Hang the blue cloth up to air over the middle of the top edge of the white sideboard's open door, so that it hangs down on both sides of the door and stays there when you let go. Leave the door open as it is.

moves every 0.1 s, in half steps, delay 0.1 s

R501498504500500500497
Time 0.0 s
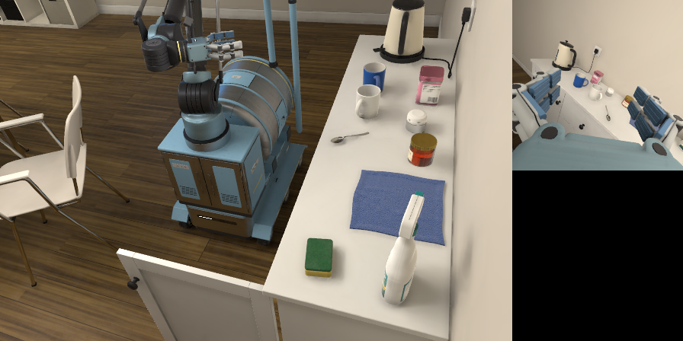C542 R471644554597507524525484404120

R513504493500502502500
R532514477501506506495
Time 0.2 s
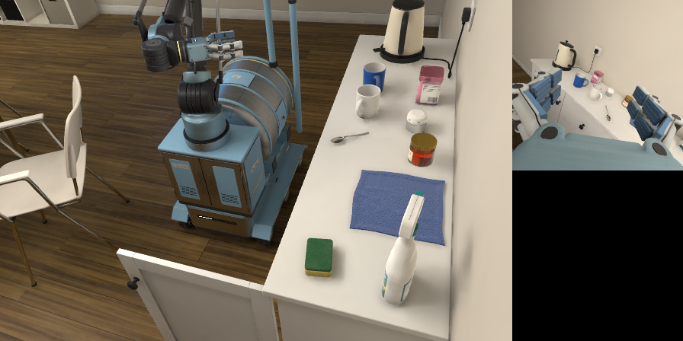C542 R471644554597507524525484404117

R554522461502508512500
R570530450503510516495
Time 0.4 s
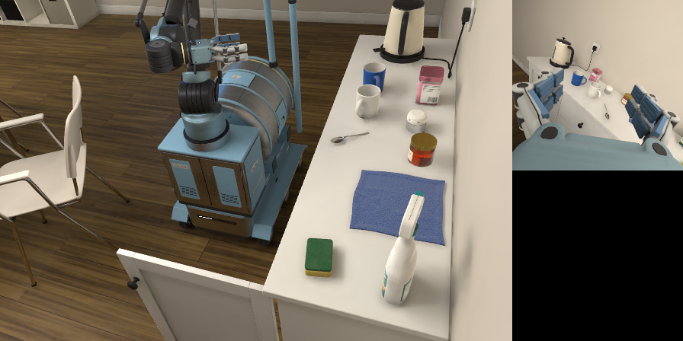C542 R475646550597509522523485404113

R578534442503514518500
R580536440503516518495
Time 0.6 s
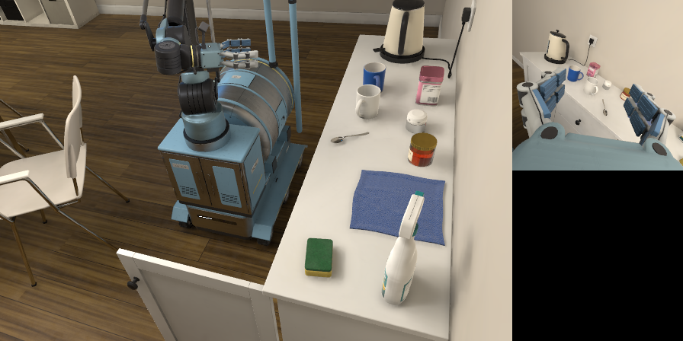C542 R483650544597515519521488403108

R580536440503516518500
R580536440503514518495
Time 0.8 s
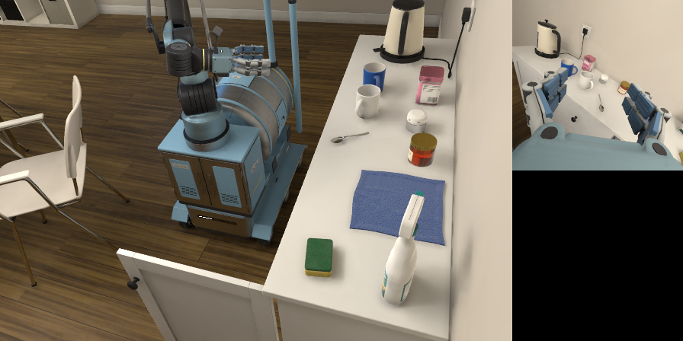C542 R491654538597521514516491402103

R580536440503514518500
R580536440501516518495
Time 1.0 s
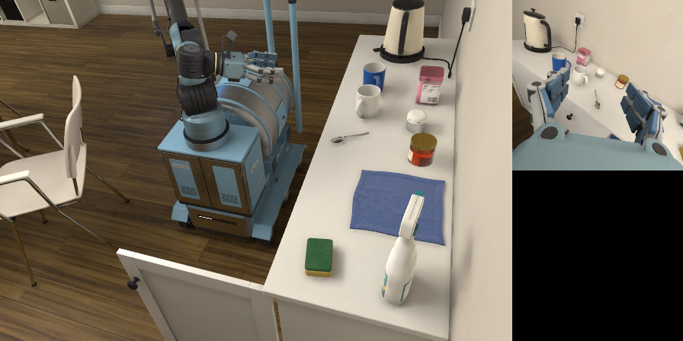C542 R500658531596526510513493401099

R580536440501516518500
R580536440503516518495
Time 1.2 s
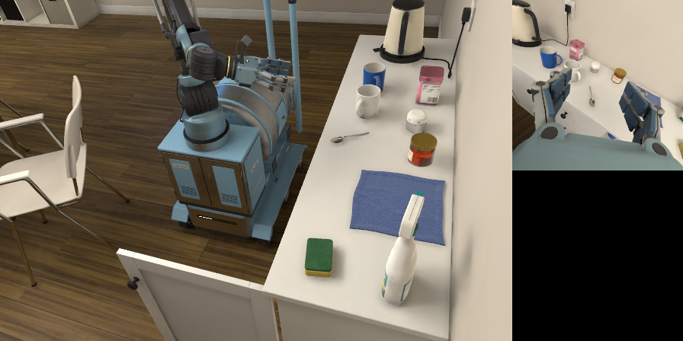C542 R508662525594533506508495400094

R580536438503514518500
R580536440503514518496
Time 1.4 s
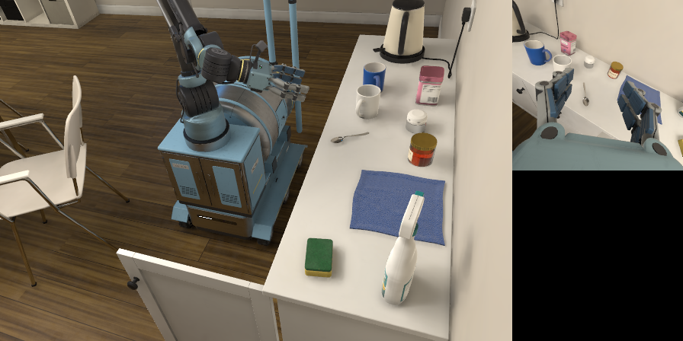C542 R517666518592538502503497400089

R580536440503514518500
R580536440503514518495
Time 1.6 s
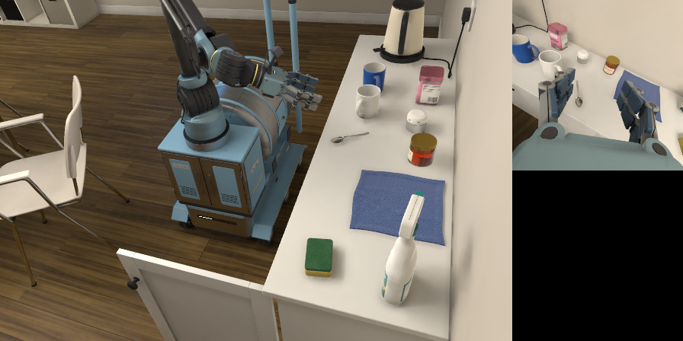C542 R525670512590544498499498400085

R580536438503516518500
R580536440503516518495
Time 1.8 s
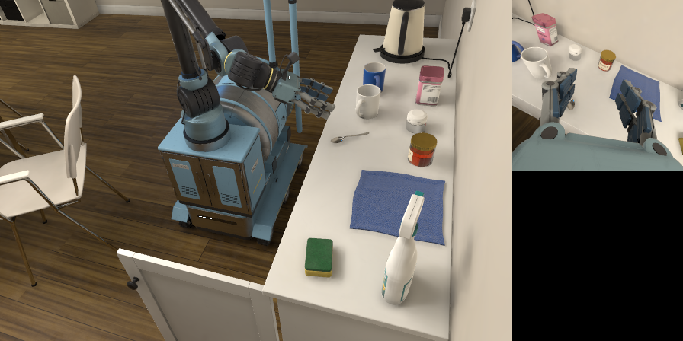C542 R534674505587550494494500400079

R580536440503514518500
R580536440503514518496
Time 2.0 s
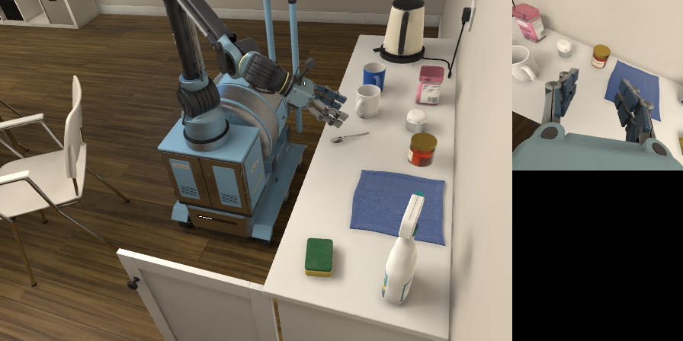C542 R542678498583555491488500401074

R580536440503514518500
R580536440503514518495
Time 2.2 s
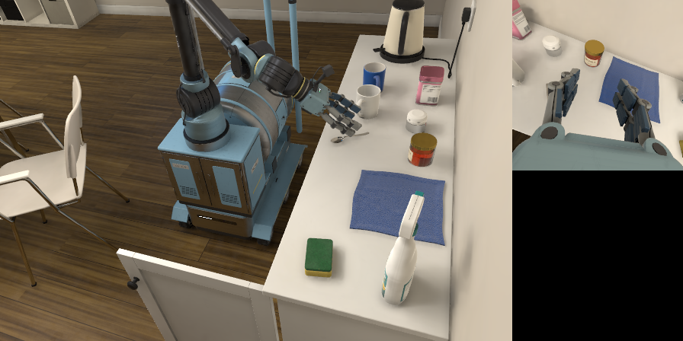C542 R550682492578561488484501401070

R580538438503514518500
R580538440503514518497
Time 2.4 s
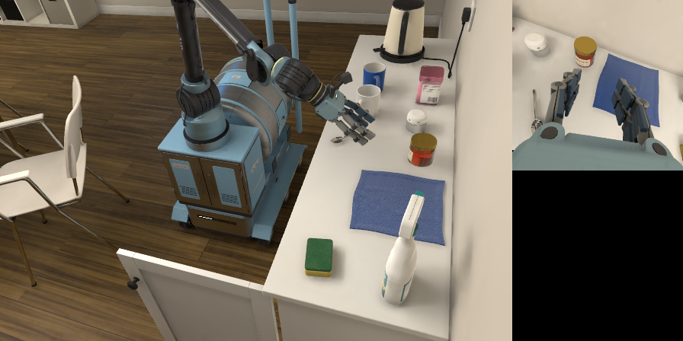C542 R559686485574566485479501402065

R574534443503512516500
R569530448503512516500
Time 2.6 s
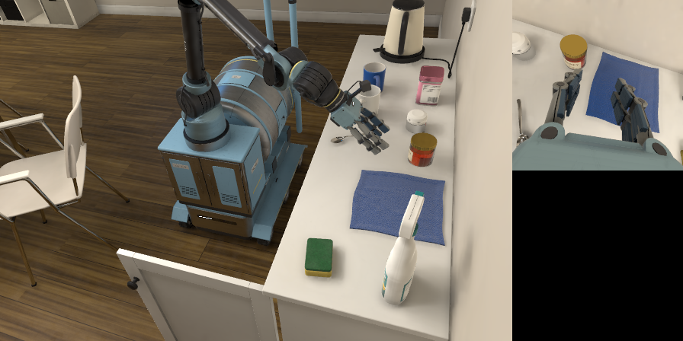C542 R567690479568571483474501403062

R556524461502510512500
R538516474500506508500
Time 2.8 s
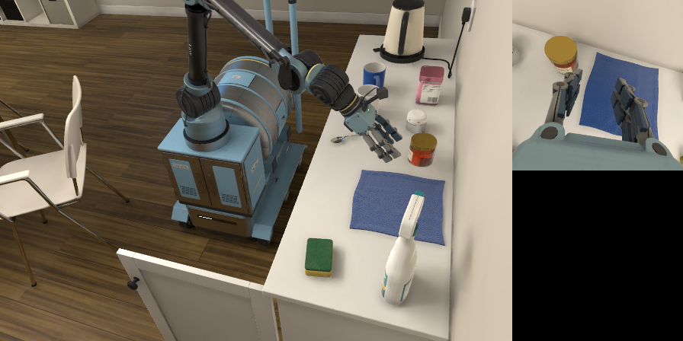C542 R574693473564575481470501405062

R518508486
R507502497
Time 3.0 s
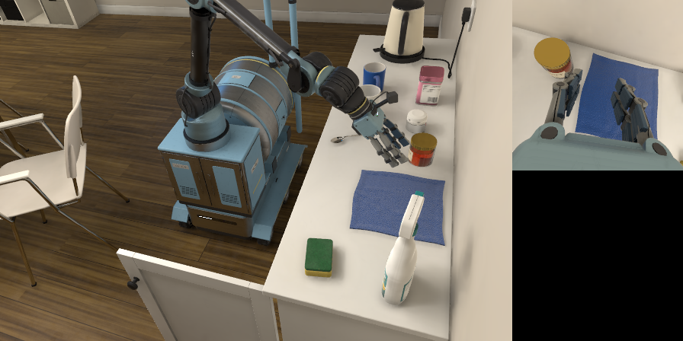C542 R577695471562576480469500405062

hold
hold
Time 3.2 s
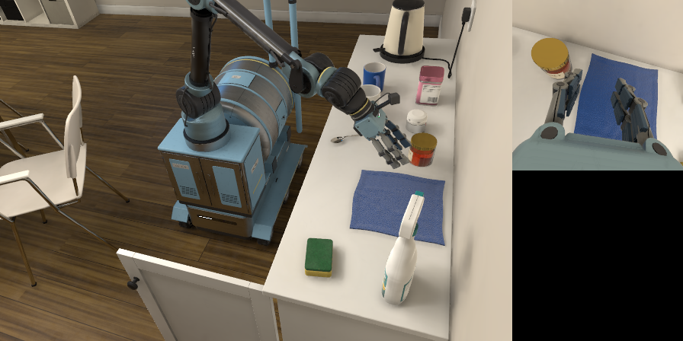C542 R578695470562576480469500405062

hold
hold
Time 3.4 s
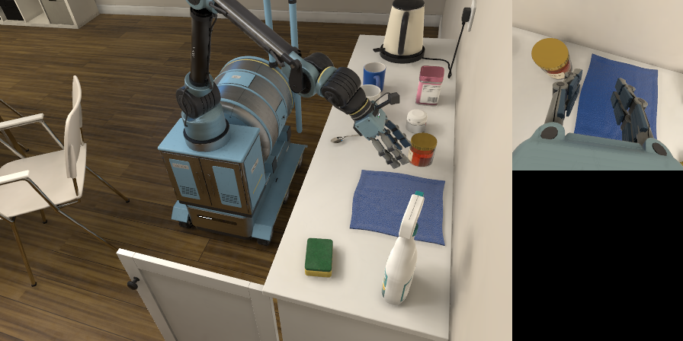C542 R578695471562576480469500405062

hold
R503496504
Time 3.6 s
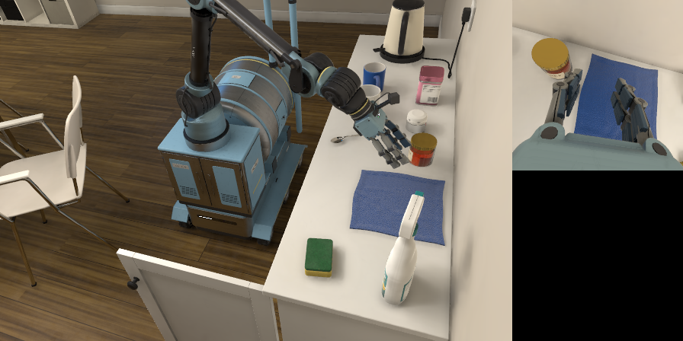C542 R578695471562576480469500405062

hold
hold
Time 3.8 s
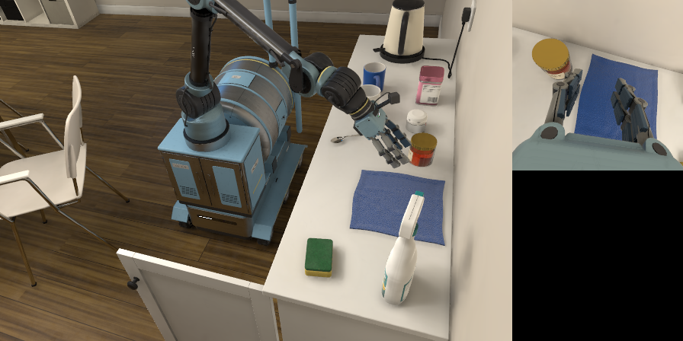C542 R578695471562576480469500405062

R502502502
R509522492
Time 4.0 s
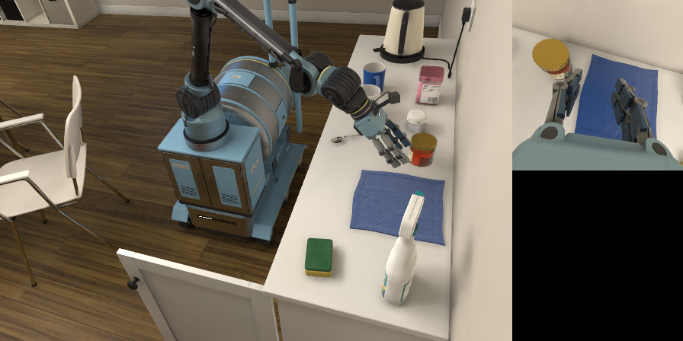C542 R578695471562576480469500405062

R515546483500500500497
R518562478500500502497
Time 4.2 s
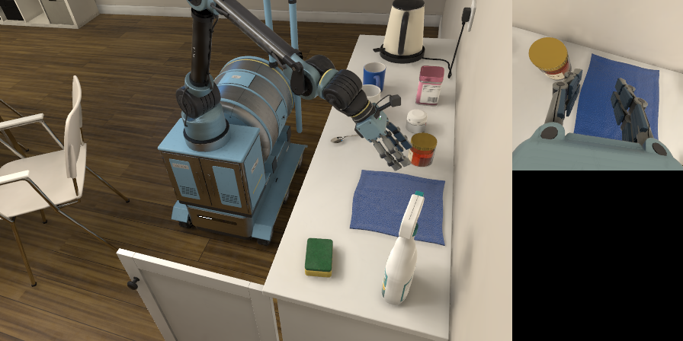C542 R579698469562576480469500405062

R519564480
R513556485
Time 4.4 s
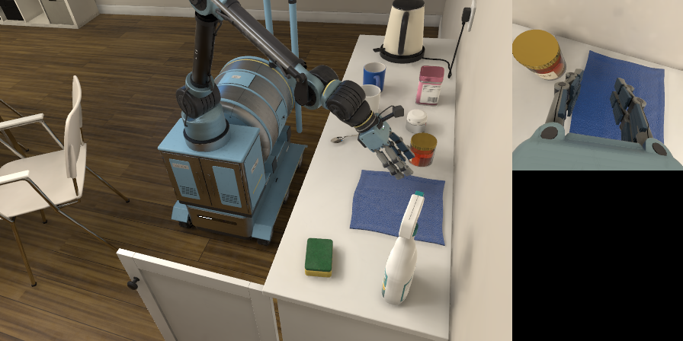C542 R581705467561576480469500405059

R507544493
R504536497
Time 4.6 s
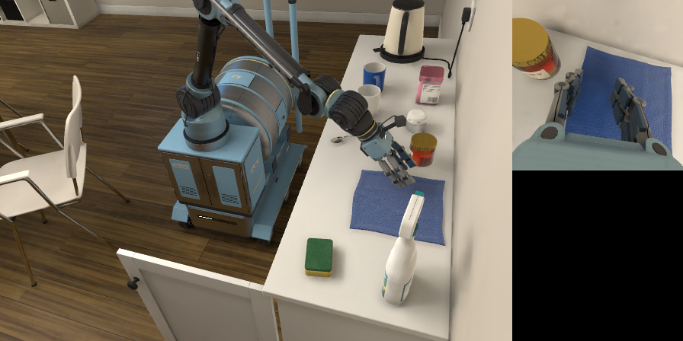C542 R582711465561576480469500405059

R502530500
R502518500
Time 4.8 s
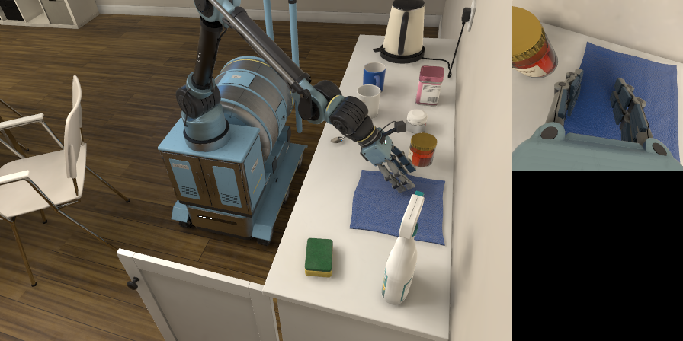C542 R582715465561576480469500405059

R500506502
R500504502500500500500
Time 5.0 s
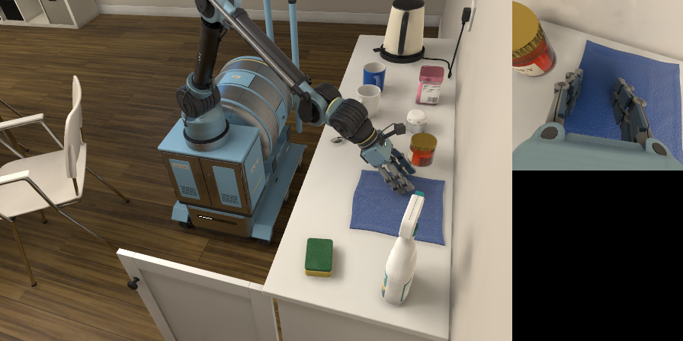C542 R582716465561576480469500405059

hold
hold
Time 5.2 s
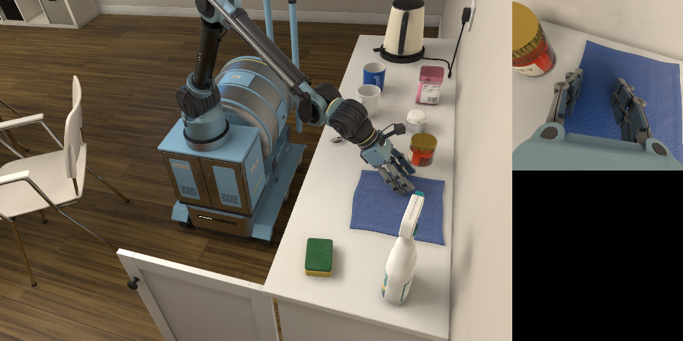C542 R582716465562576480469500405059

R503504504500500502490
R503504504500500502490
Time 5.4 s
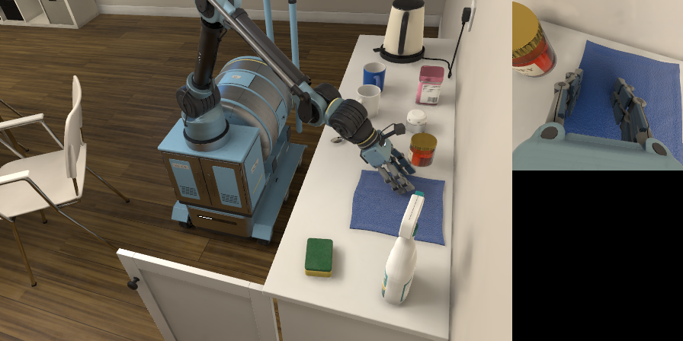C542 R582716465562576480469500405059

R503504506500500500490
R503506506500500500490
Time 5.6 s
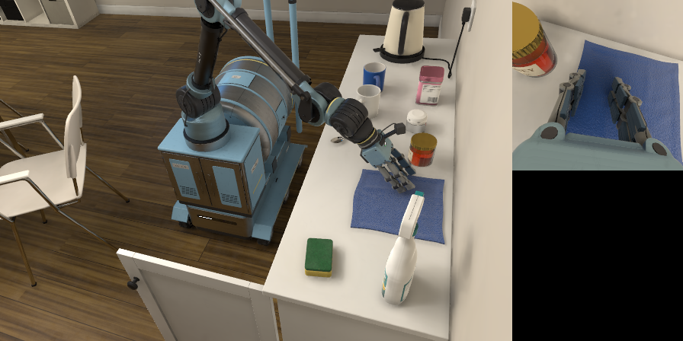C542 R582716465561576480469500405049

R503506506500500500490
R503506504500500500490
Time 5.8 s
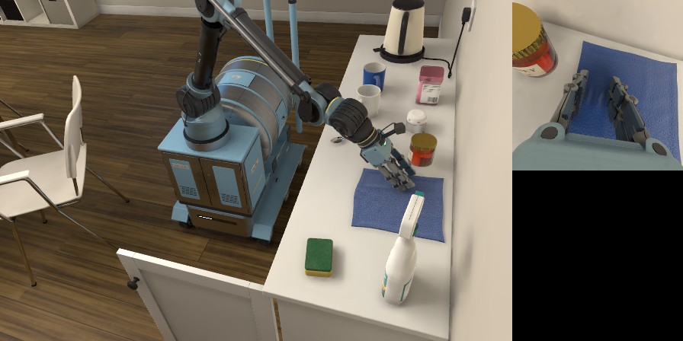C542 R582716466562576480469500405040

R503508506500500502490
R503508506500500502490
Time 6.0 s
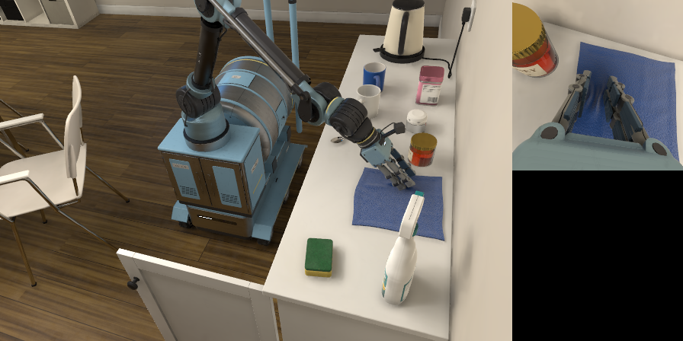C542 R582716466562576480469500405030

R503508504500500500490
R502508502500500500490
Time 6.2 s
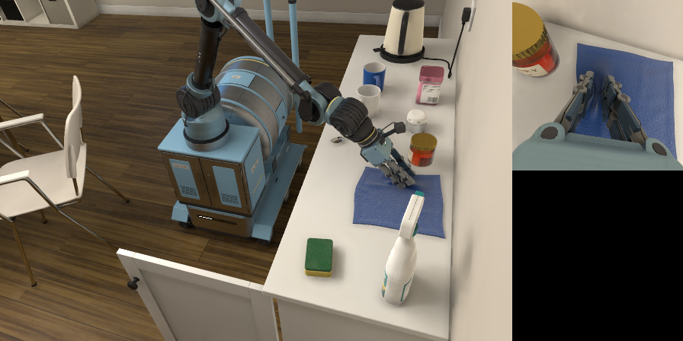C542 R583716466562576480469500405021

R502506502500500502490
R502506502500500502494
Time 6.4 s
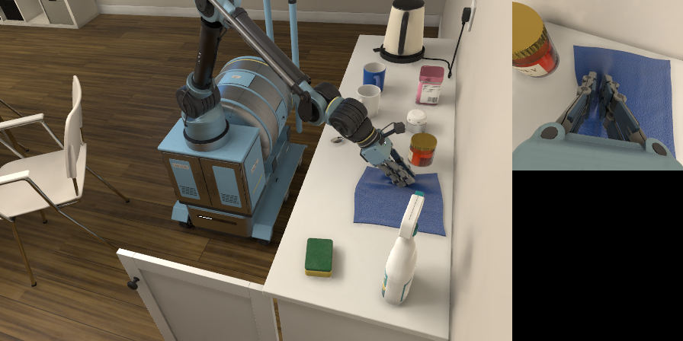C542 R583716466562576480469500405011

R502506502500500500494
hold
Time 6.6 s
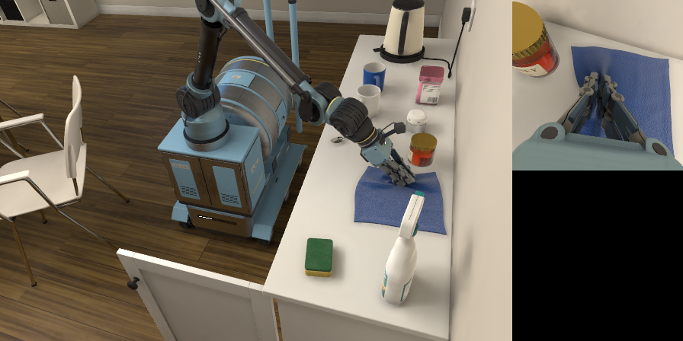C542 R583716466561576480468500405007

hold
R502502502
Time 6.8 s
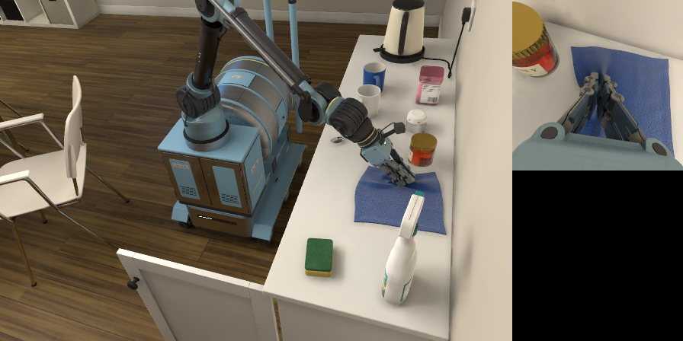C542 R583716466562576480468500405007

R505480503
R505454503
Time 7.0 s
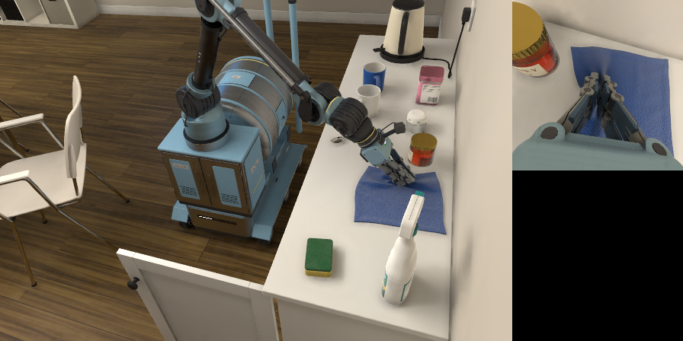C542 R583715466562576480468500405007

R503424506
R501406506
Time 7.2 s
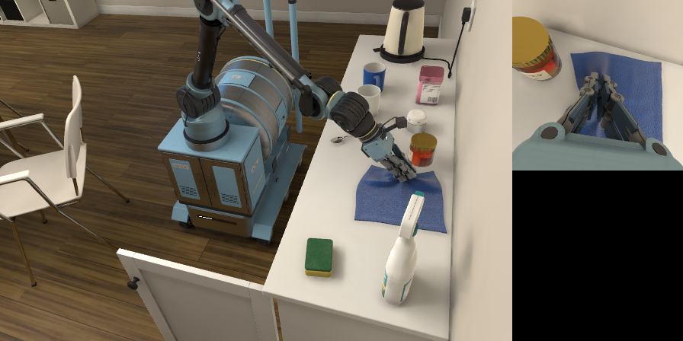C542 R583710466561576480469500405006

R502396508
R503396506
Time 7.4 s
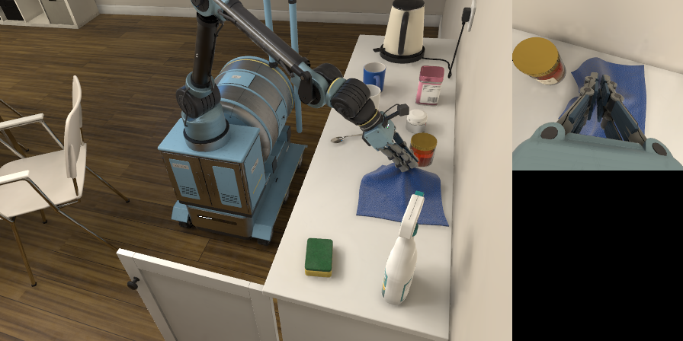C542 R583699467561577480469500405006

R503394506
R503396506
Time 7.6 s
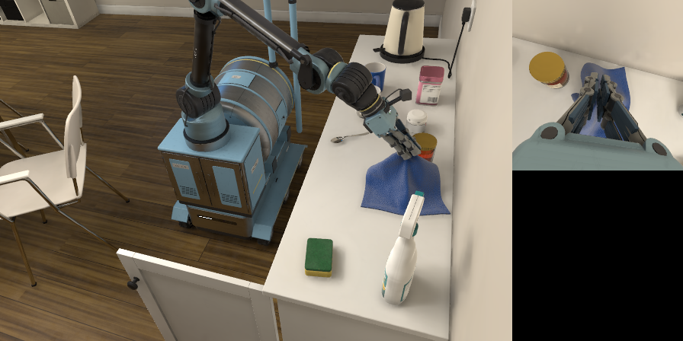C542 R583688467561577480469500405006

R503396506
R503402506
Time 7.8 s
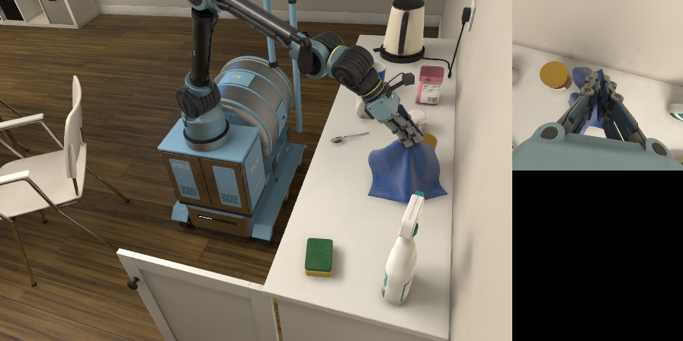C542 R583677468561577480469500405006

R501420506
R503442506
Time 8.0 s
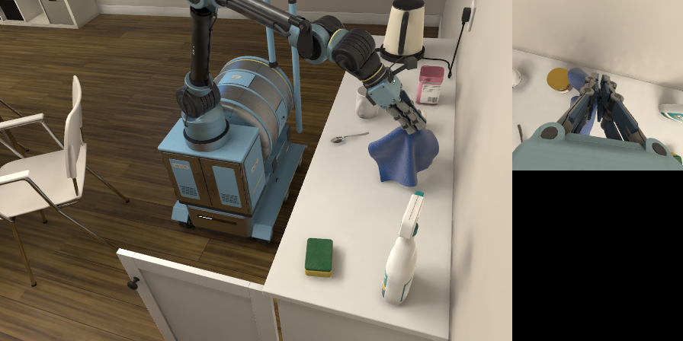C542 R583667468561577480469500405006

R503468504
hold
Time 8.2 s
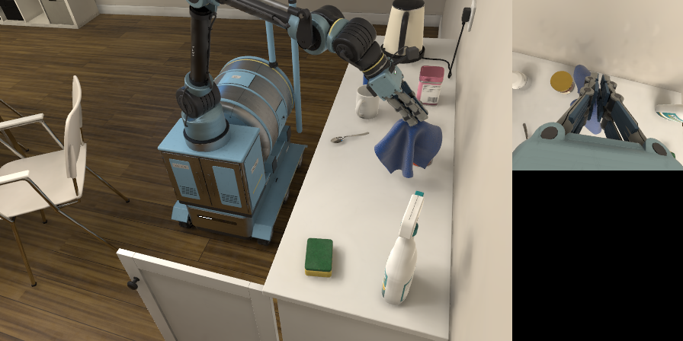C542 R584662469561577480469500405006

hold
R500498502
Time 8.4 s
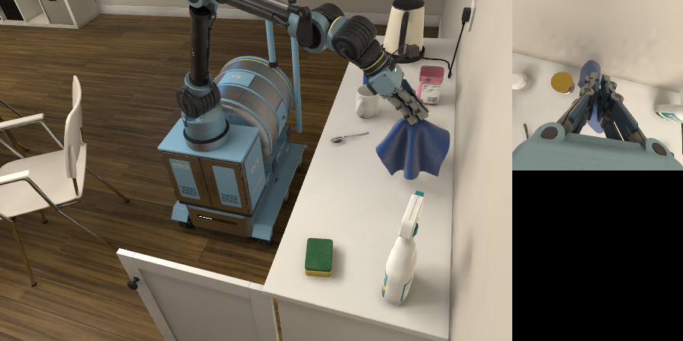C542 R584662468561576480468500405006

hold
hold
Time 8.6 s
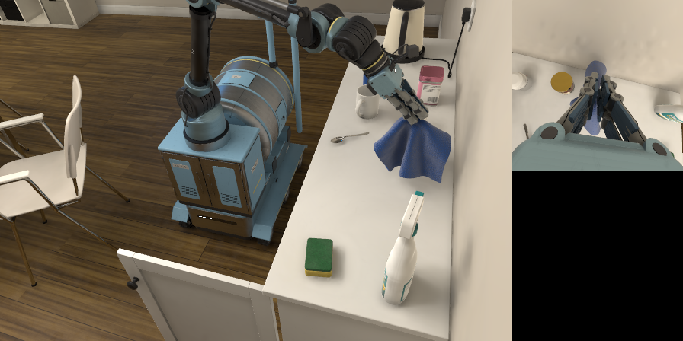C542 R584662468561576480468500405006

R476500490498500502500
R449500477494500503500
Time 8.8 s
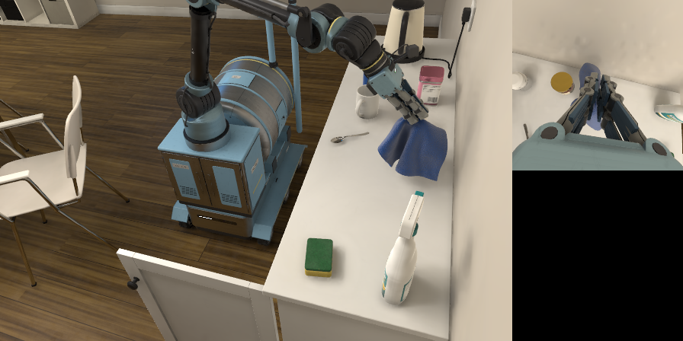C542 R583662468561576480469500405006

R422500464494502503500
R410502458493502505500
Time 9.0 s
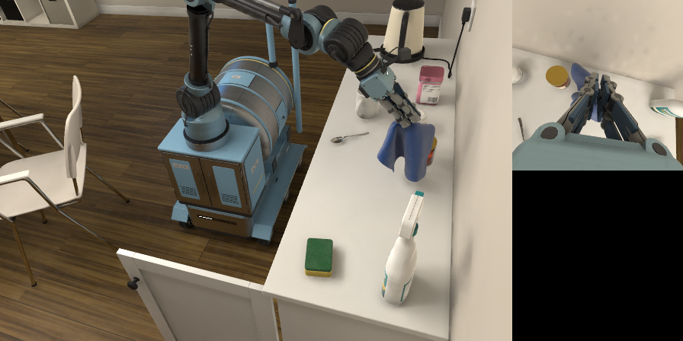C542 R576662465561577478468498405006

R401502452493502507500
R401502454493500507500
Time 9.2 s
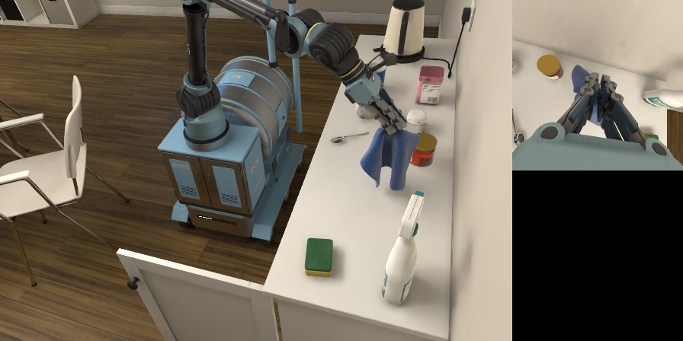C542 R566662460559577476468495405006

R401502454493502507500
R399502454491502508500
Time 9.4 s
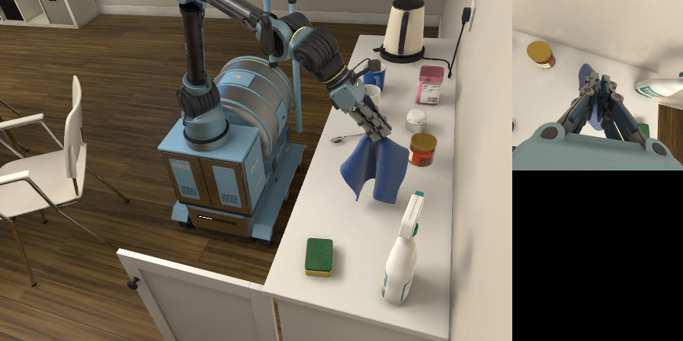C542 R555663455557578474468492406006

R399500452491502508500
R401500452493502507500
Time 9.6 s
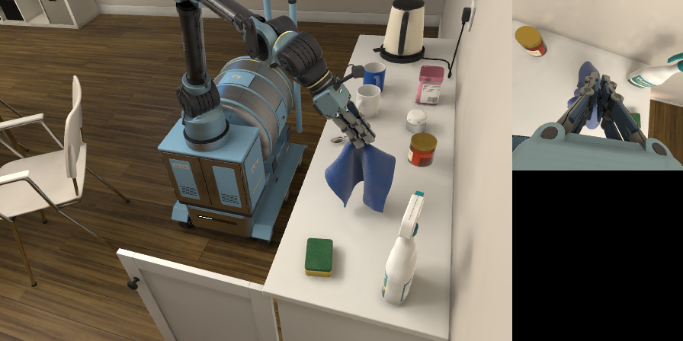C542 R544663449555578472468489406006

R401502454493502507500
R399502454491502508500
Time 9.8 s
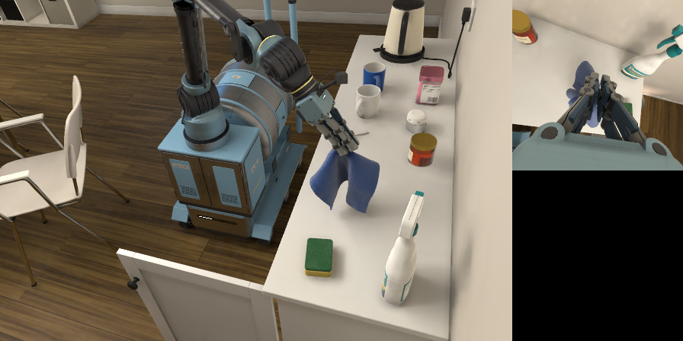C542 R534664444554579470467486406006

R399502454491502508500
R401502452492502510500
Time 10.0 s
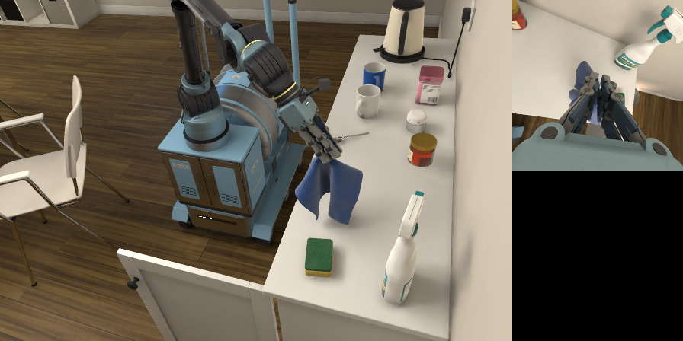C542 R523664439552579467467483407006

R401502452492502510500
R401502454491502508500
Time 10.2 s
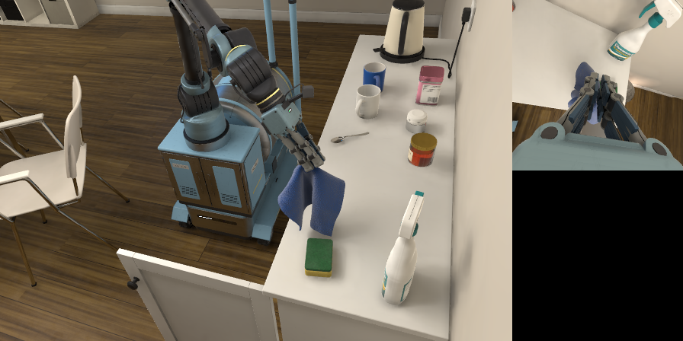C542 R513664434549580465468479408006

R399502454491502508500
R399502452493502507500
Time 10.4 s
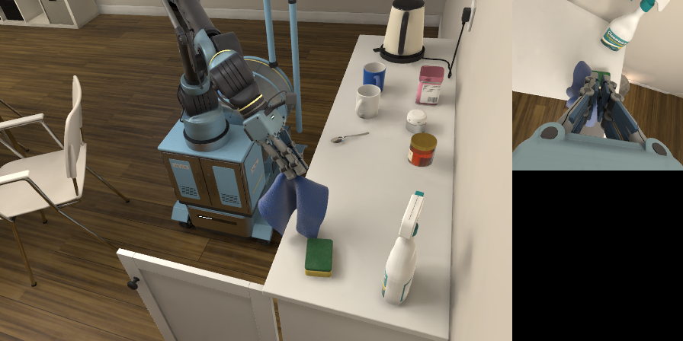C542 R502665429547580462468476408006

R401500452493502507500
R401500452491502508500
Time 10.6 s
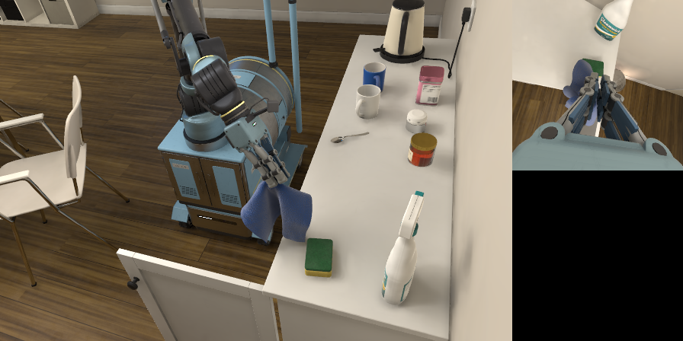C542 R491665423546580461468473409006

R401502454491502508500
R399502454491502508500
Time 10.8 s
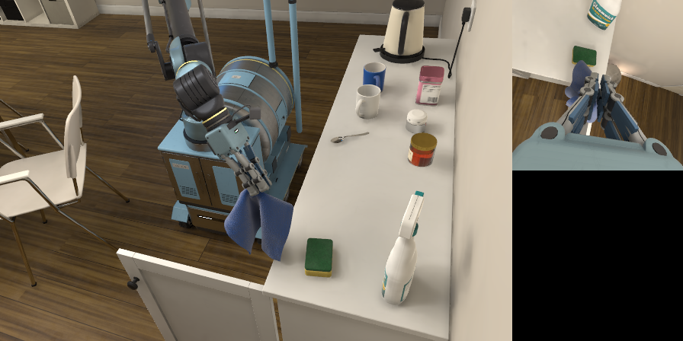C542 R480666418543580458468470410006

R399502454491502508500
R401502454491502508500
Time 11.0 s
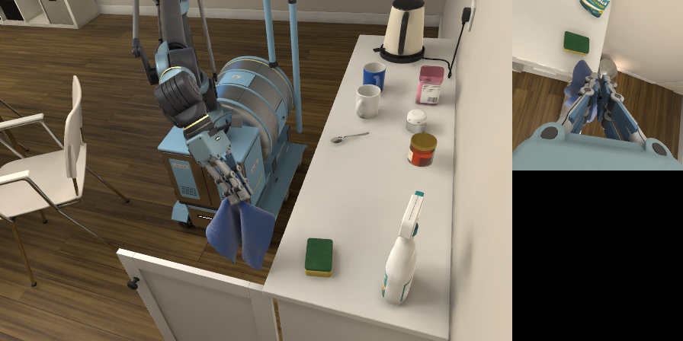C542 R470666413542579456468467411006

R401502452493502507500
R401502452493502507500
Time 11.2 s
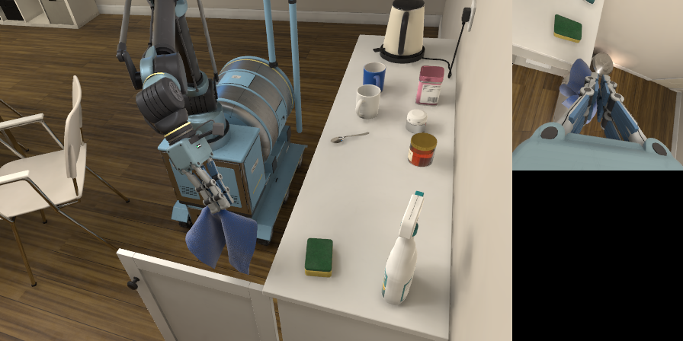C542 R459666408540579453469464412006

R401502452491502508500
R401504454491502508500
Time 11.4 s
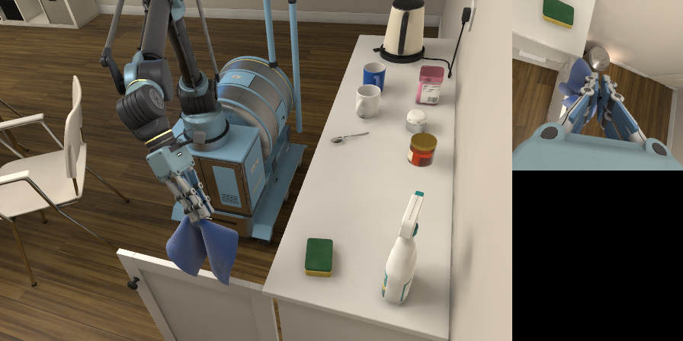C542 R448667402538579452469461413006

R404514456491502508500
R410530458493502507500
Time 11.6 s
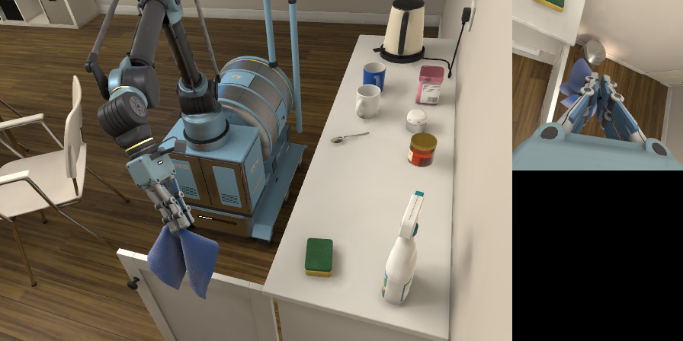C542 R438668397536578449470458414006

R431556469495502505500
R455578480
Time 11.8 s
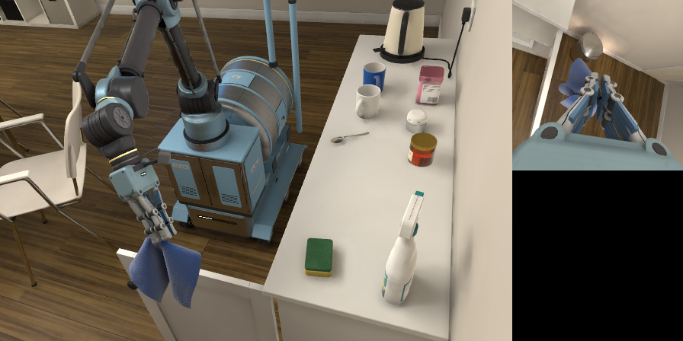C542 R428672393534578447471456415006

R480592492496502503500
R494596503
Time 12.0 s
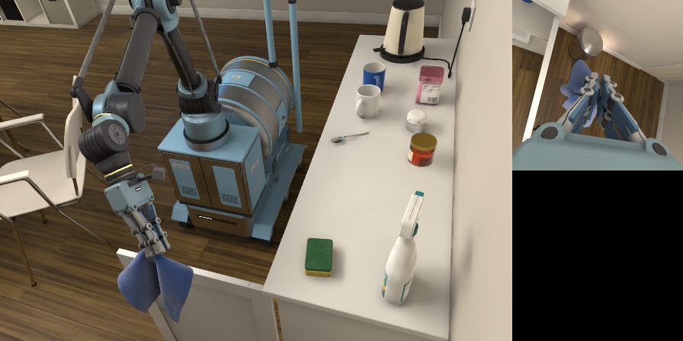C542 R425682391533578447470455416006

R506590519
R513580534
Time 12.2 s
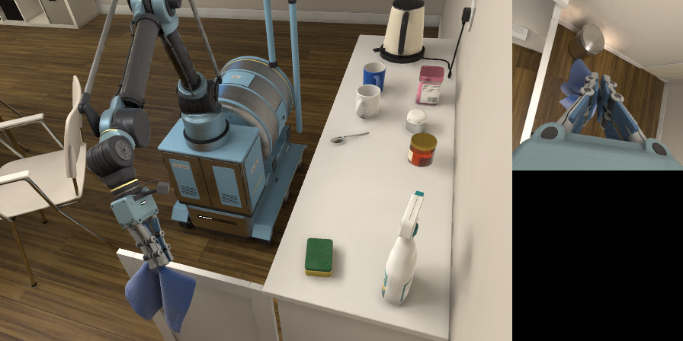C542 R424692391533577446470454416006

R518564551
R523550565
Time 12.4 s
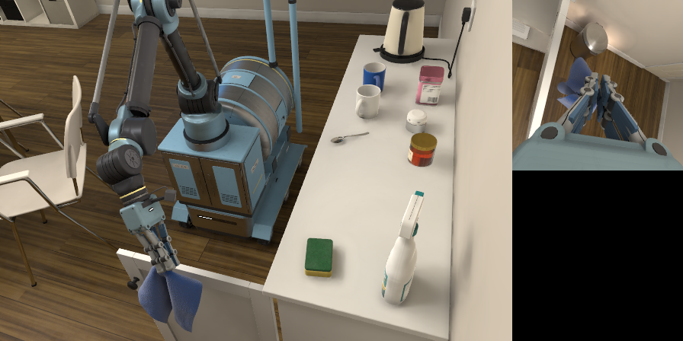C542 R426701395532577445470454417006

R527540574
R529534576
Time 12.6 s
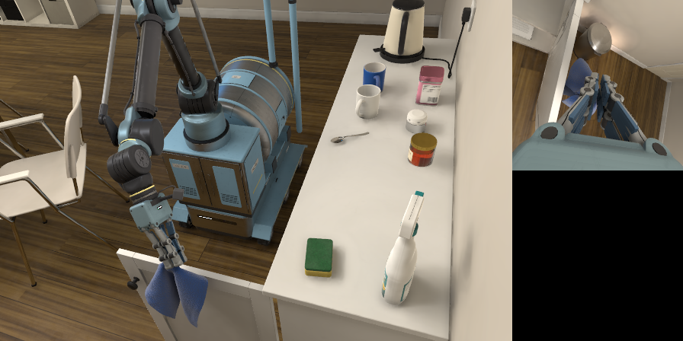C542 R428706403532577445470453417006

R527528574
R524526569
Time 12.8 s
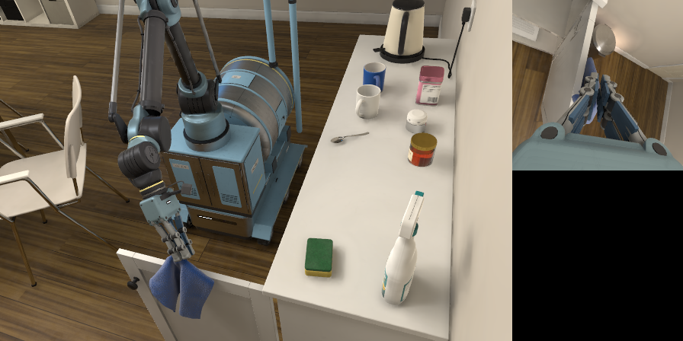C542 R431710411532577445470453417006

R522530563
R521536557
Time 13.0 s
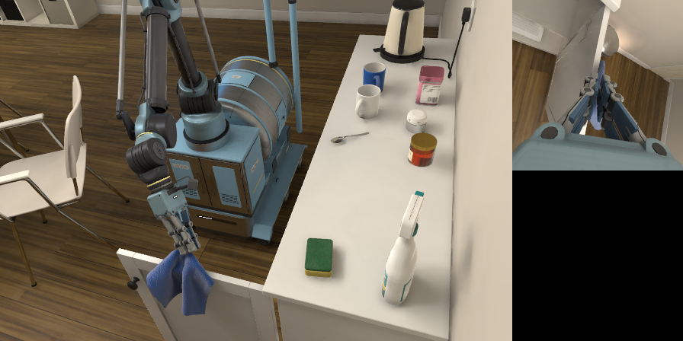C542 R434714418532577445470453417006

R517546544
R510554531
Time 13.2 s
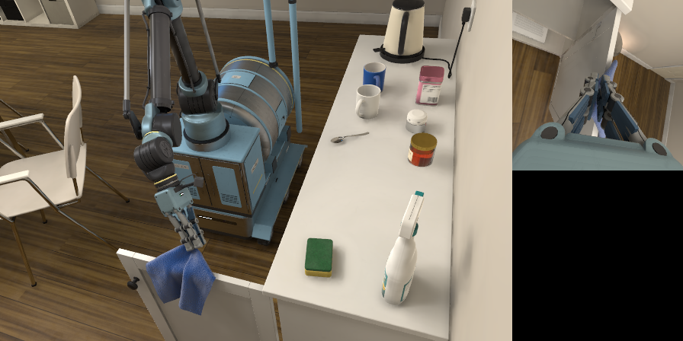C542 R436718423532577445470453417006

R505554513
R500548500
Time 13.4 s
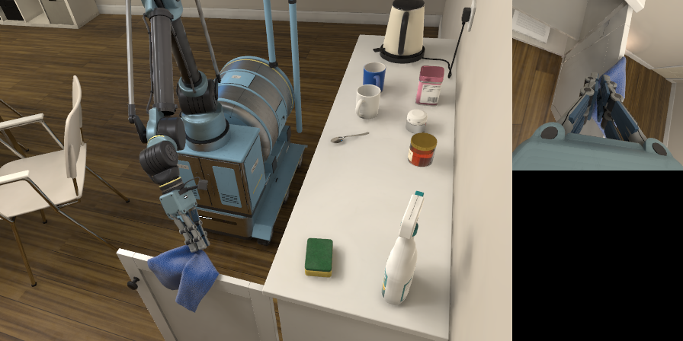C542 R436725426532577445470453417006

R496542491
R496534489
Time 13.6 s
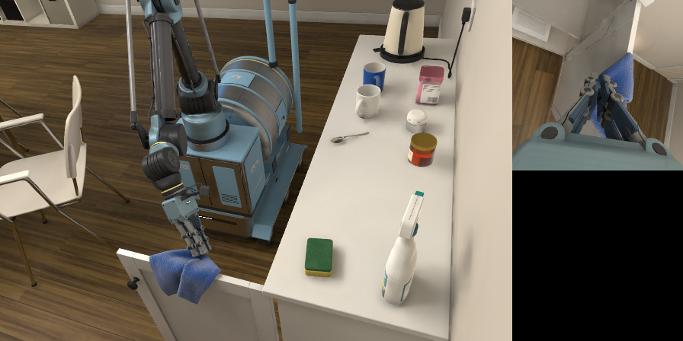C542 R436730425532577445470454417006

R497518493
hold
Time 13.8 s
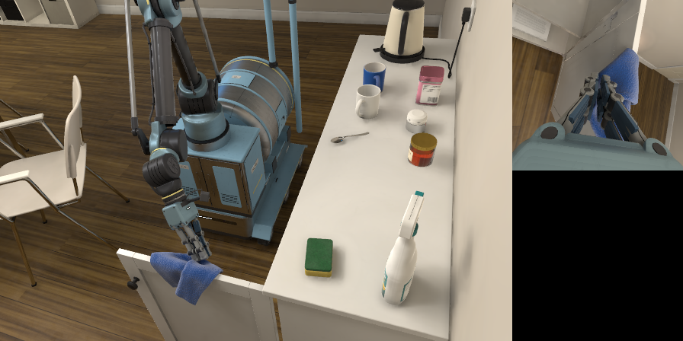C542 R436733424532577446470454416006

R500498502
hold
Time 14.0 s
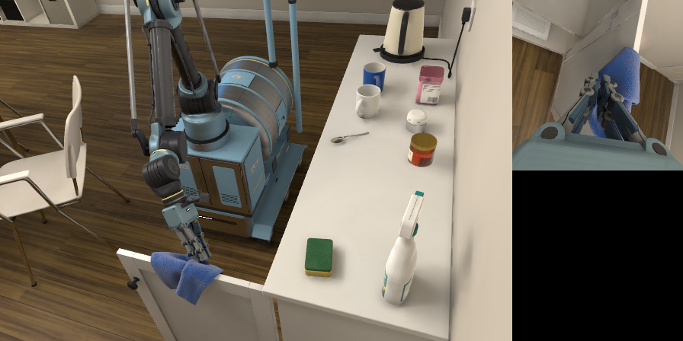C542 R436734424532578446470454416006

hold
hold
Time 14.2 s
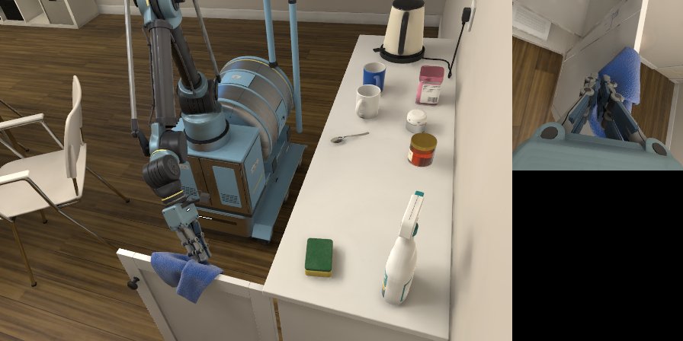C542 R436734424532578446470454416006

hold
hold
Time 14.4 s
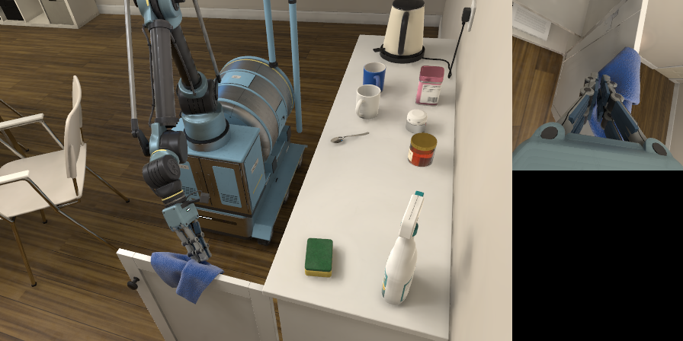C542 R436734424532578446470454416006

hold
hold
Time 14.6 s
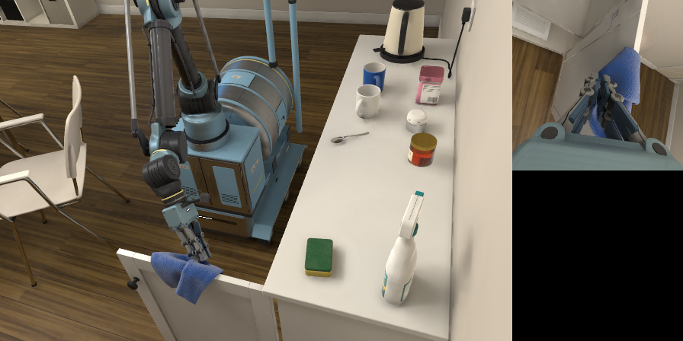C542 R436734424532578446470454416006

hold
hold
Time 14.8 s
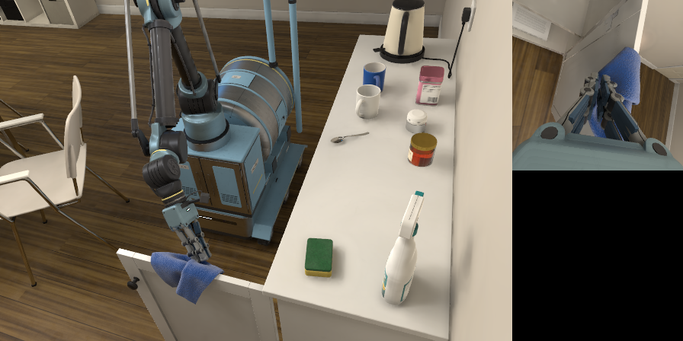C542 R436734424532578446470454416006

hold
hold
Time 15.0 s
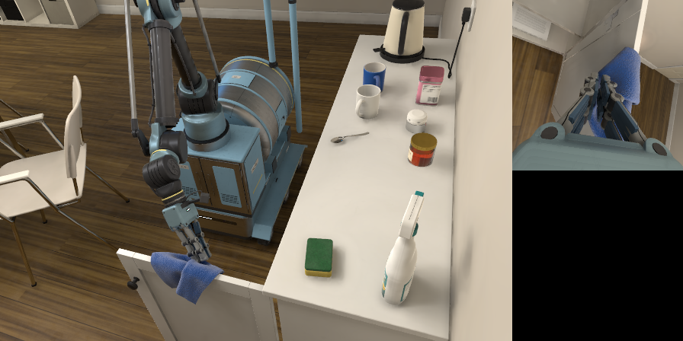C542 R436734424532578446470454416006

R500508502
R500518502500500500514
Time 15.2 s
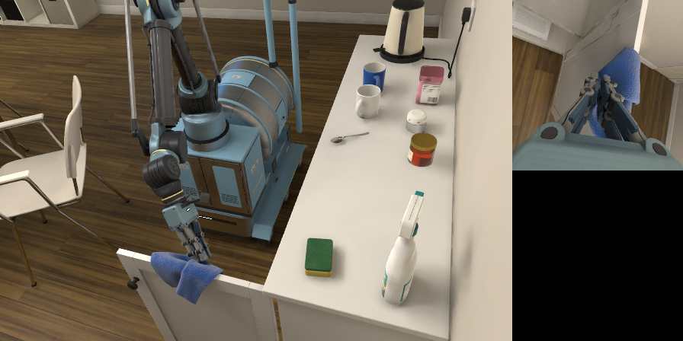C542 R436734424532578446470454416006

R503514504
R503502507500500500522
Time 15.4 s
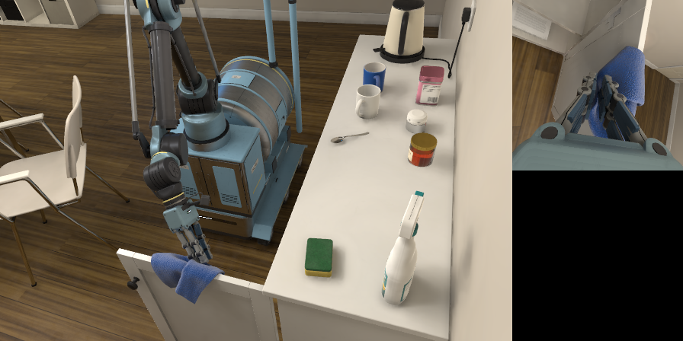C542 R436736424532578446470454416019

R504496509
R504496509500500500509
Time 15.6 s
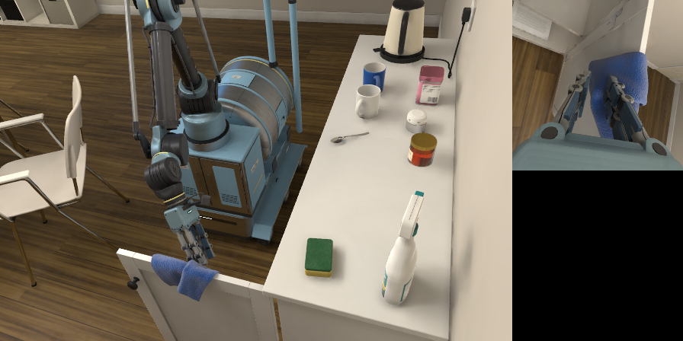C542 R436736424532578446470454416035

R504498509
R502496512500500500506
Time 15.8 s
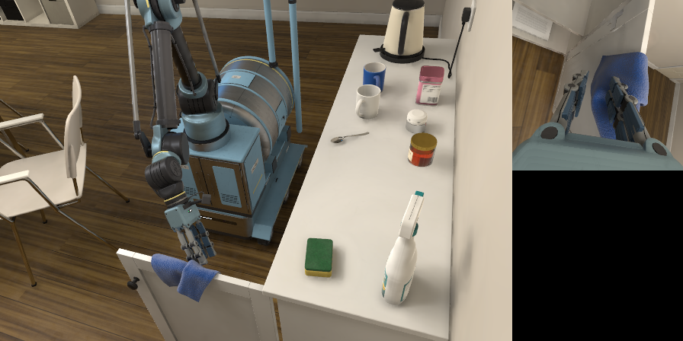C542 R436736425532578446470454416040

R498484521
R496468533500500500516
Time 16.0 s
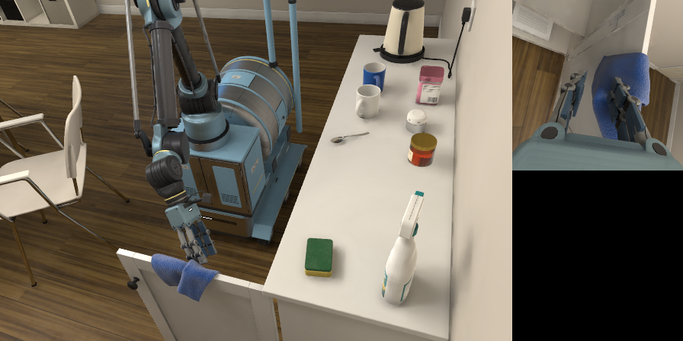C542 R436736427532578446470454416046

R497450545
R502438553500500500529
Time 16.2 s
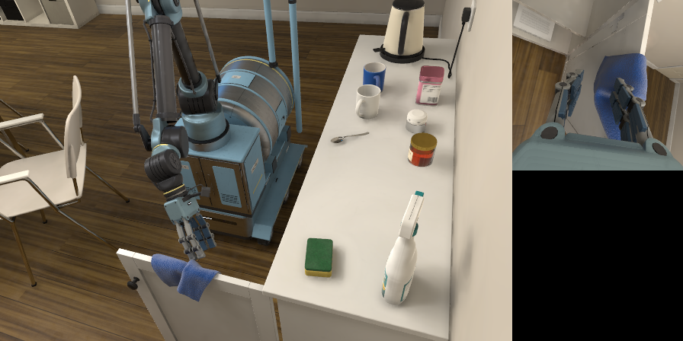C542 R436732431532578446470454416063

R512430553
R524426548498500500535
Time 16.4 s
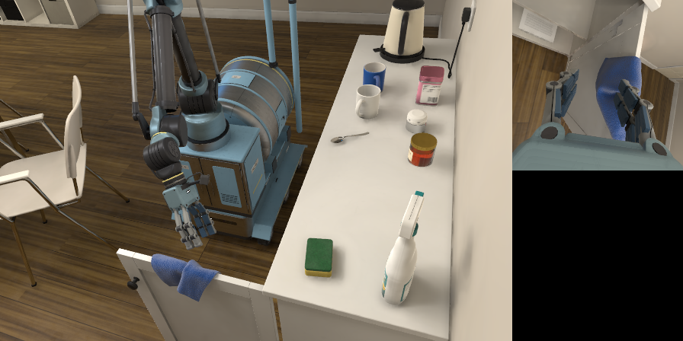C542 R436726436532578446470454416083

R531428543
R532432539500498500524
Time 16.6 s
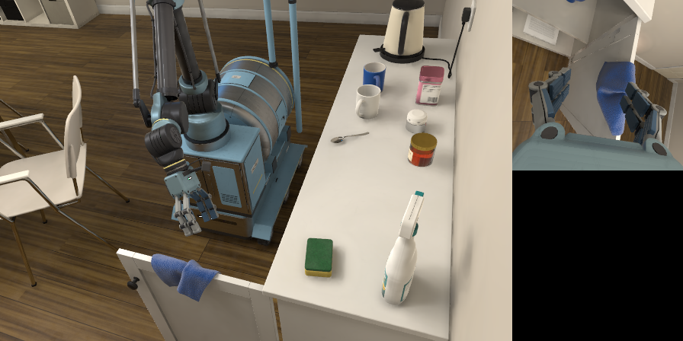C542 R439718441532578446470454416105

R528446531
R521460522
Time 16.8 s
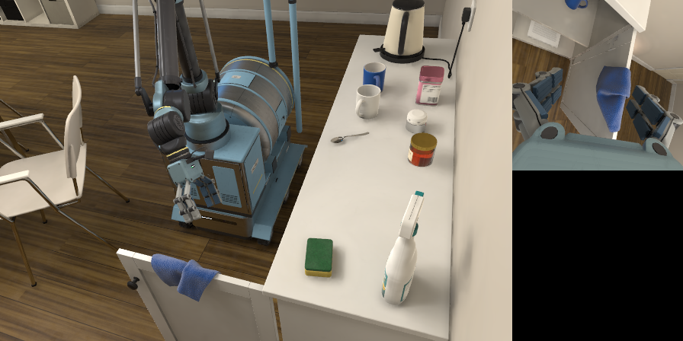C542 R442711445532578446471454416120

R512478512
hold
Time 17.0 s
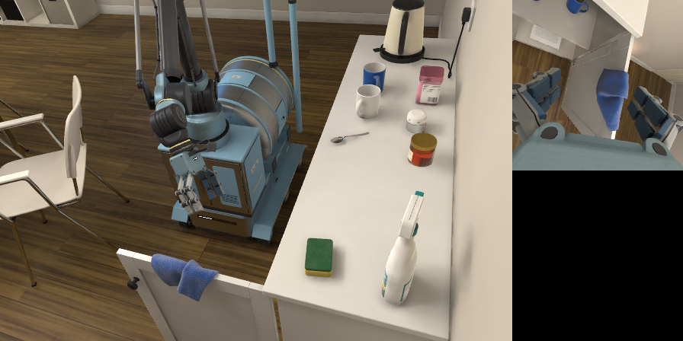C542 R444708447532578446471454416120

hold
hold
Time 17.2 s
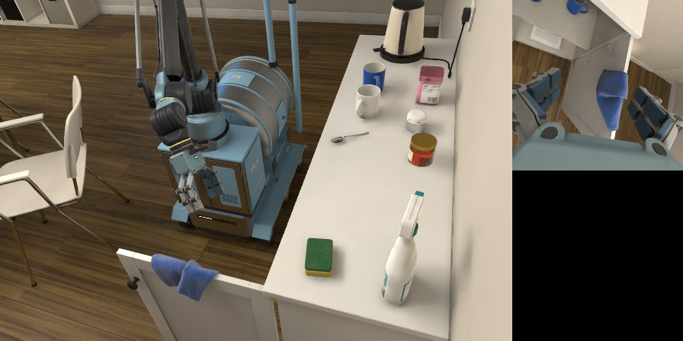C542 R444708447533578446471454416120

hold
hold
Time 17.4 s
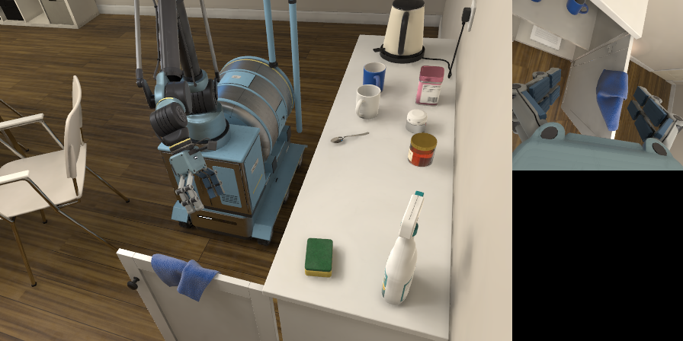C542 R444708447533578446471454416120

hold
hold
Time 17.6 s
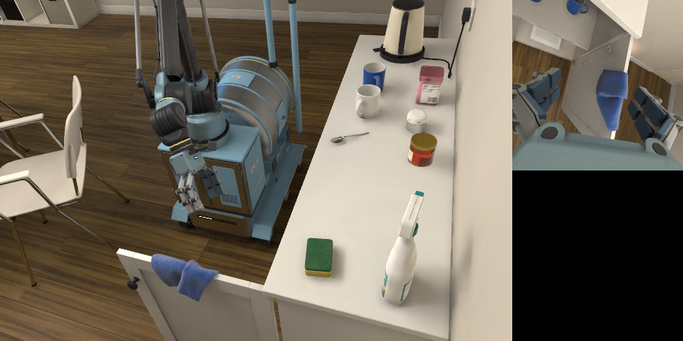C542 R444708447533578446471454416120

hold
hold
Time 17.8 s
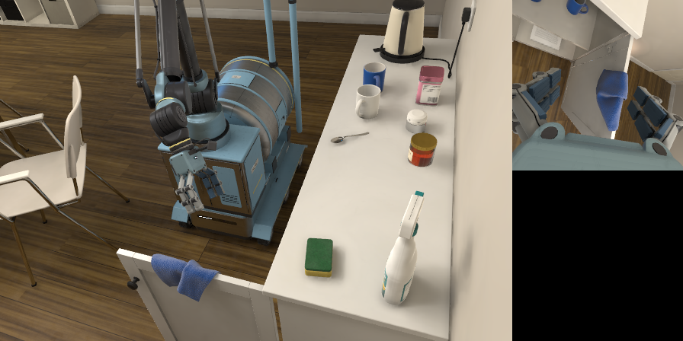C542 R444708447533578446471454416120

hold
hold
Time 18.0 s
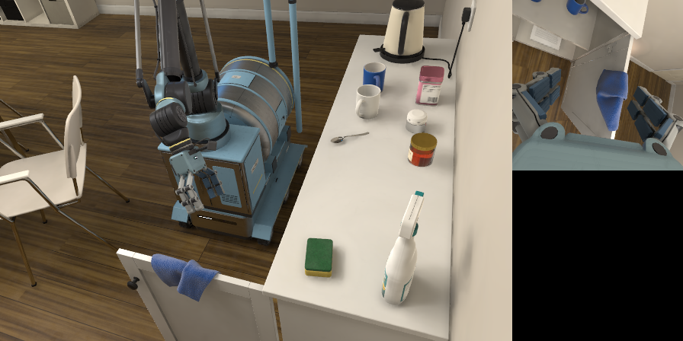C542 R444708447533578446471454416120

hold
hold
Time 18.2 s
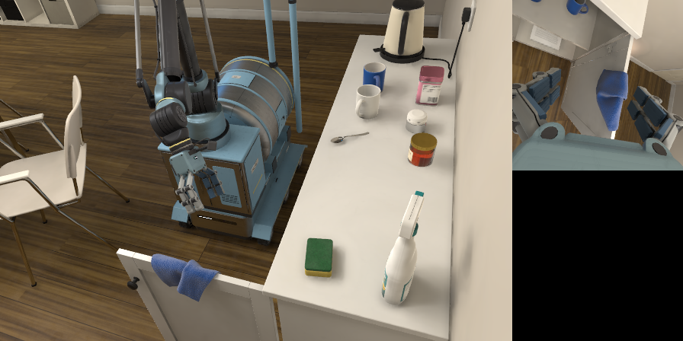C542 R444708447533578446471454416120

done
